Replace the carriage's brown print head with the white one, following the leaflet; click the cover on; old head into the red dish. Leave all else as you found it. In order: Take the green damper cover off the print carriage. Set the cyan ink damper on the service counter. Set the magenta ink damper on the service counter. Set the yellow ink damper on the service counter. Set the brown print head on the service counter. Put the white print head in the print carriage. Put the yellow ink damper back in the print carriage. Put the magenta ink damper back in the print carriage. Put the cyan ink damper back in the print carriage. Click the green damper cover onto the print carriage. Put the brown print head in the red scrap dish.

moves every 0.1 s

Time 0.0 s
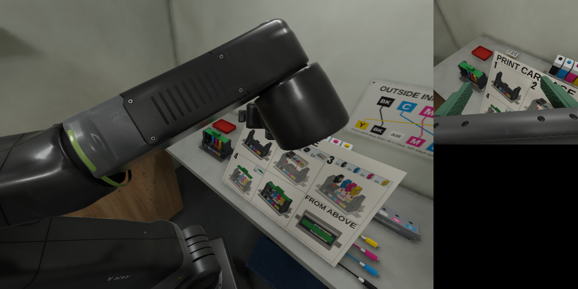C538 R532551347514551585599493488110e436523262

R500500501
B502503497
B506509488
B512519475
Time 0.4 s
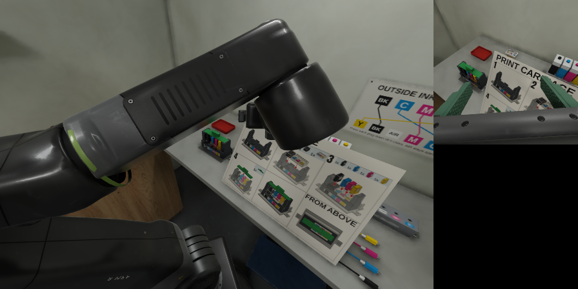C538 R532551347514551585599493488110e437522262

B519528462
B525537452
B531543443
B535548435
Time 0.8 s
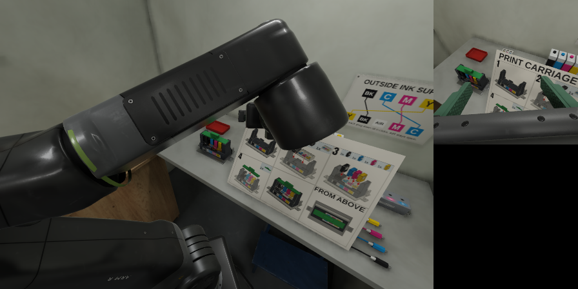C538 R532551347514551585599493488110e436523262

B538552429
B539554426
B540555425
B540554426
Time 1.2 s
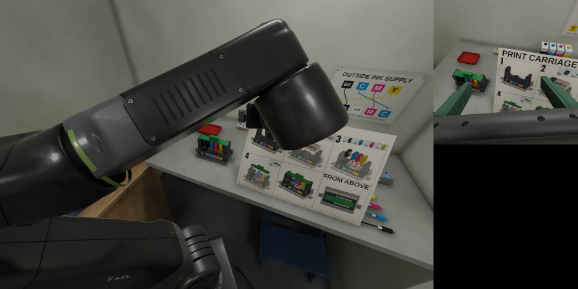C538 R532550347514551585599493488110e436523262

B538552429
B534547435
B530542443
B525535453
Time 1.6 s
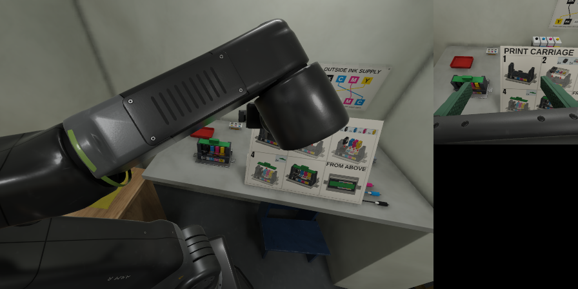C538 R532550347514551585599493488110e437523262

B519527463
B512518475
B506509488
hold
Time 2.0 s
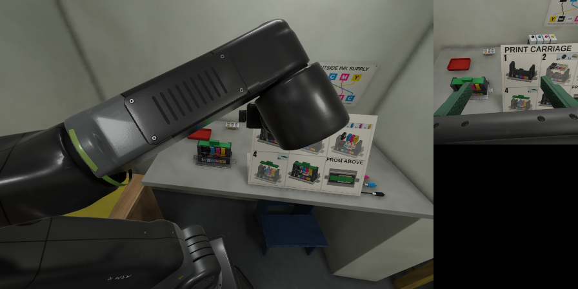C538 R532551347514551585599493488110e437522262

hold
hold
hold
hold
hold
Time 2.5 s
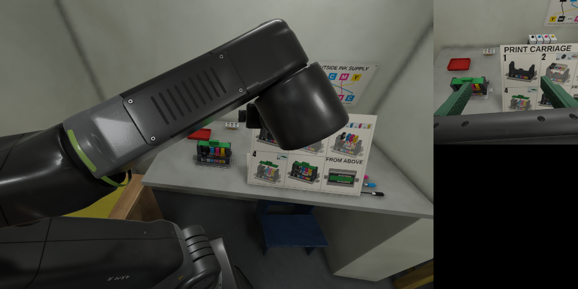C538 R532551347514551585599493488110e436523262

R500500501497488481500
R500500501493477461500
R500500501492472453500
R500500500492472453500
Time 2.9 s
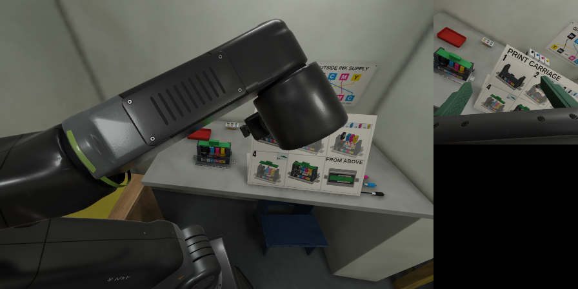C538 R532551347514551585580444520110e436523262

R501500500492472453500
R500500501492471453500
R500500501491471453500
R500500501492472452500
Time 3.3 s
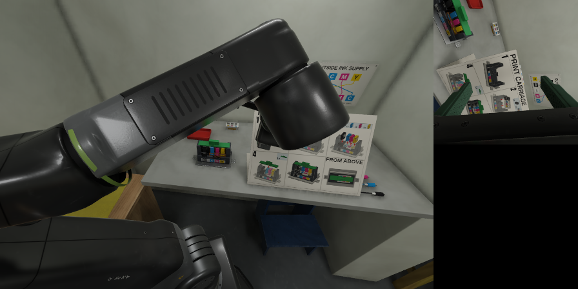C538 R532551347514551585523415548110e436522262

R500500500492472452500
R500500500492472453500
R500500501491471453500
R500500501491471453500
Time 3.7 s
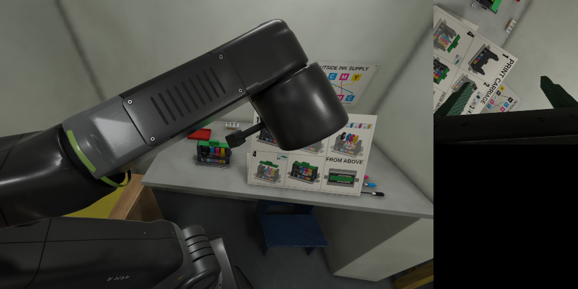C538 R532551347514551585437439547110e436523262

R500500501492471453500
R500500501492472453500
R500500501492472452500
R500500500492472452500
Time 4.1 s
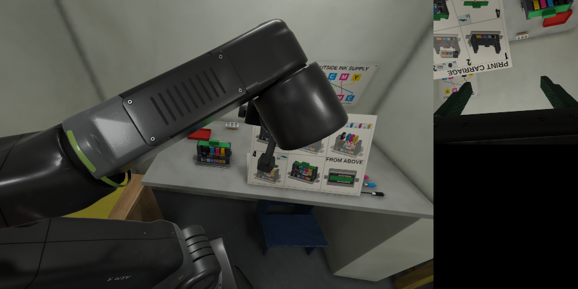C538 R532550347514551585401503515110e436523262

R500500500492472453500
R500500501492471453500
R500500501492471453500
R502500502492473456500
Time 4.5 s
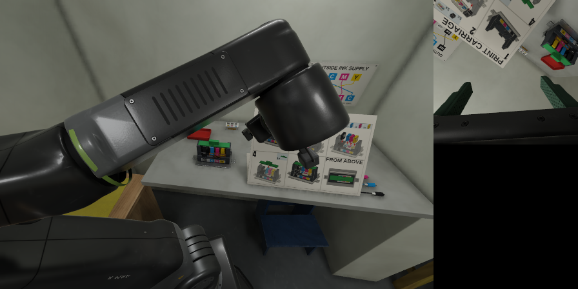C538 R532550347514551585428564473110e436522263

R509498508491482471500
R518496516490491488493
R527495526487495497500
R530495533483495498488
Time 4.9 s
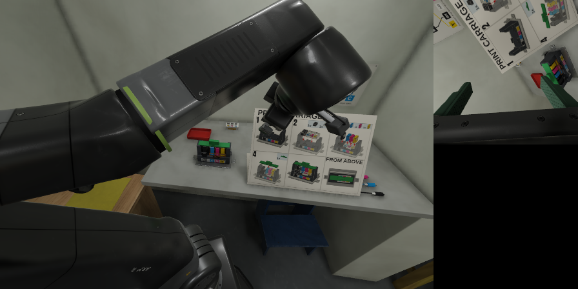C538 R540549355511562577447569452108e449517263

R525498538482495497500
R517501539482495495494
R506503538482496494500
R498504537483496493495
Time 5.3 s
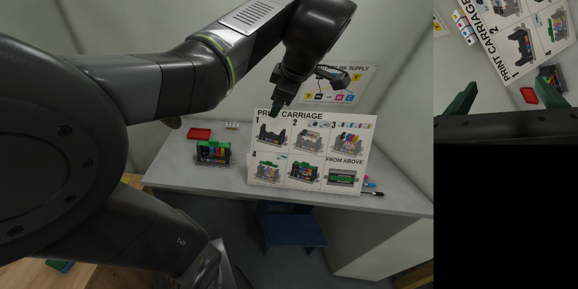C538 R546549371512580558455557431088e470510272

R488506534483497492500
R481507531484497491495
R474507527484498489500
R469507523485498488494
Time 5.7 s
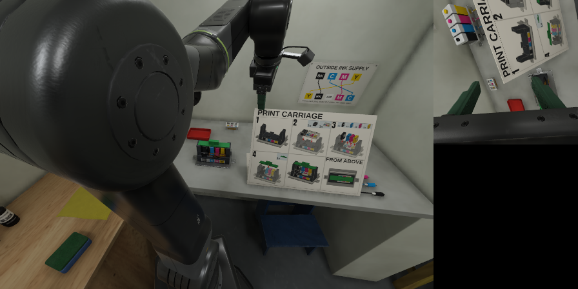C538 R537552383522590538466543417077e480509280

R465508519487498487500
R463510516487498486495
R462512512488498485500
R461515510488497485500
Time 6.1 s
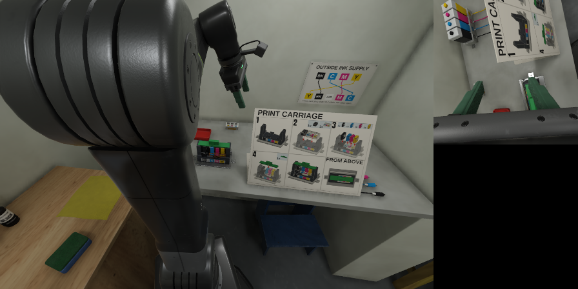C538 R521557390541589522476533409072e483508286

R461518507489497485500
R462522507489498485500
R464526506489499485500
R466530506488499485500
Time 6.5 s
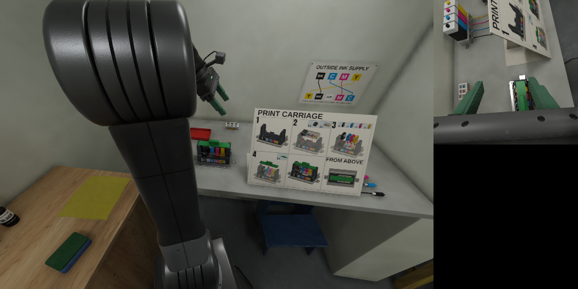C538 R506567393560580509485522404072e481509296

R468535505488499485500
R470539505488500485500
R474542504488501486500
R478543503488502487500
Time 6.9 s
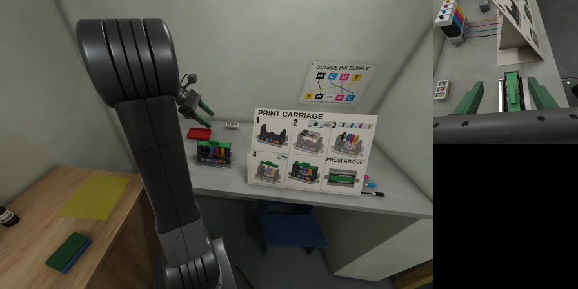C538 R494583395576565496488507401072e473512313

R485535501490502490500
R490524500494501494500
R496511499497501497500
R499503499
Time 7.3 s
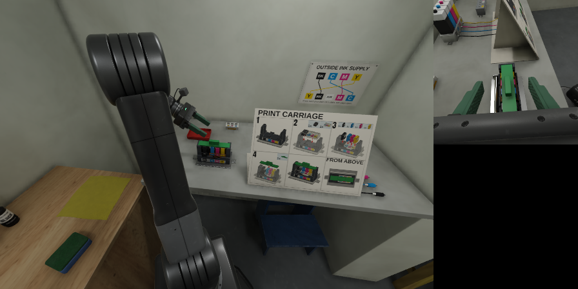C538 R490592395581557489486500401072e466516324

hold
hold
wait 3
R501499498
hold
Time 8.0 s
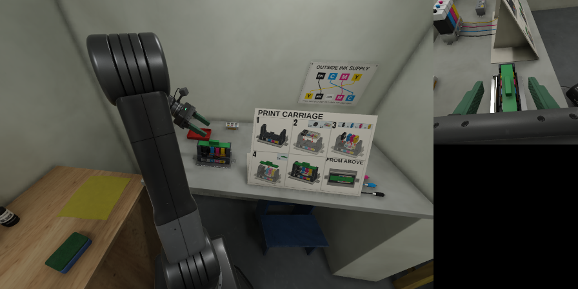C538 R490592395581557489486500401072e466516324

hold
hold
R506509498500500500487
R512518497500500500474
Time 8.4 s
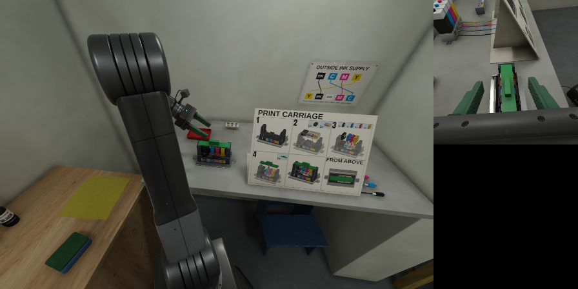C538 R492595395581557489486500401072e466516325

R515524497
R515524497500500500464
R514523497
R512520497
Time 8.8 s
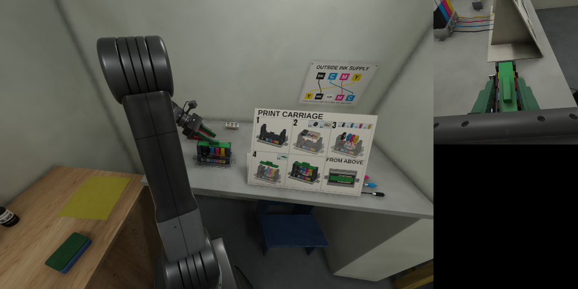C538 R498605394581557489486500401036e467518328

R508512497
hold
hold
R500499499500500500464
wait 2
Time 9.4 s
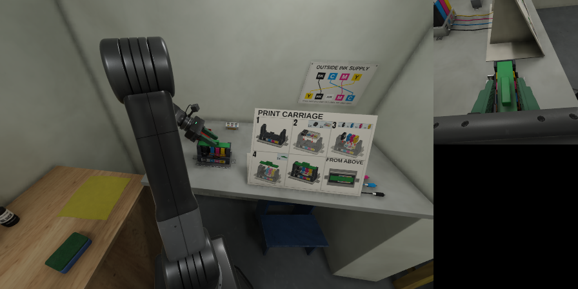C538 R499607393581557489486500401036e467518329

hold
hold
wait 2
R500498499
R500495499
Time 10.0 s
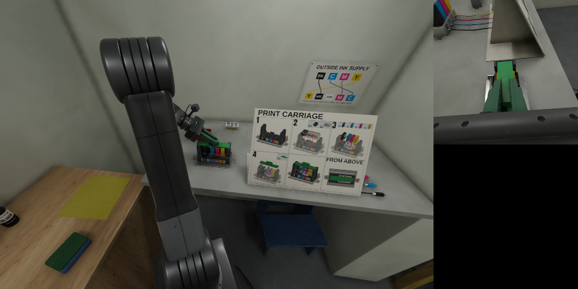C538 R499607393581557489486500401013e467518329

R500492499
R500488499
R500487499
R500485499
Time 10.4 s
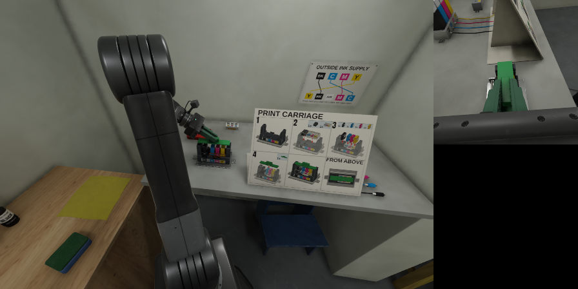C538 R499602393581557489486500401013e468517327

R500489499
hold
hold
R498499491
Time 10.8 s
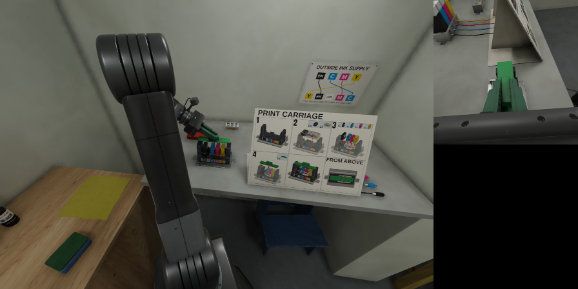C538 R499600393581557489486500401013e468517326

R494499481
R490506469
R487516460
R486524459
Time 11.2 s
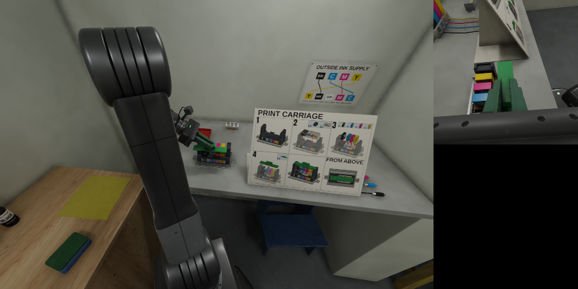C538 R494605380582557489487500401013e468514319

R488531463
R491539473500500501500
R494543482
R497537491
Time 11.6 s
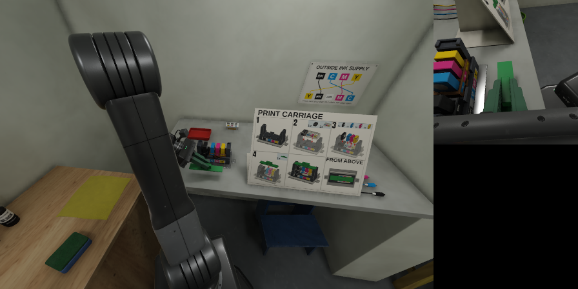C538 R491621369581557489487500401013e463516321

R499527497
R500519499
R501513500
R501506500
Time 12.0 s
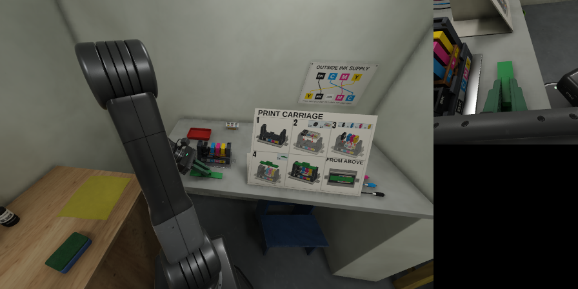C538 R491629369581557489487500401013e459519327

hold
R500500499
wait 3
R500499500500500500519
hold
hold
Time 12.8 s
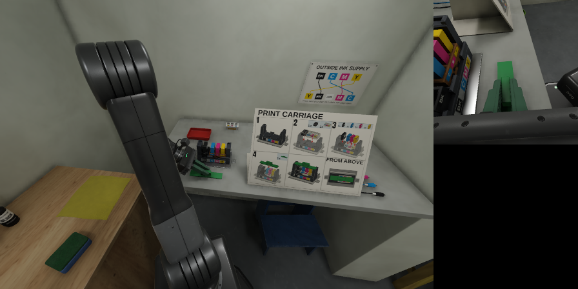C538 R491629369581557489487500401021e458519328

R501500499
hold
hold
R500495499
R500488499
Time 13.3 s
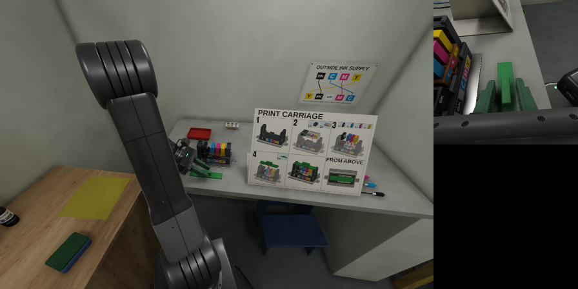C538 R491628369581557489487500401032e459519327

R500481500
R501478500
R501472503500500500503
R502465509500500501500
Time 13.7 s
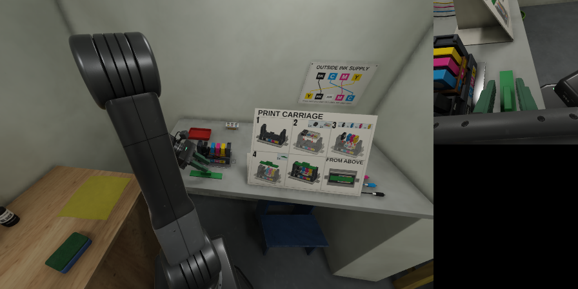C538 R491619370581558489487500401032e463516321

R503465519501500503511
R504472529501500504500
R504481537501500505520
R504490541501500505500
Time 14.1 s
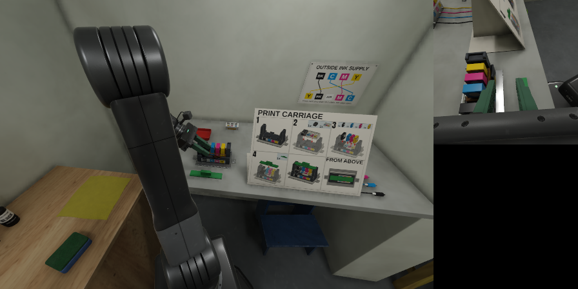C538 R492607381577563490487500401032e468514319

R504495537501500505524
R503498528500500504500
R502498517
hold
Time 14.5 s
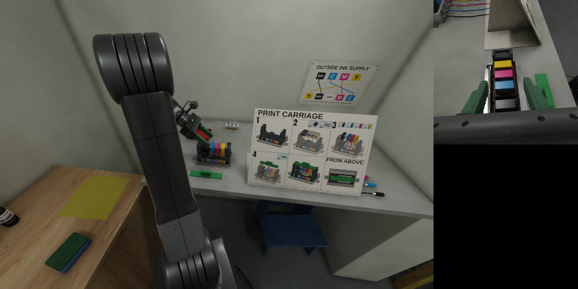C538 R493606394573567489486499401056e467517326

R500499500501500500500
hold
R501500499
hold
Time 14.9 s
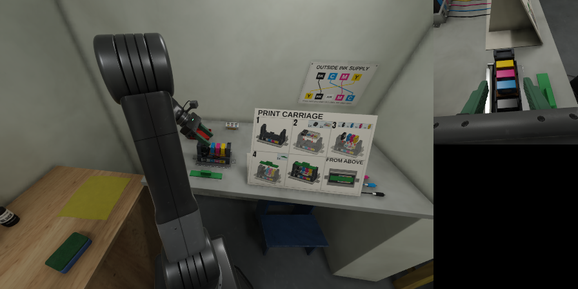C538 R493606394573567490486500401056e467517326

hold
hold
R503508499
R506516498
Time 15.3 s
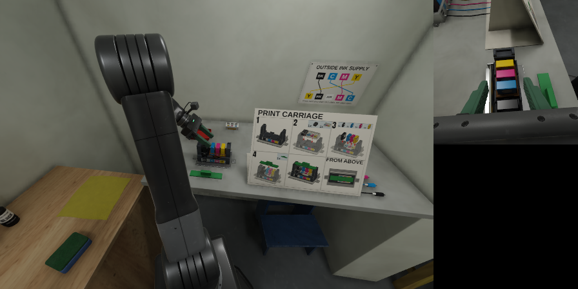C538 R494608394573567490486500401056e467517326

R507520498500499500500
R506517498
R504510499
hold
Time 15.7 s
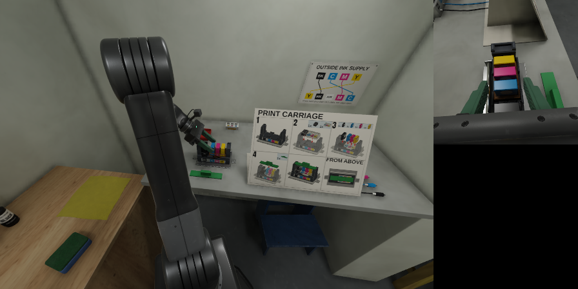C538 R496614394574567490487500401056e467518329

R500500499
R500499499500500500460
R500499499500500500460
R500500499500500500460
R500500499
R500499499500500500465
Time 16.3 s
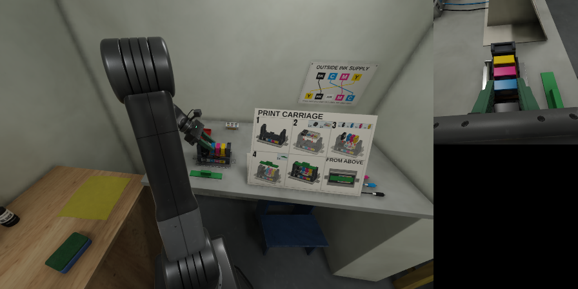C538 R496614394574567490487500401035e467518329

hold
R500497499
R500487499
R500477501
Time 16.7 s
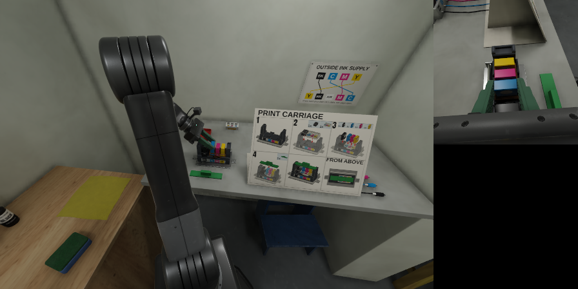C538 R496611394574567490487500401035e467518328

R499480506
R498491514
R499504525
R502513535
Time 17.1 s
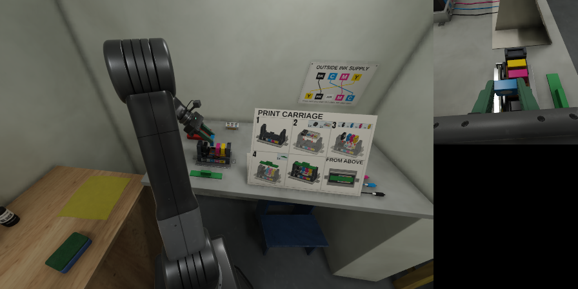C538 R495608402574567490487500401035e467519331

R507518539
R510519539
R511521536
R510522531
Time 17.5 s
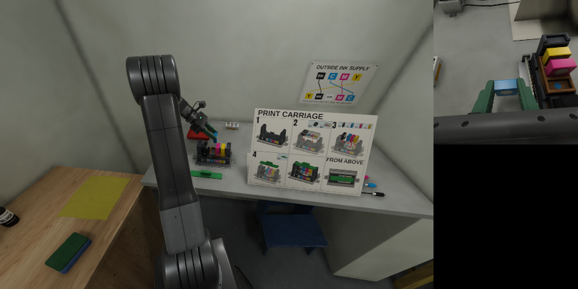C538 R499617418574567490487499401035e466527346

R507521519
R503519508
R501515502
R500511500
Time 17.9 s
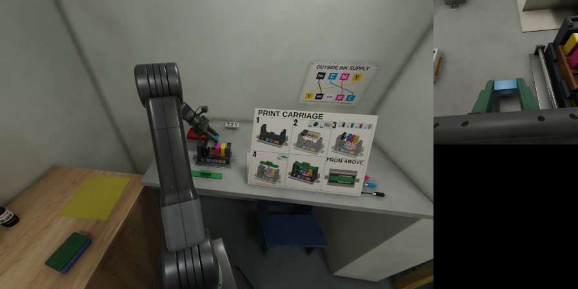C538 R501625422574567490487500401035e465533353

R500506499
hold
R500500499
hold
R500500499500500500517
hold
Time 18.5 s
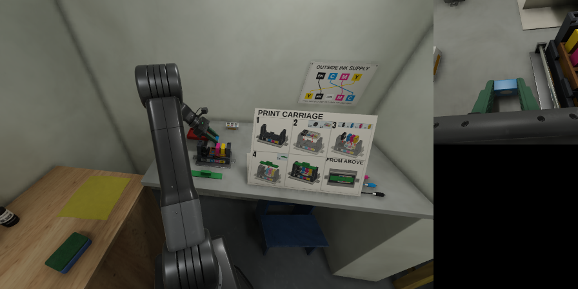C538 R500626422574567490487500401035e465533354

hold
hold
hold
hold
R500498499
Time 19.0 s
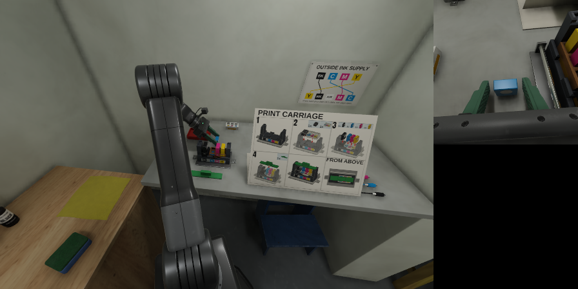C538 R500626422574567490487500401052e465533354

R500491499
R500483498
R500476496
R500471491
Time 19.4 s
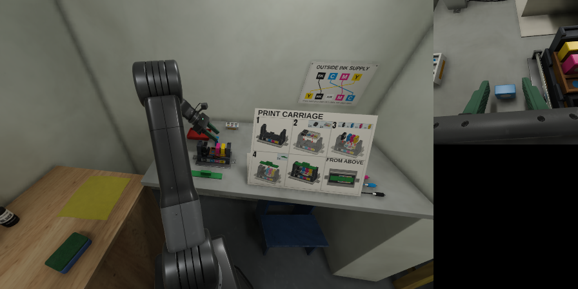C538 R500619421574567490487500401052e466531351

R499471475
R498475459500500500503
R497480449
R496485449500500500504
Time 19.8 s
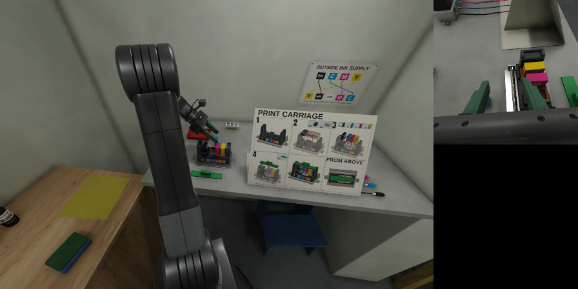C538 R499609404574567491488500401052e468521336

R497490457
R498493469
R500496483
hold
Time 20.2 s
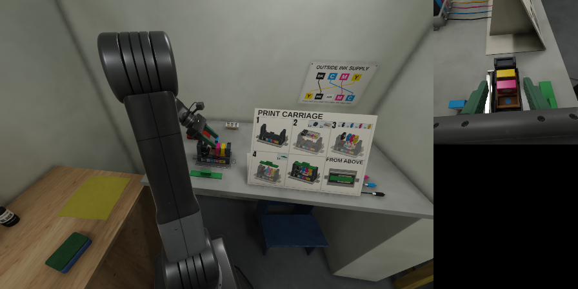C538 R499606393574567491488500401056e470516325

R500500499
hold
hold
hold
R503507499
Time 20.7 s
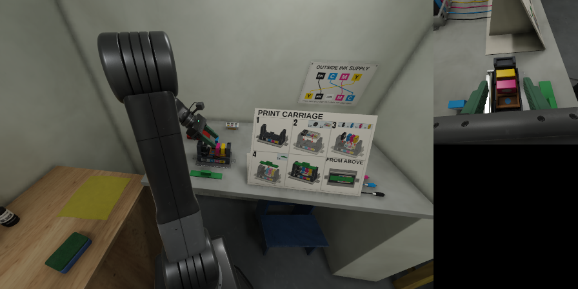C538 R499607393574567491487500401056e470516325

R506515499
R507518498
R506515498
R504509499
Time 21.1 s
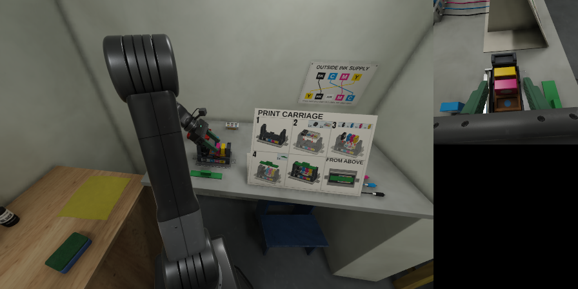C538 R501613393574567490487500401056e469517328

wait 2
R500499499500500500460
R500499499500500500460
R500499499500500500460
hold
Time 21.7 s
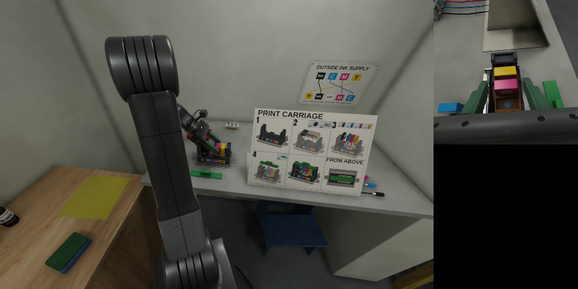C538 R502614393574567490487500401056e469517329

hold
R500499499500500500461
R500497499
R500487499
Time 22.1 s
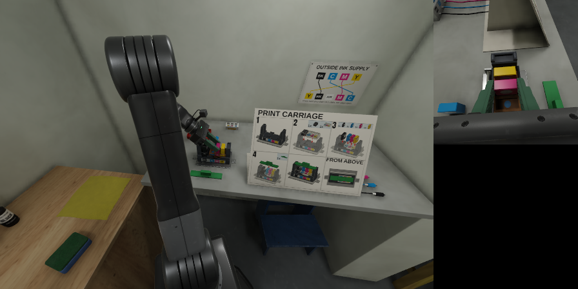C538 R502614393574567490487500401035e469517328

R500478500
R500481506
R500490514
R503504526
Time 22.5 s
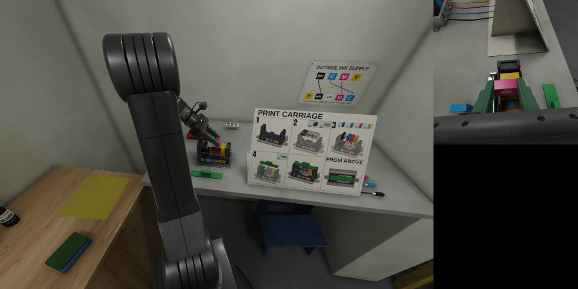C538 R501607396574567490487500401035e470517327

R507513535
R512518538
R516519537501500500500
R517521534
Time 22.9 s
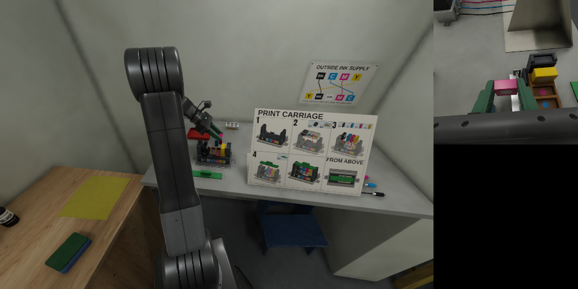C538 R506614411574567490487500401035e470524342

R515522530
R510521520
R504519508
R501515501
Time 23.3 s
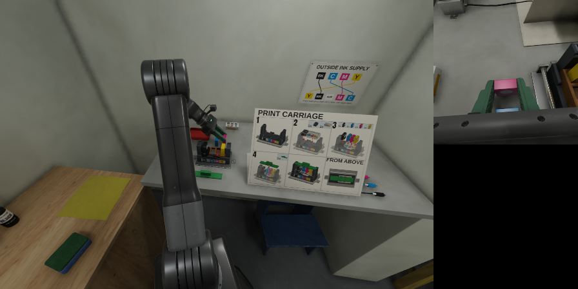C538 R510623420574567490487500401035e470531352

R500511499
R500506499
hold
hold
R500500499500500500517
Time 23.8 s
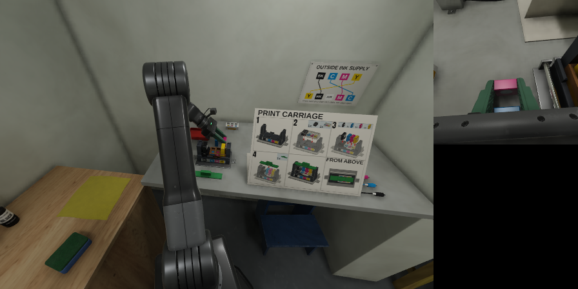C538 R510626421574567490487500401035e470532354

hold
hold
hold
hold
hold
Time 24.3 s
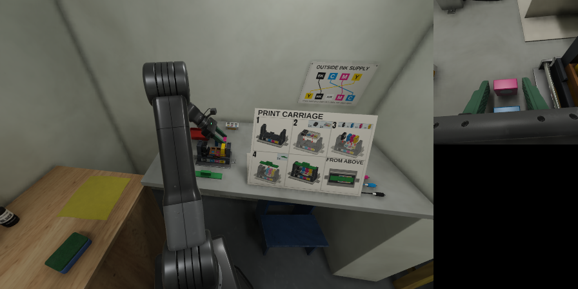C538 R510626421574567490487500401052e470532354

R500495499
R500488499
R499481499
R499477498
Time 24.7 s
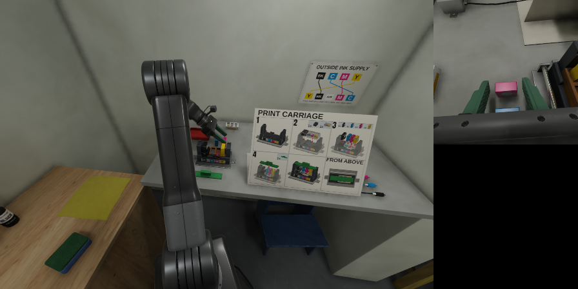C538 R510622421574567490487500401052e470530351

R498473492
R497468482
R495471471500500500503
R492481462
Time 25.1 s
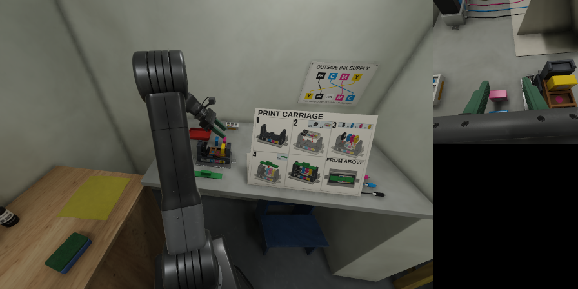C538 R509610414574567491487500401052e471524341

R491489458
R491493457
R493496462
R494497471
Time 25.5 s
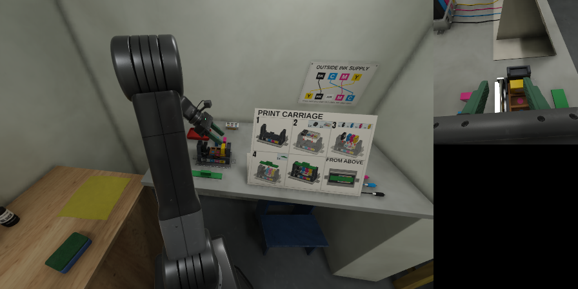C538 R505607397574567491488500401055e472517328

R496498482
hold
R500500498
hold
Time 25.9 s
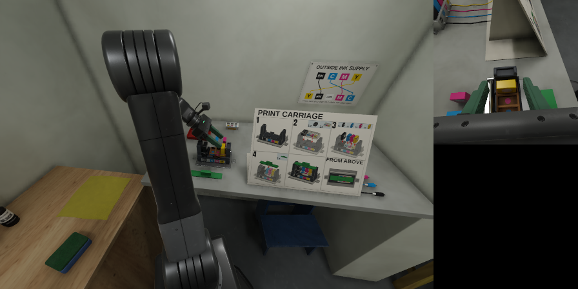C538 R504607392574567491487500401055e472515324

hold
R503507499
R506515499
R507518498
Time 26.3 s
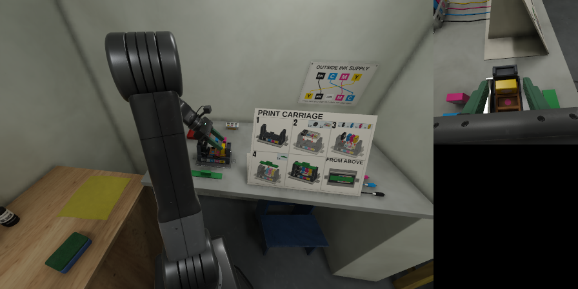C538 R506610392574567490487500401055e472516326

R506516498
R504509499
hold
hold
R500499499500500500460
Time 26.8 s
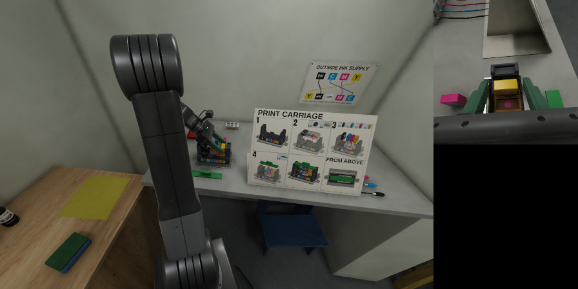C538 R507614392574567490487500401055e472517328

R500499499500500500460
R500499499500500500460
R500499499500500500460
R500500499500500500490
R500500499500500500490
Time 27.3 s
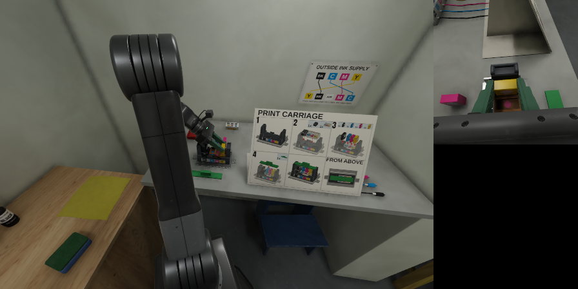C538 R507614392574567490487500401035e472517328

R500497499500500500490
R500487499
R500477501
R501480507
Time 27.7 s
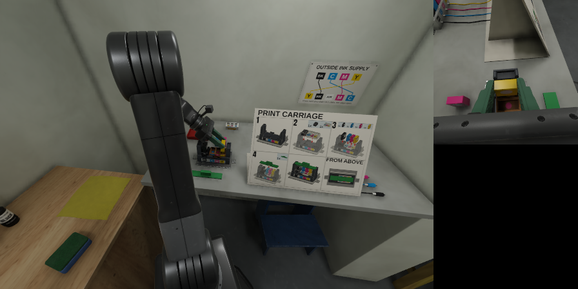C538 R507608393574567490487500401035e472516326

R502489516
R503502530
R507510540
R515514542
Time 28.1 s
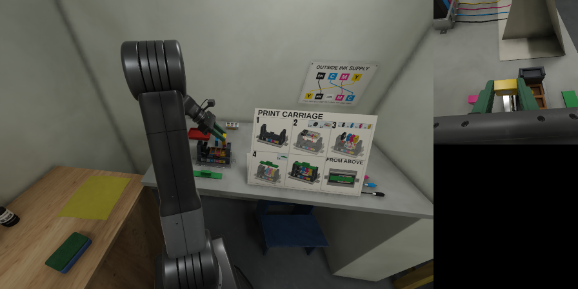C538 R509609406574567490487499401035e472520334

R523515538
R526520530
R524526523
R516526513
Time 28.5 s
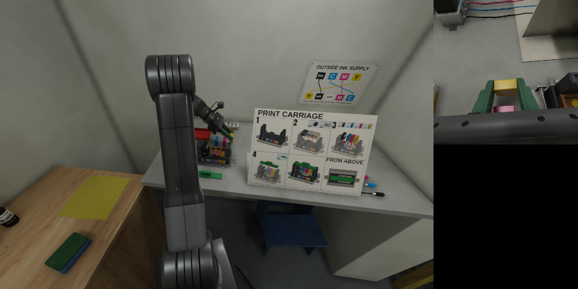C538 R519619419574567490487499401035e475527348

R507523505
R501517500
R499512499
R499506499
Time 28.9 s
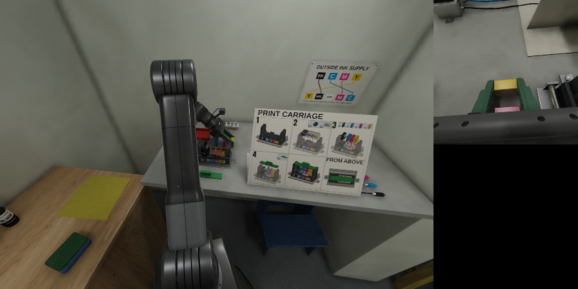C538 R520626419574567490487500401035e475531353

hold
R500500499
hold
R500500499500500500517
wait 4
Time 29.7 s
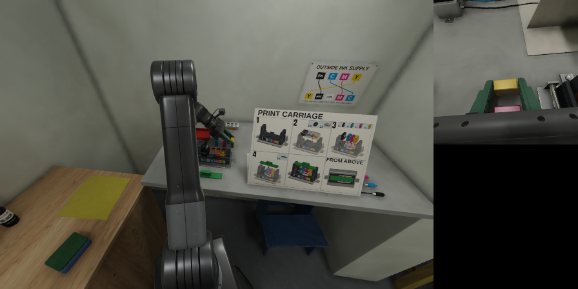C538 R520626419574567490487500401049e475531353

hold
R500498499
R500491499
R499484498
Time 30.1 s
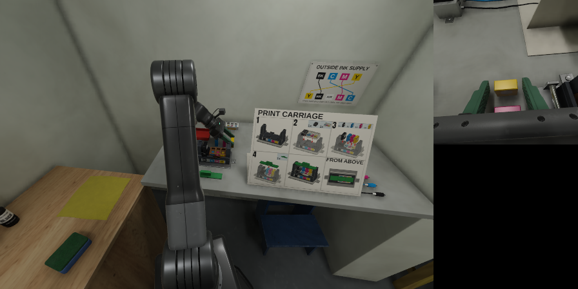C538 R520625419574567490487500401052e475531353

R497479497501500501500
R493479494501500503505
R482482486501500506500
R470487478501500509509
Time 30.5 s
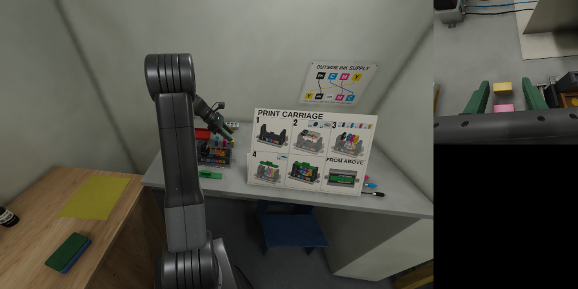C538 R516617417571570491487500401052e475526346

R467491470501500511500
R470493466501500512503
R478494462501500512500
R484494461502501512500
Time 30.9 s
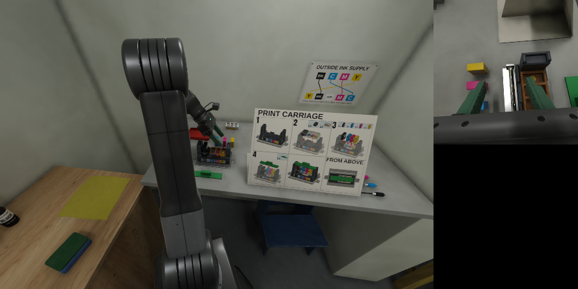C538 R504614403558581493488500401064e474518330

R490495467501501510500
R494497477500500507500
R497499488500500503500
R499499496500500501503
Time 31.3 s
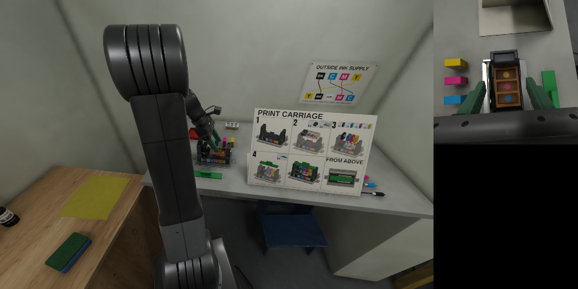C538 R501613393550587494487500401064e476513319

hold
hold
hold
hold
hold
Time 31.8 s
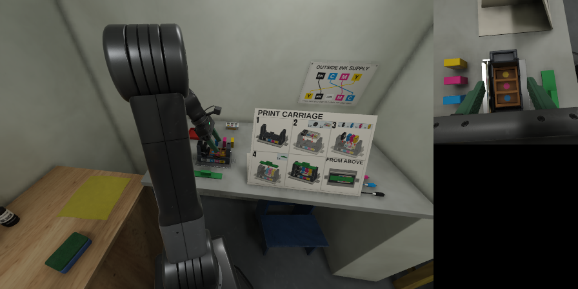C538 R501613393549587493487500401067e476513319

R501509499
R501518499
R501521499
R501518499
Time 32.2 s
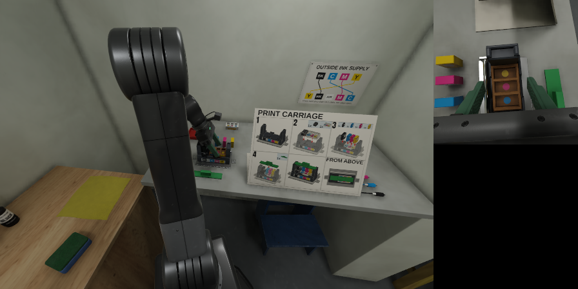C538 R502620393549587493487500401067e475515323

R501511499
hold
hold
R500499499501500500460
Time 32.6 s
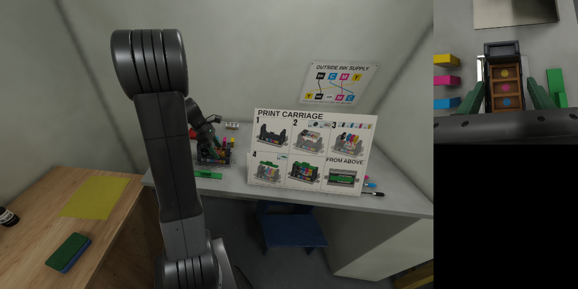C538 R502622393549587493487500401067e475515324

R500499500501500500460
R500499500500500500460
R500500499500500500460
R500500499500500500460
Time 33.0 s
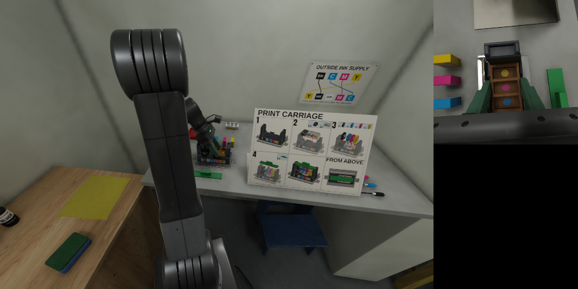C538 R502622393549587494487500401045e475515324

R500500499500500500490
R500498499500500500490
R500487499500500500490
R499475500
R499469500
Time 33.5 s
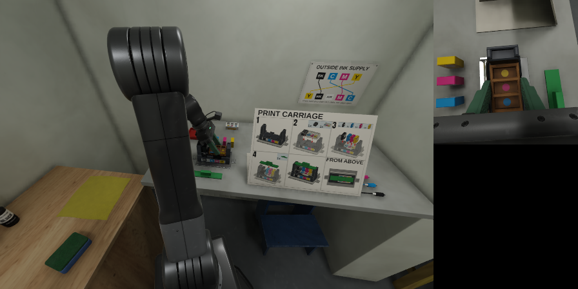C538 R502616393549587494487500401045e476514321

R500469502
R503469514
R505473529
R506492541
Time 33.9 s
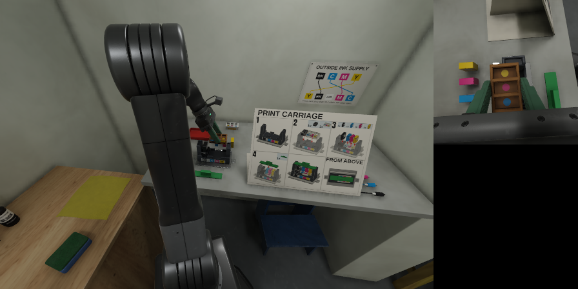C538 R502604400549587494487500401045e476514321

R507511546
R508521548
R508523547
R508524547
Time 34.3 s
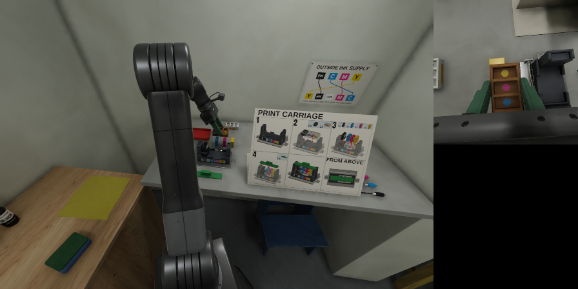C538 R506611419549587493487499401045e475522340

R507524547
R507524545
R506525541
R504525527
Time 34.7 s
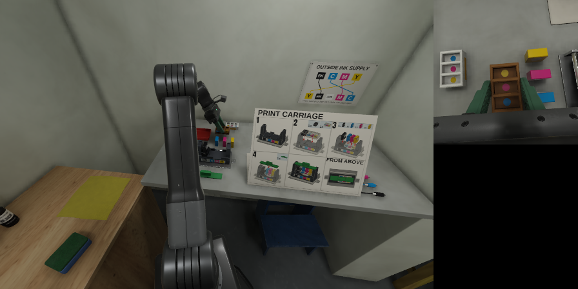C538 R508622439549587493487499401045e475535358

R502523512
R500516503
R500511500
R500506499
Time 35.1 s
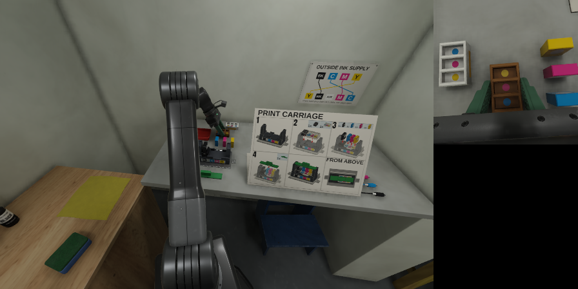C538 R509630442549587494487500401045e475540363

R500502498
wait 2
R500501499500500500510
R500501499500500500509
hold
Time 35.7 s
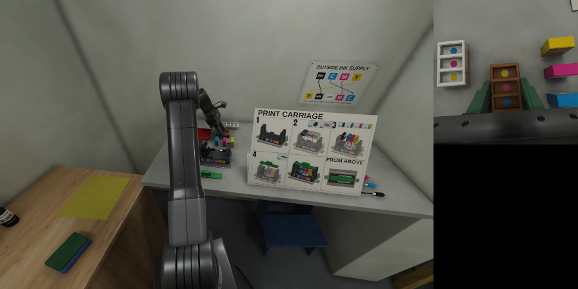C538 R509630442549587494487500401045e475540363

hold
R500497499
R500490499
R500484499
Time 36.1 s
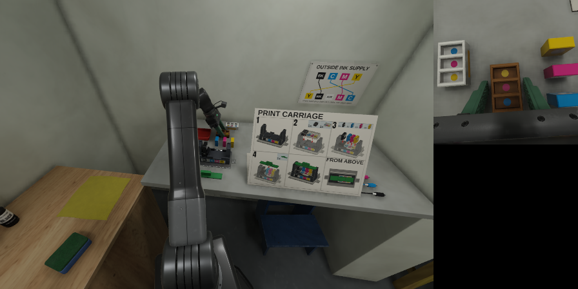C538 R509629442549587494487500401054e475540363

R502483502501500504500
R505486506501500509505
R508491510502500514500
R510496513502500518507
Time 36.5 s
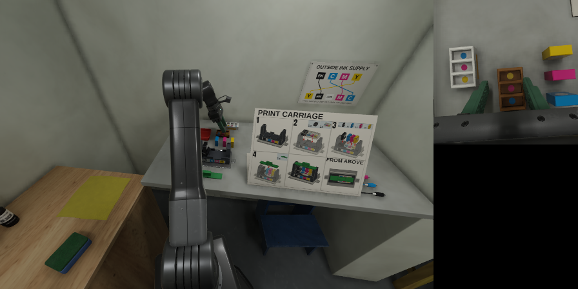C538 R511624445539592495487500401054e479538362

R511497515503500520500
R511497515503500520503
R511497514503500519500
R511497514503500519503
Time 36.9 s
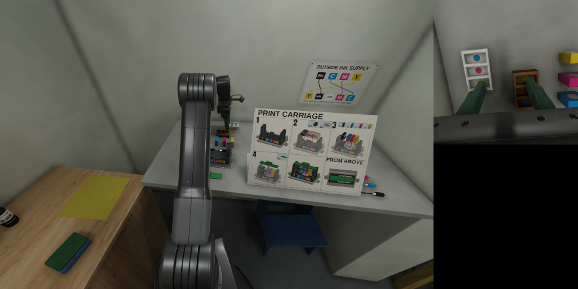C538 R516623451511599498487500401064e488542365

R511496515503500520500
R511495515503500520503
R511495514503500519500
R510495513502500519500
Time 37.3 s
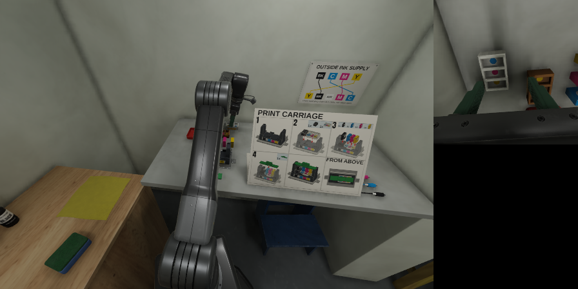C538 R520621458482598502487500401070e498549370

R508496511502500515500
R505497507502500511500
R501497503
R501498500500500502500
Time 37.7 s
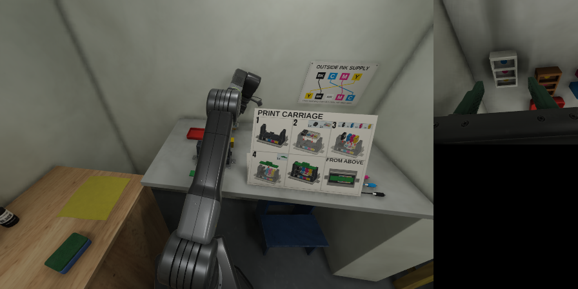C538 R523620462466594504487500401070e505556374

R499499499
hold
hold
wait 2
R498498498
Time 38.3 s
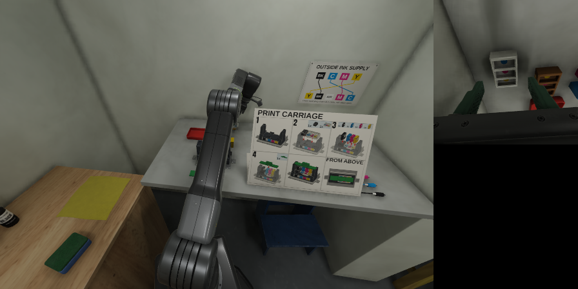C538 R523620462466594504487500401070e505556374

hold
hold
hold
R499501499500500496500
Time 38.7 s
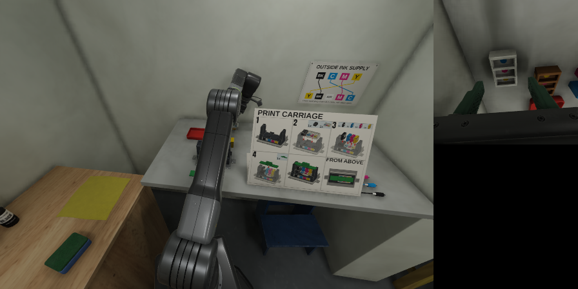C538 R523620462466594504487500401070e505556374

R499502499499500491500
R498503499498499487500
R499504499498499484500
R499507500499500486500
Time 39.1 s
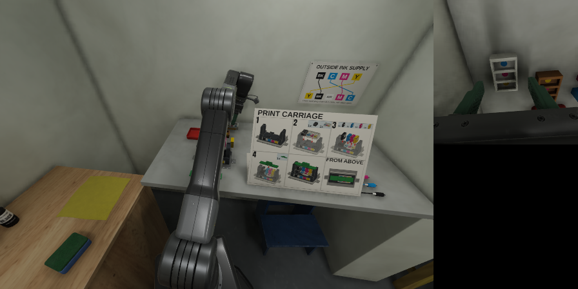C538 R523621462479598502488499401070e500554374

R499511499499500490500
R500517499
R500520499
R500514498
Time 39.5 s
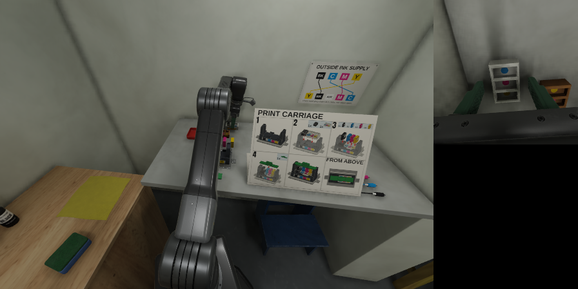C538 R523629462491600501488500401070e497555375

hold
R499499499
R499499499501500500460
R499500499500500500460
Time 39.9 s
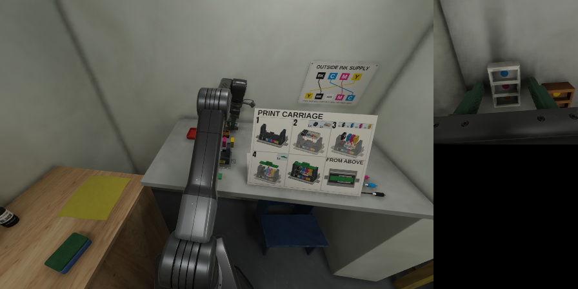C538 R523630462491600501488500401070e497555375

R500499499500500500460
R500499499500500500460
R499499499500500500490
R499499499500500500490
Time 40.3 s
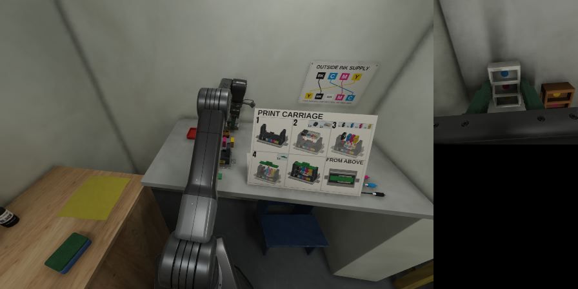C538 R523630462491600501488500401045e497555375

R499498499500500500490
R500492499
R499485498
R497481491500503499500
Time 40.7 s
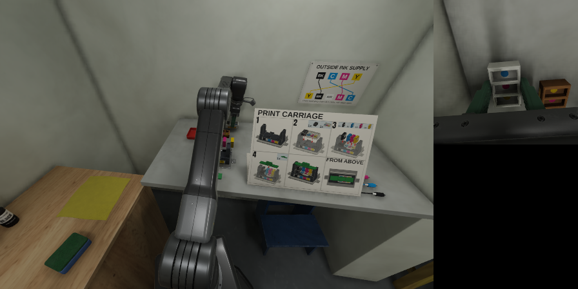C539 R522627461491600501488499401045e497555375

R494481483500507498500
R490482472499513498500
R486484463499517498500
R485484458499518497500
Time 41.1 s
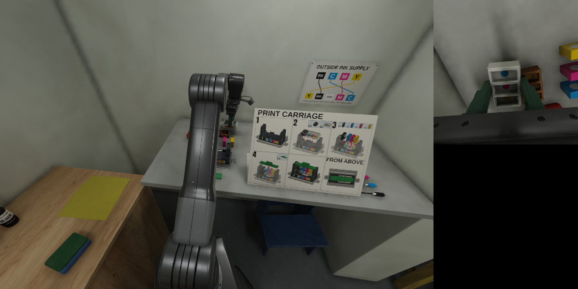C538 R518620449494600501468499405045e494542364

R485484456498519497500
R485485457498519497500
R485486458499519497500
R485485458499519497500
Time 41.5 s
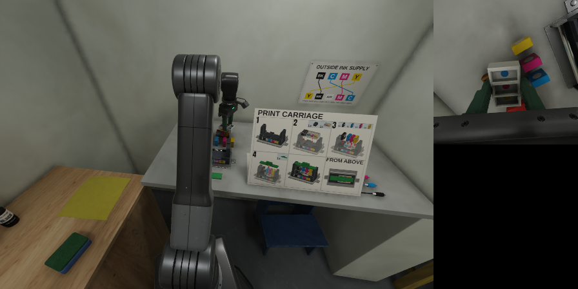C538 R513615434498600501446500416045e489527348

R486485458499519497500
R485485458499519497500
R485485457500519497500
R485485457500518497500
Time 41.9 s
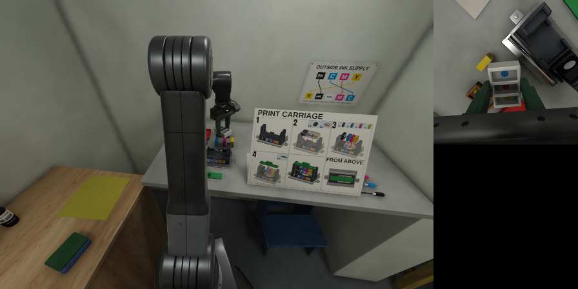C538 R506608414504600500422503437045e485518331

R486485458500518497500
R486485459500519497500
R486486460500518498500
R489489468500514498500
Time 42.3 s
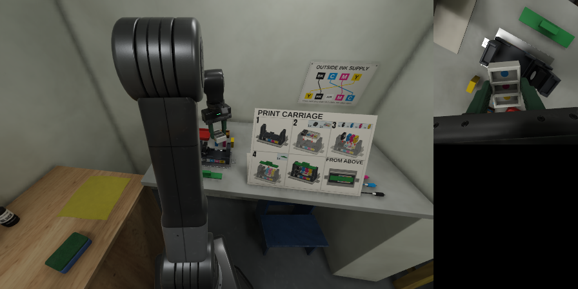C538 R500602397507600499409507460045e483512314

R493492478501514498500
R496496489502528499500
R498498496504545500500
R500500499504553500500
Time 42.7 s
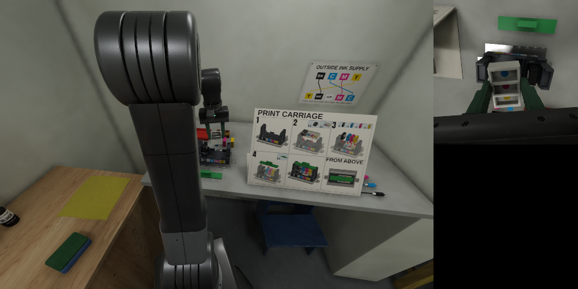C538 R499601393509600499401509507045e482510308

R500500500504555500500
R500499500505556499500
R500499499505556499500
R500499499505555499500
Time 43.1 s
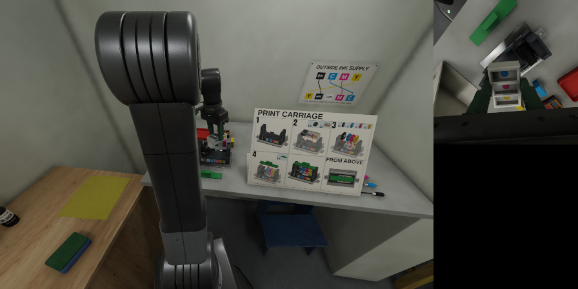C538 R499601393509600499437507578045e482510308

R500500499505555500500
R499499500505556499500
R500501499505552499500
R500513499503533499500
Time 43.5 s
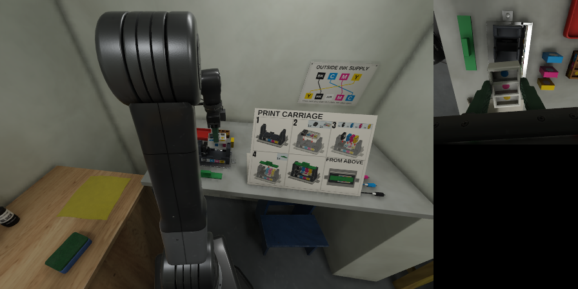C538 R499602393509600499508501600045e482510308

R500525499
R499530500501502500500
R499527500
R500516499
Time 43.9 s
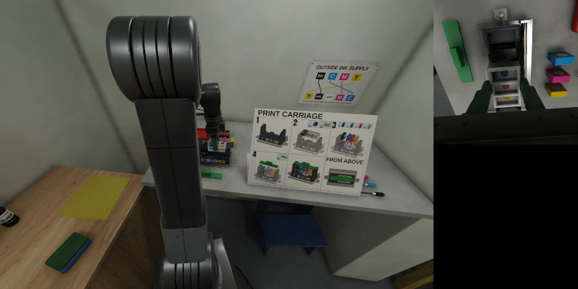C538 R499613393509600499513500599045e482511313

hold
hold
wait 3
R500500500
hold
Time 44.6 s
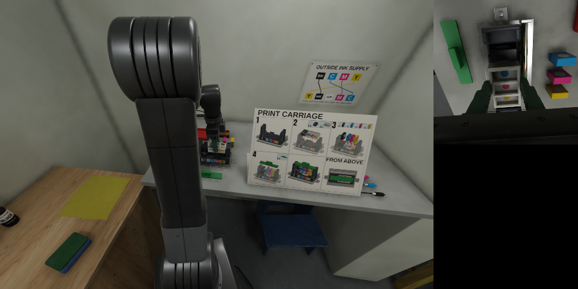C538 R499614393509600499513500599045e482511313

R500500500
hold
hold
R502508499
R503516499
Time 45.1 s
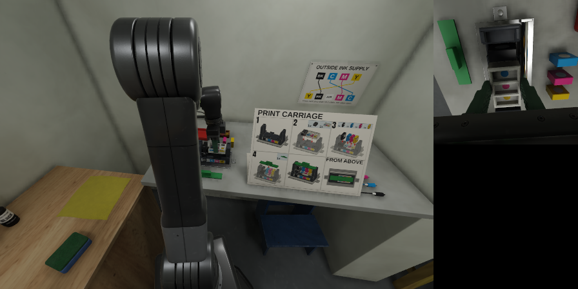C538 R500617393509600499513500599045e482512314

R503518499
R501515499
R500509499
hold
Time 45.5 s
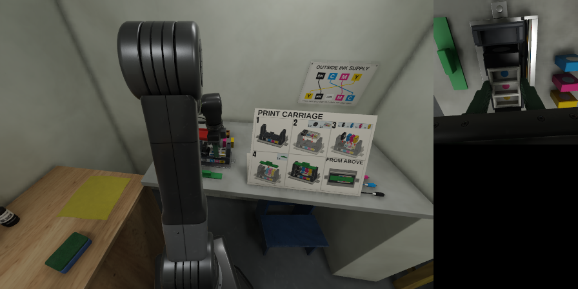C538 R500622393509600499513500599045e482513318

hold
R500500499500500500517
hold
hold
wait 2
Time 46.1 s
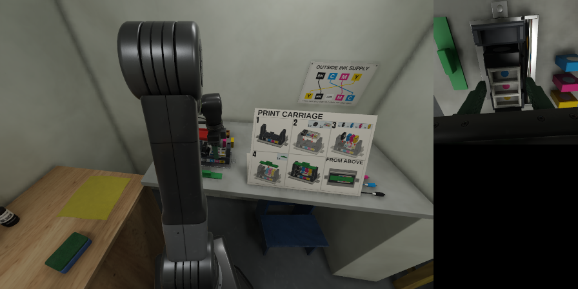C538 R500622393509600499513500599062e482513318

hold
R500496500
R500488500
R501484502499500498500
R502484505499499495500
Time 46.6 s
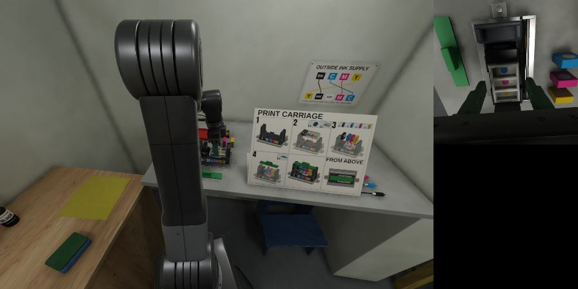C538 R500618394510600499513500599062e482512316

R505489512498497491500
R508495518497495487500
R509499522496494484497
R509499523496494483500
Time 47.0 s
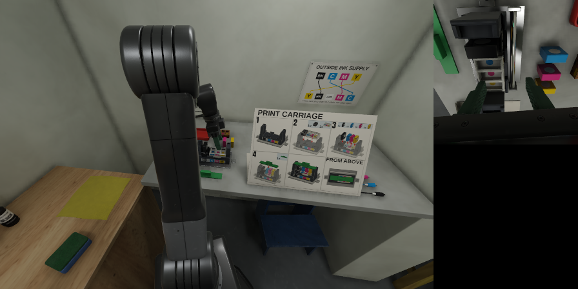C538 R503615401527596495507503600062e480514323

R510498523496494483500
R512497522496494483500
R514497520496494483500
R516497519495494483500
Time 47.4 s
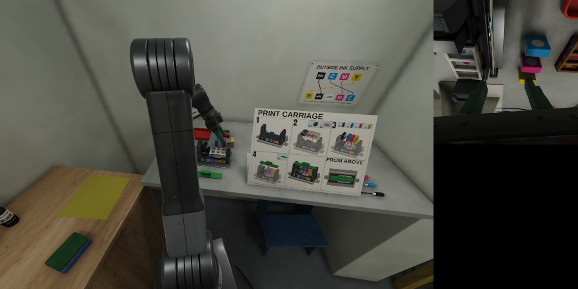C538 R507615409548588493500508600059e476519334

R518497518494494483497
R518497518494495483500
R515497515495496486500
R511497512497497489500
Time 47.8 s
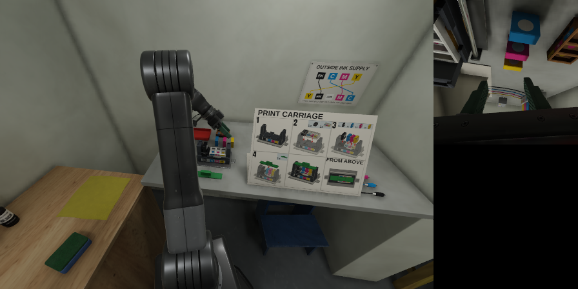C538 R515614418569571490495518598056e475525345

R507497506489490494500
R503499502474476500500
R501500499463466504500
R500499499460463506500
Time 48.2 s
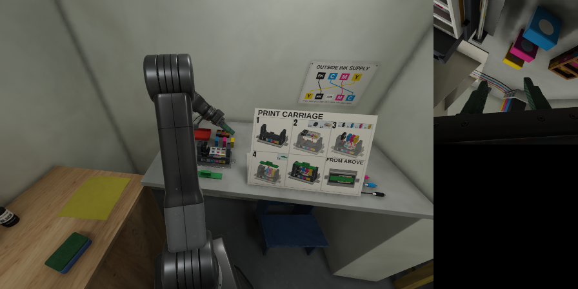C538 R517613420574566490468548581056e474527348

R500499499459463506500
R500499499459463506500
R500500499459463505500
R500499499459462505500
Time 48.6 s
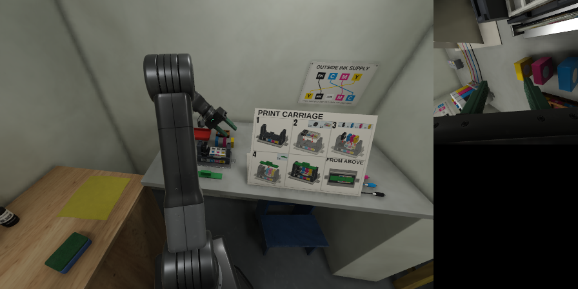C538 R517613420574567490435574514056e474527347

R499500499459462505500
R500499499459463506500
R500499499459463506500
R500499499459463505500
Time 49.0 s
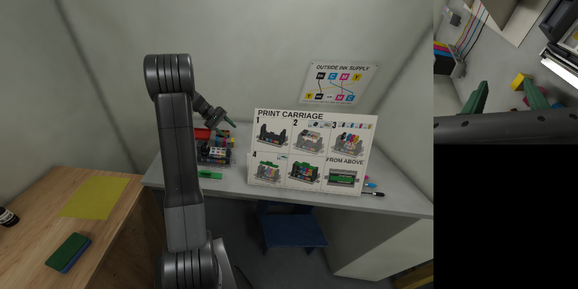C538 R517613420573567491443553438056e474527347

R500499499459462505500
R500500499459462505500
R500503499468471504500
R500508499484486502500
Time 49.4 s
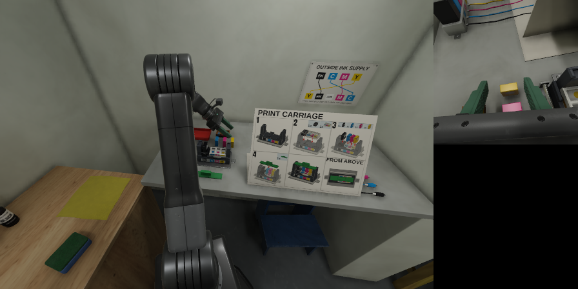C538 R517614420574567491484504401056e474527348

R500511499
R500512499
R500509499500500500500
hold
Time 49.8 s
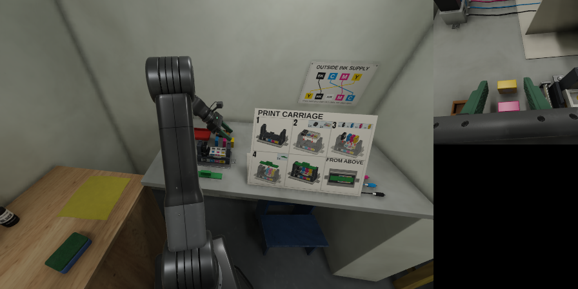C538 R517618420574567490487500401056e474529350

hold
hold
hold
R502507498
R505515498
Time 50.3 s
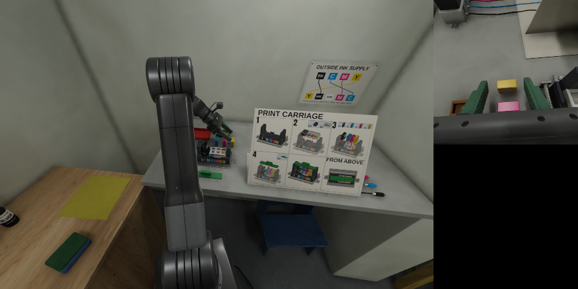C538 R518620420574567490487500401056e474529350

R507518498
R506515498
R503508499
R501502499
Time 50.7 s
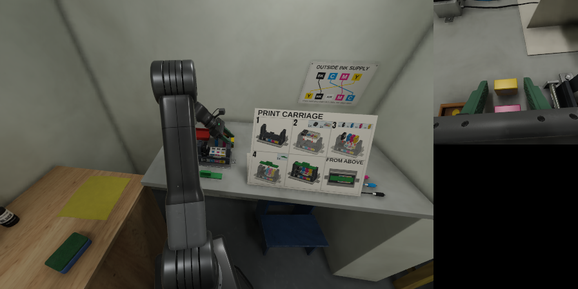C538 R520626419574567490487500401056e475531353

hold
R500499499500501500460
R500499499500501500460
R500500499501500500460
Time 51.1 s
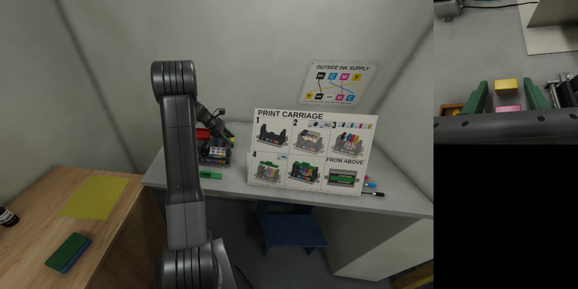C538 R520626420573567489486499401053e475531353

R500499499501500500460
R500499499500500500465
hold
R500498499
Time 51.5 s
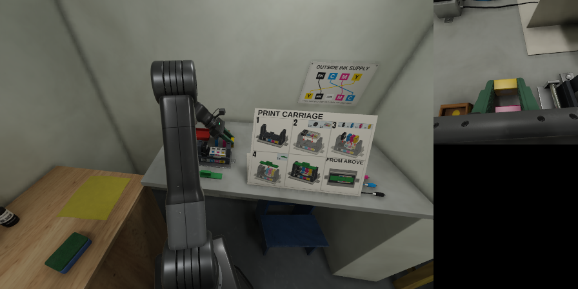C538 R520626420573567490486500401035e475531353

R500492499
R499486499
R498479498
R495475495
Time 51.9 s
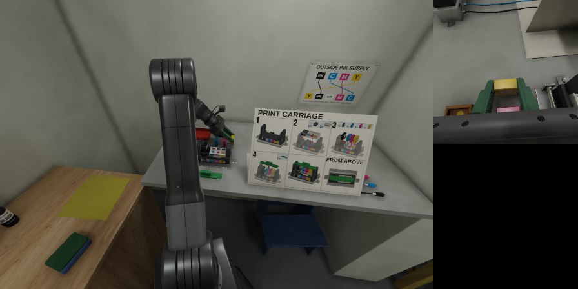C538 R520621419573567490486500401035e475529351

R486473486
R477475477
R474480468
R476486462500500500500
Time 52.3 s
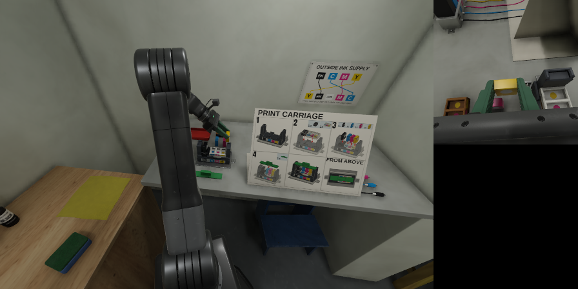C538 R512611411574567490487500401035e473523340

R484489457
R492491457
R497497466
R499503479
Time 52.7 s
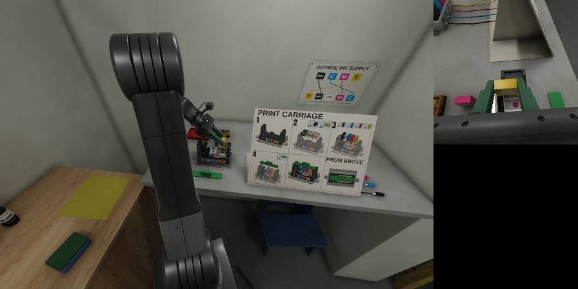C538 R507608395574567491487500401035e472516326

R500504490
R500502497
hold
hold
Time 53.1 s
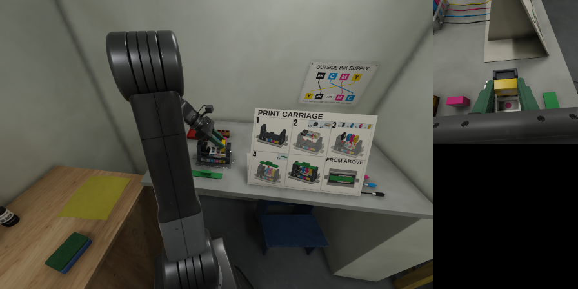C538 R507609392574567490487500401035e473516325

R500505499
R500510499
R500512500
R500511500
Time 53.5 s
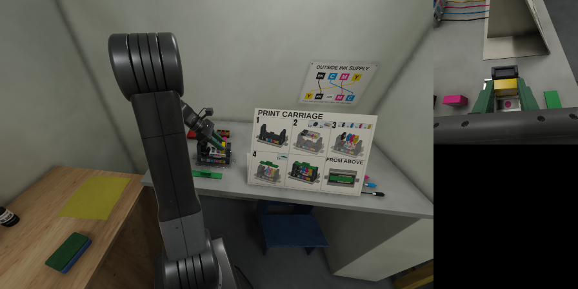C538 R507612392574567490487500401035e472517327

R500507499
R500502499
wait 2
R500500499500500500517
hold
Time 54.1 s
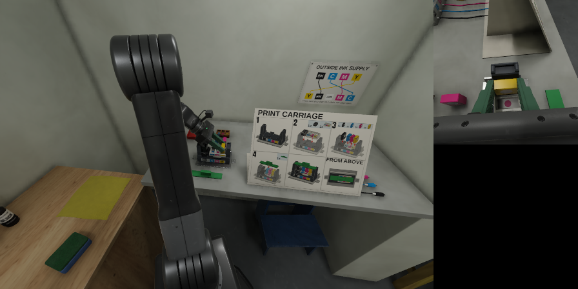C538 R507614392574567490487500401035e472517328

hold
hold
hold
hold
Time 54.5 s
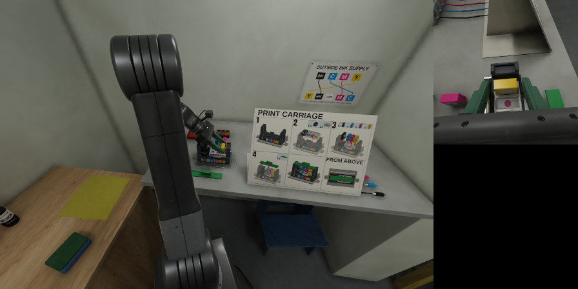C538 R507614392574567490487500401052e472517328

R500495499
R500488499
R500482501
R500479506
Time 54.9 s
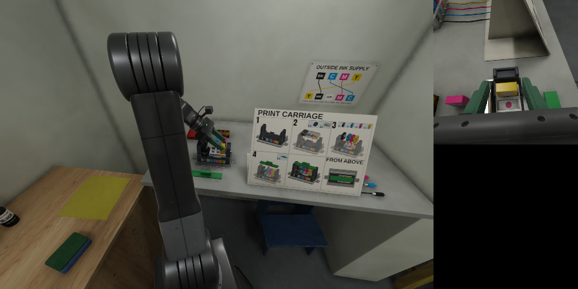C538 R507609393574567490487500401052e472516326

R500484516
R501494531
R501503542500500500503
R501507546
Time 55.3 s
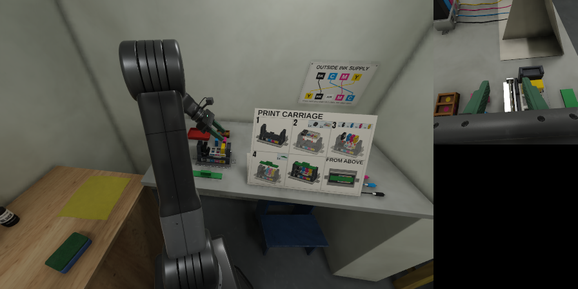C538 R507607407573567490486500401053e472519333

R501512542500499500504
R501519536
R501523525
R500522512
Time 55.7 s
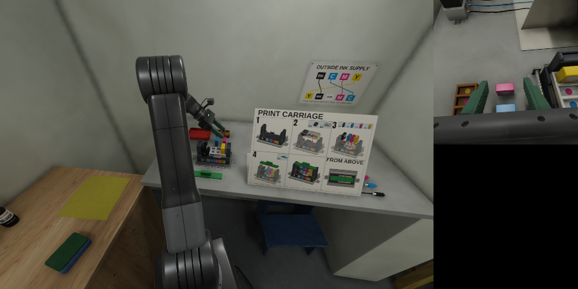C538 R508616420573567490487499401056e470528348

R500515503
R500507500
R500501499
hold
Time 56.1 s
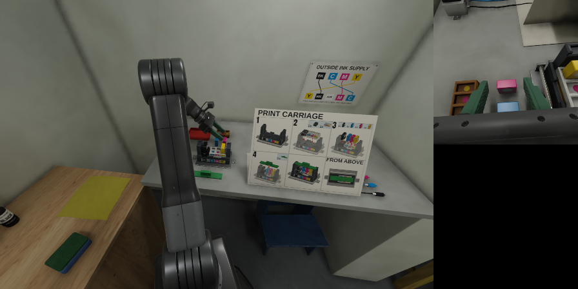C538 R508619421574567490487500401056e469530350

hold
hold
R503507499
R506515498
R507518498
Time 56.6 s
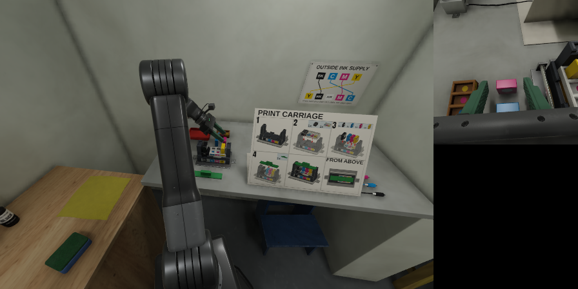C538 R509622421574567490487500401056e470531352

R506515498
R504509499
hold
R500499499
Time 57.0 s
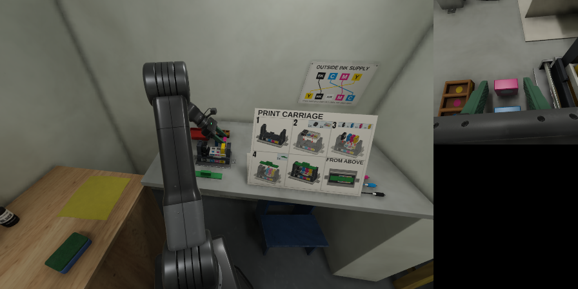C538 R510626421574567490487500401056e470532354

R499499499500501500460
R500499499500501500460
R500499499500500500460
hold
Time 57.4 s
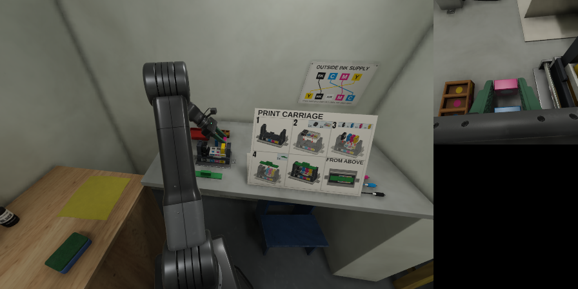C538 R510626421573567490487500401035e470532354

R500499499501500500461
hold
R500498499500500500500
R500493499
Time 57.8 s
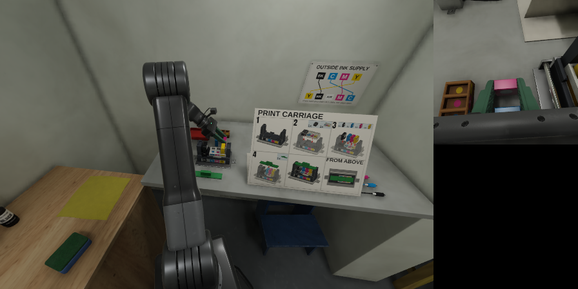C538 R510626421573567490487500401035e470532353

R499486498
R497482494
R494480488
R490479477
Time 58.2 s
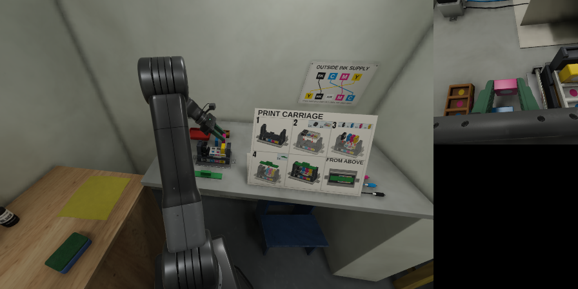C538 R509618417573567490487500401035e470529349

R486477467
R483476463
R484477462
R489479461
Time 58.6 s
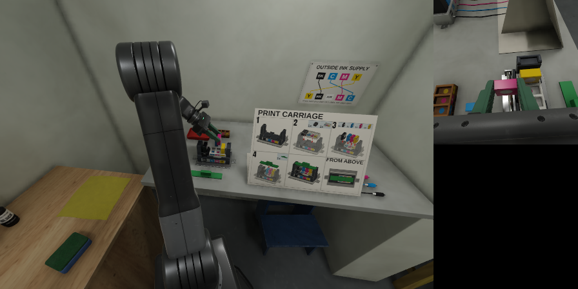C538 R502609402574567491487500401035e470520334

R495484462
R499497473
R500509487
R500510496
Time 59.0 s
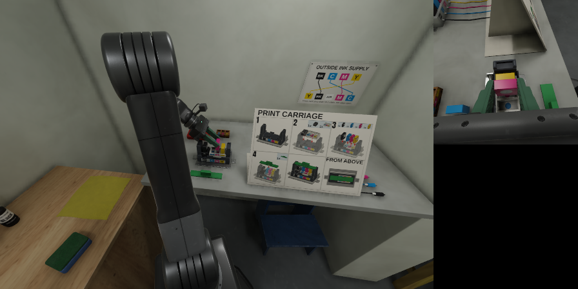C538 R501608393573567490487500401035e470516326

hold
hold
hold
R501505500
R501510500
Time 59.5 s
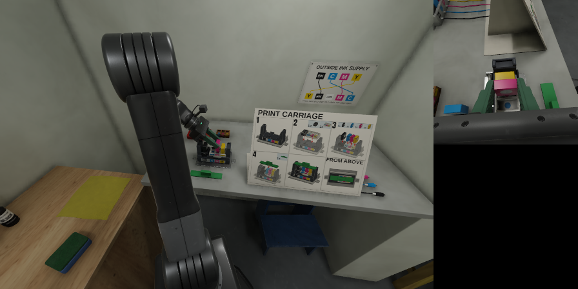C538 R501609393573567490487500401035e470516326

R500512500
R500511499
R500507499
hold
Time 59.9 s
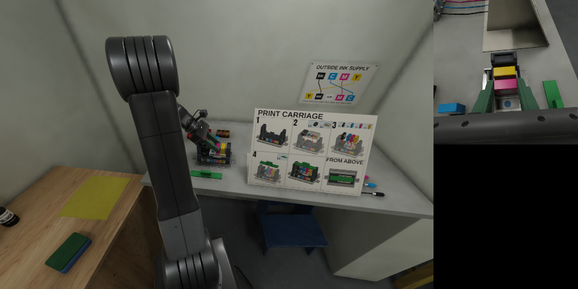C538 R502614393574567490487500401035e469518329

hold
R500500499500500500517
hold
hold
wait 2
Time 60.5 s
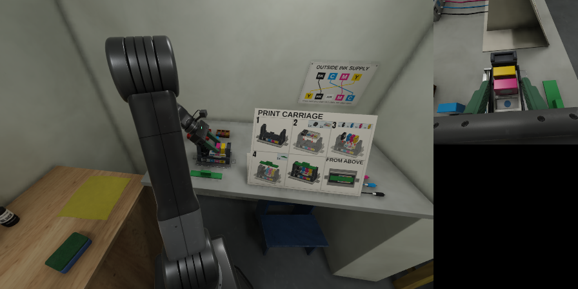C538 R501614393574567490487500401052e469518329

hold
R500495499
R500488500
R500482502
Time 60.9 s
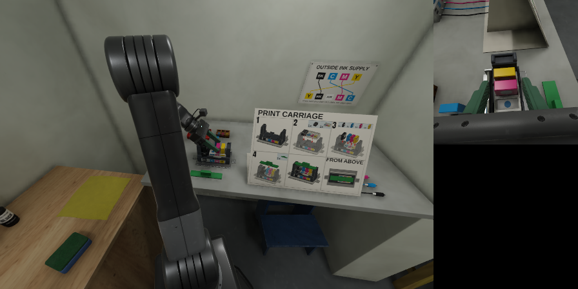C538 R501613393574567490487500401052e470517328

R500480505
R498486515
R496497529
R495507540500500500503
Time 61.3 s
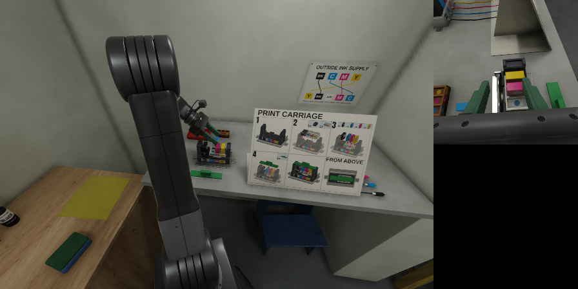C538 R500607400574567490487500401052e469518331

R494511544
R494513542500499500504
R495516539
R497518529
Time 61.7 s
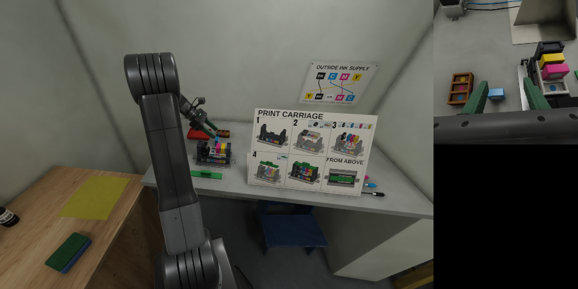C538 R498612416573567490487499401056e466527346

R498518515501500500500
R499513505
R500506500
R500502499
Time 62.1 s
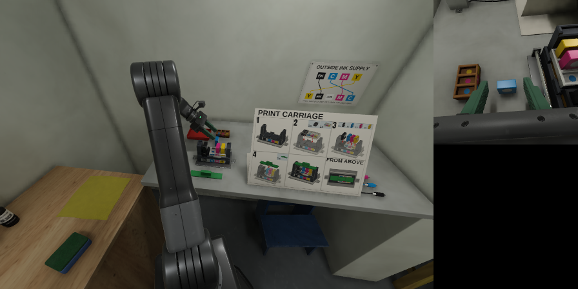C538 R498619422574567490487500401056e465531351

hold
hold
R503507499
R506514498
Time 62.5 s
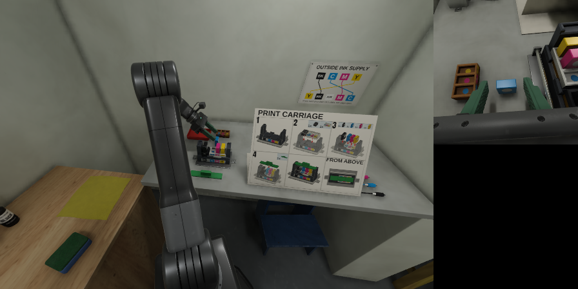C538 R498621422574567490487500401056e465532352

R507517498
R506515498
R504509498
hold
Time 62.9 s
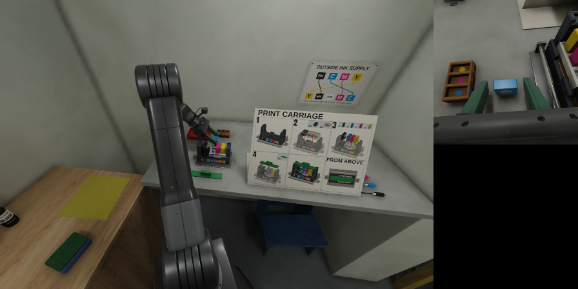C538 R500626422574567490487500401056e465533354

hold
R500499499500501500460
R500500500500501500460
R500500500500500500460
R500499499
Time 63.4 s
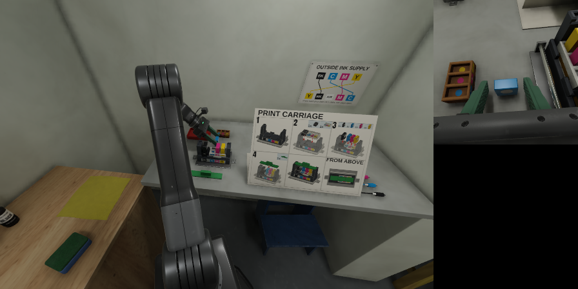C538 R500626422574567490486500401056e465534354

hold
R500499499500500500465
R500498499
R500493499
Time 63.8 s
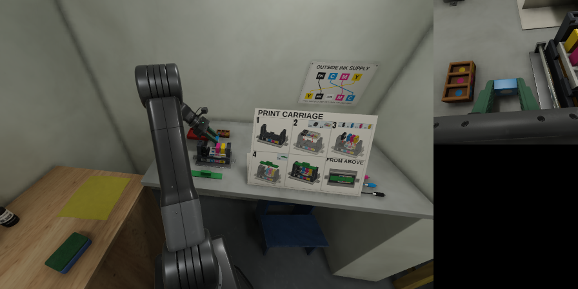C538 R500626422574567490487500401035e465533354

R500486499
R500479498
R499476495
R495474485
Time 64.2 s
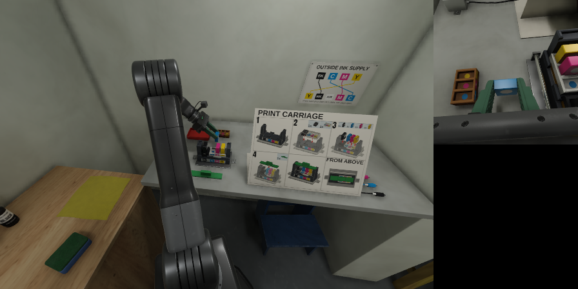C538 R500618421573567490487500401035e466530350

R490475473
R489479462
R491485457
R495488456500500500500
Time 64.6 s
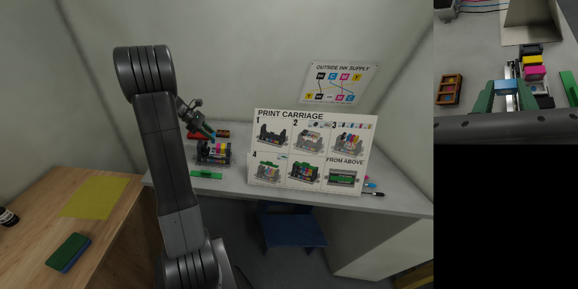C538 R496609405574567490487500401035e466522337

R499491459
R501497469
R501504481
R500504491
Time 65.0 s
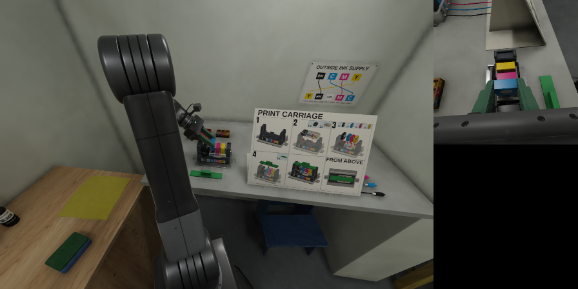C538 R496609394574567490487500401035e468517327

hold
hold
hold
R500505500
R500510500
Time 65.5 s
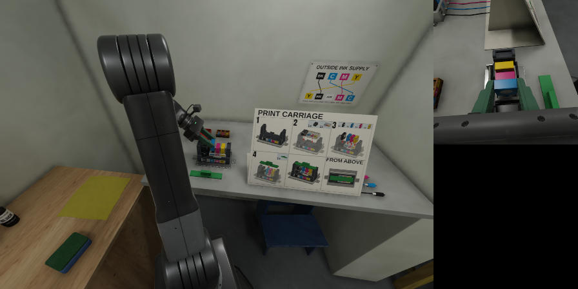C538 R496610394574567490487500401035e468517327

R500513499
R500511499
R500506499
R500502499
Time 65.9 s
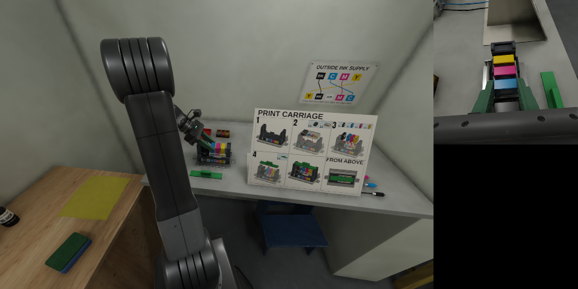C538 R496614394574567490487500401035e467518330

hold
hold
R500500499500500500517
hold
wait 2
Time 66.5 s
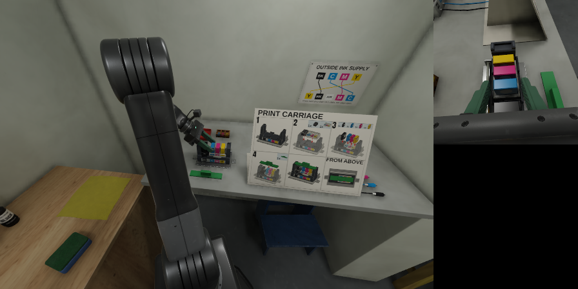C538 R496614394574567490487500401052e467518330

hold
hold
R501495499
R501488499
R500480499
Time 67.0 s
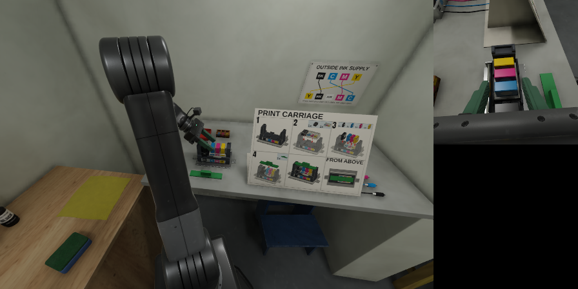C538 R496611394574567490487500401052e467518328

R500474499
R494479492500500499494
R483491480500500496500
R477505467500500494489
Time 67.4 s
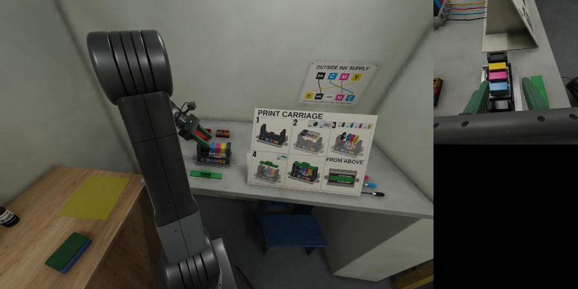C538 R491605388576564490487500401052e467515323

R480514459499500494500
R486522458499500495485
R489529462499501496500
R492531473499501497500
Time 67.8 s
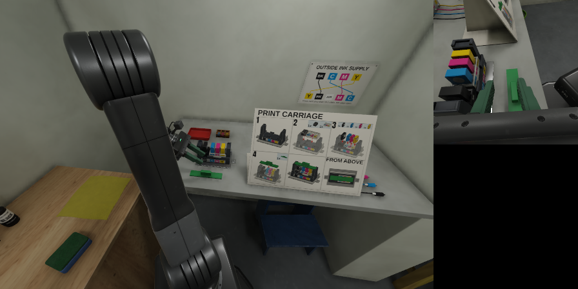C538 R485615372581558490487500401037e463515319

R496528486
R499519494
R500509498500500500500
hold
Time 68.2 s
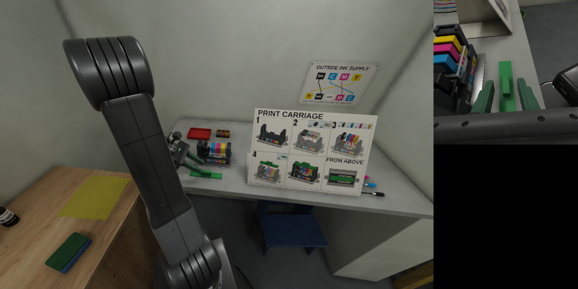C538 R484622370581557489487500401037e458517323

hold
hold
R506507499
R512514499
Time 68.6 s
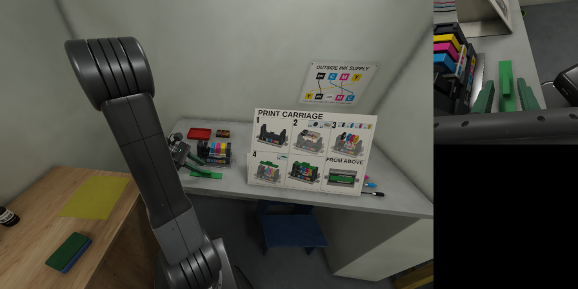C538 R486624370581557489487500401037e458518324

R515517498
R513516498
R508510498500499500500
R503503499
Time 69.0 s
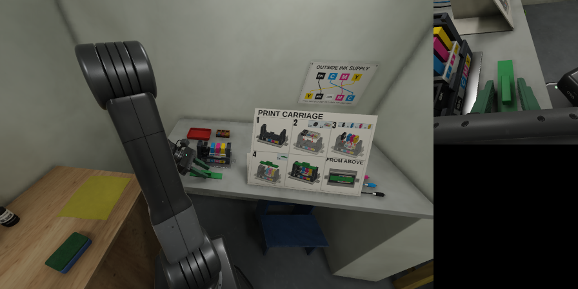C538 R490629369581557490488500401037e458520328

hold
R501499500500500500463
hold
hold
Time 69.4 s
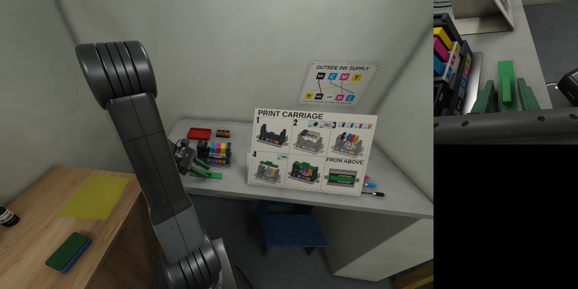C538 R490629370581557490488500401037e458519328

R500500499
hold
hold
R500499499
R500493499
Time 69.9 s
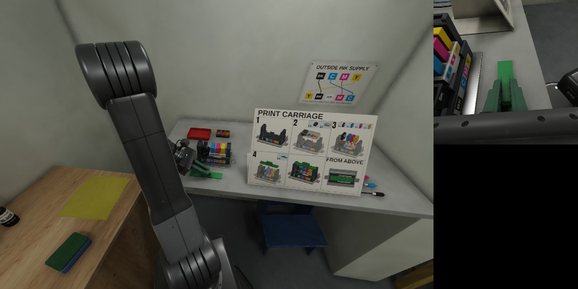C538 R490629369581557490488500401013e458519328

R500486499
R501478500
R501472501
R503464506
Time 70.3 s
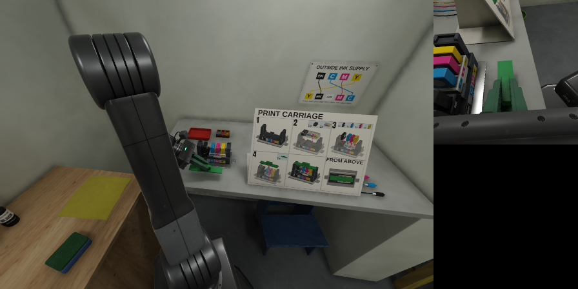C538 R490619370581558490488500401013e462516322

R506459513
R510462524
R513469534
R515476540
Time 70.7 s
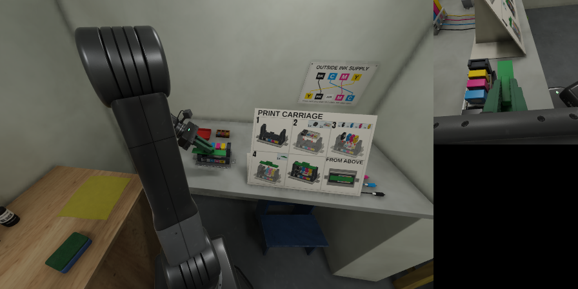C538 R495604381581558489487500401013e467514318

R516483540
R512493531
R508501520501500500500
R503503509
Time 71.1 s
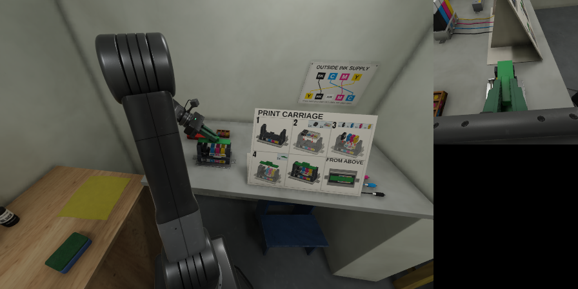C538 R499602393581558489487500401013e468516326

R501501502500500500500
hold
hold
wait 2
R500507499
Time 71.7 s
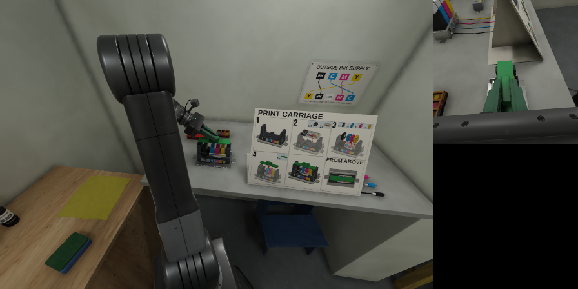C538 R499602393581558489487500401013e468517327

R500513499
R500514499
R500512499
R500510499
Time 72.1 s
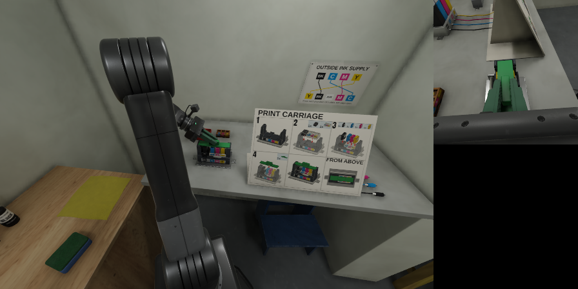C538 R499607394581557489487500401013e467518330

R501510499
R501511499
hold
hold
R501505499
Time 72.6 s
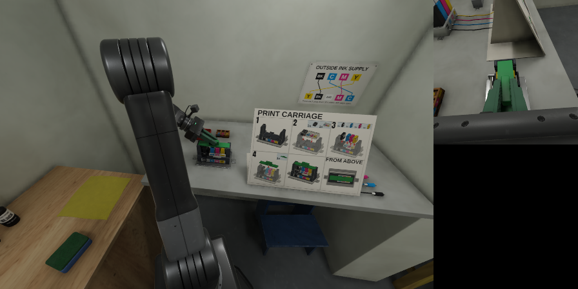C538 R499607394581557490487501401013e466518330

R501499498
R501498498
hold
hold
R501498499500500500519
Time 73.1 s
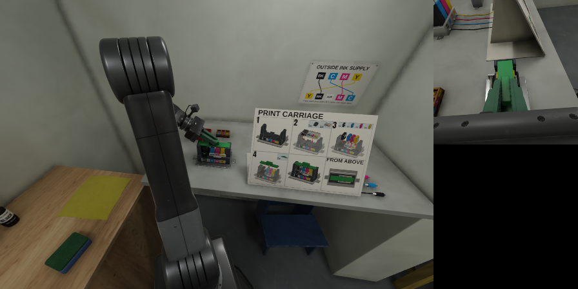C538 R499607393581557489487500401013e467518329

hold
hold
hold
hold
hold
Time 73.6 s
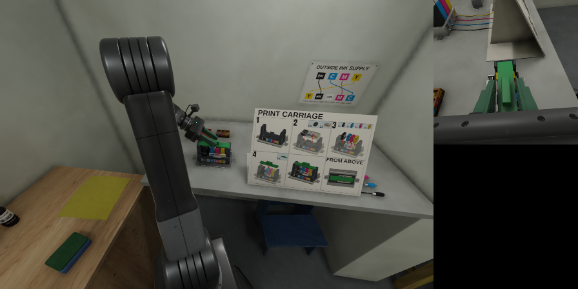C538 R499607393581557489487500401032e467518329

R500495499
R500488499
R501483503500500501503
R503481510500500503500
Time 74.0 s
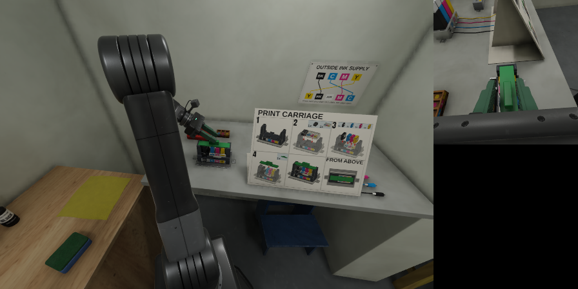C538 R499602395581558489487500401032e468517327

R505489523501500505510
R508504538501500508500
R509516549501500509510
R510520552502500510500
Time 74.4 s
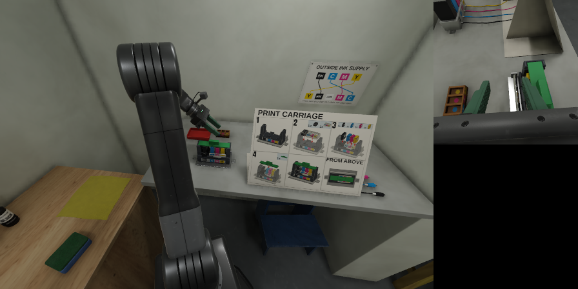C538 R502604411573567490487499401050e469521335

R510520551502500510507
R510519551502499511500
R509519551502499511508
R509520550502500510500
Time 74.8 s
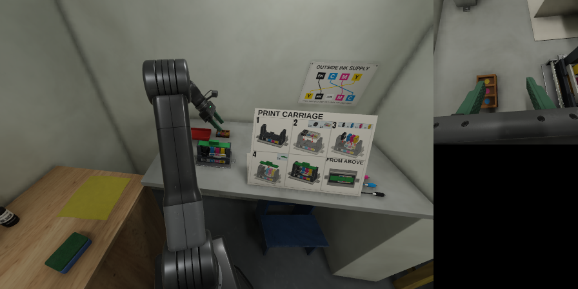C538 R506612433562578491487500401065e471530352

R507522539502500508500
R505524523501499505500
R501518509501499502500
R500509502
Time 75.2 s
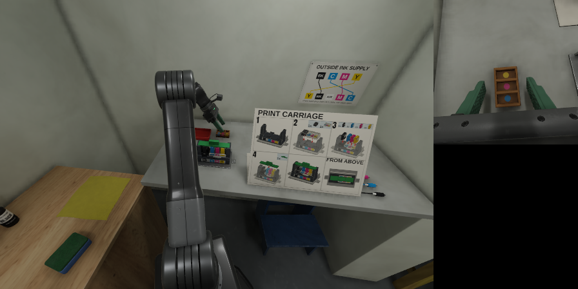C538 R508621442557582492487500401065e473539362

hold
hold
hold
R501508499
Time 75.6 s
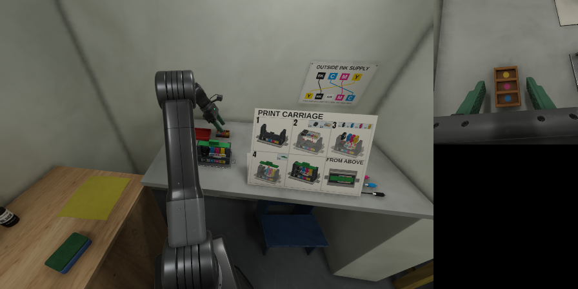C538 R508621443557582493487500401065e473539362

R502517498
R503522498
R503519498
R501511499
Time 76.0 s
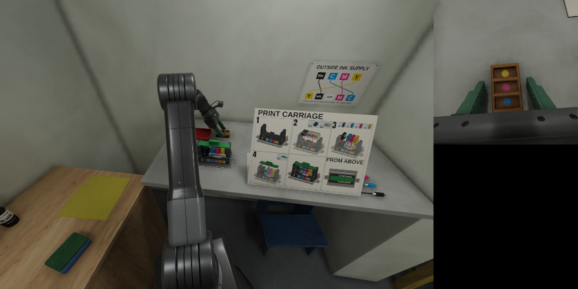C538 R509630442557582492487500401065e473541364

hold
hold
R500499499500500500460
R500499499500500500460
R500499499500500500460
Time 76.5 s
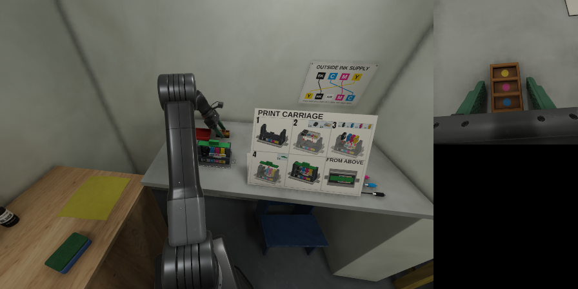C538 R509630442557582492487500401065e473541364

hold
R500499499500500500460
R500499499500500500490
R500498499500500500490
R499492499500500500490
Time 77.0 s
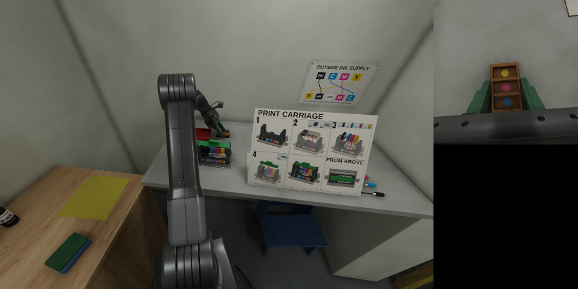C538 R509630442557582492487500401045e473541364

R499486499
R496480499
R491479499
R477484499
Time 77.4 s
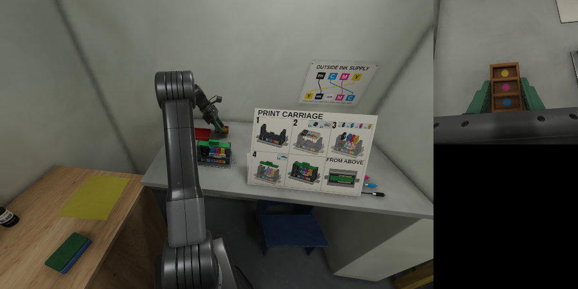C538 R506622442557582492487500401045e472539362

R464491499
R456495500
R455497500
R455499499
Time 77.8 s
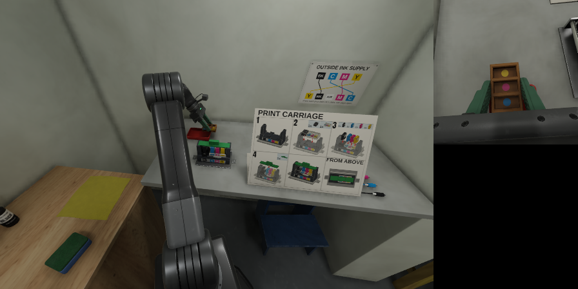C538 R488621442557582492487500401045e464540361

R458499499
R467498499
R477498499
R489499499
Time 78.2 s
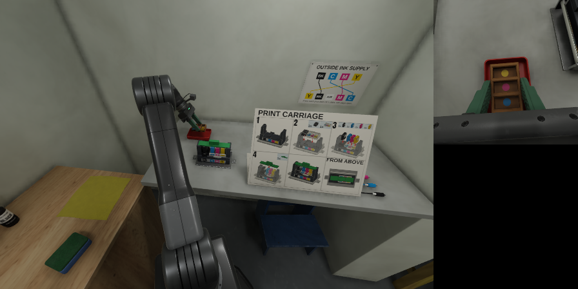C538 R475620442557582492487500401045e458542361

hold
hold
R500499499
R500500499
R501505499
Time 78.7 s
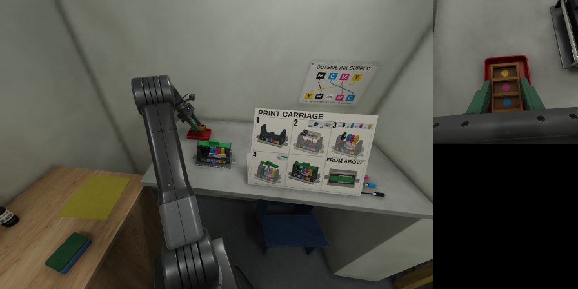C538 R475621442557582492487500401045e457542361

R501511498
R501514498
R502513498
R502513498501501500500
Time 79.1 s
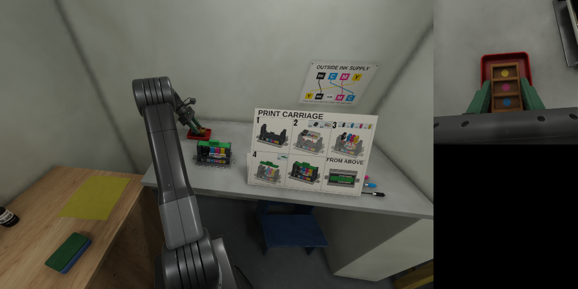C538 R476626442557582492487499401045e457544363

R502512499
R501507499
hold
hold
R500500499500500500510
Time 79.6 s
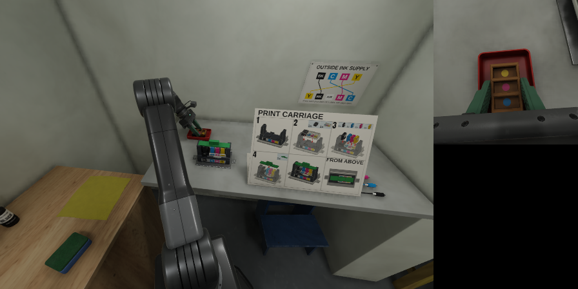C538 R476629442557582492486500401045e457545363

R500500499500500500509
hold
hold
hold
hold
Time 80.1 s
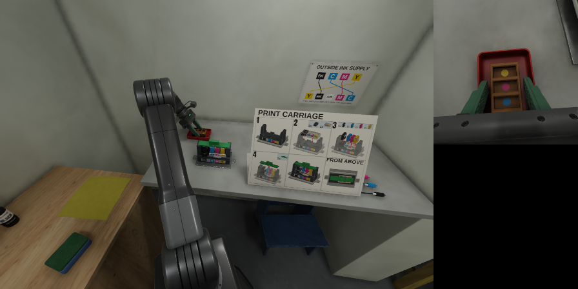C538 R476630442557582492486500401055e457545363

R500494499
R500485499
R499478499500500500503
R497477500
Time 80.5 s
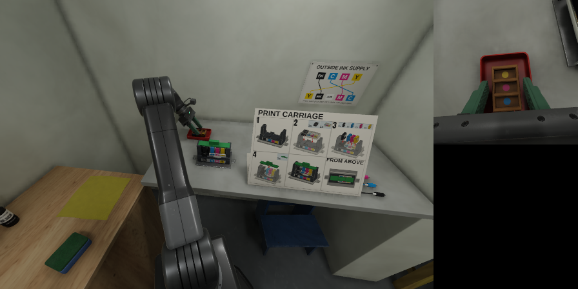C538 R476625442557582492486500401054e457543362

R492475501500500500511
R486471501
R484471501500500500504
R487477501
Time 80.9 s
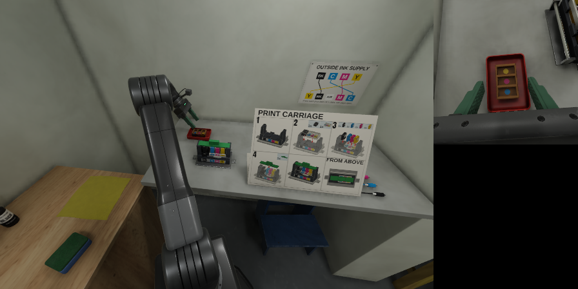C538 R471615442557582492486500401069e455542360

R492485500
hold
hold
hold
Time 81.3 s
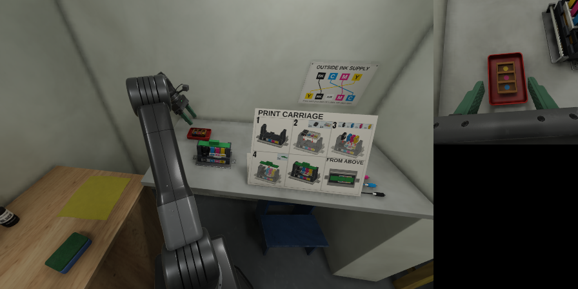C538 R468609443557582492486500401069e455542360

hold
hold
R501499499
hold
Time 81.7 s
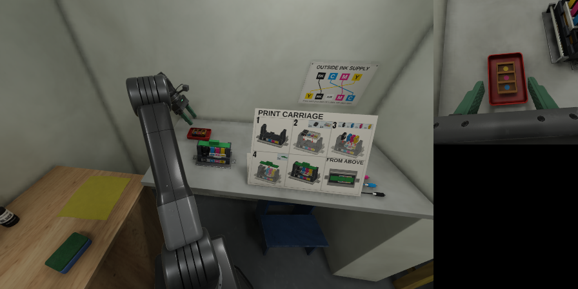C538 R469610443557582492486500401069e455542360

hold
hold
hold
hold
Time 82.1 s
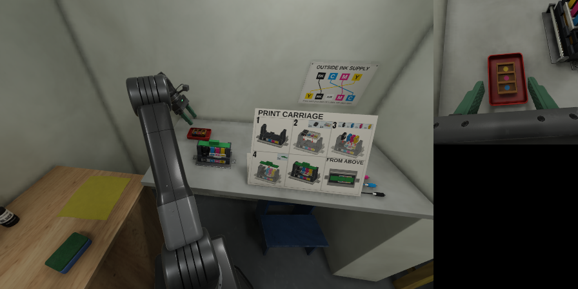C538 R469610443557582492486500401069e455542360

done
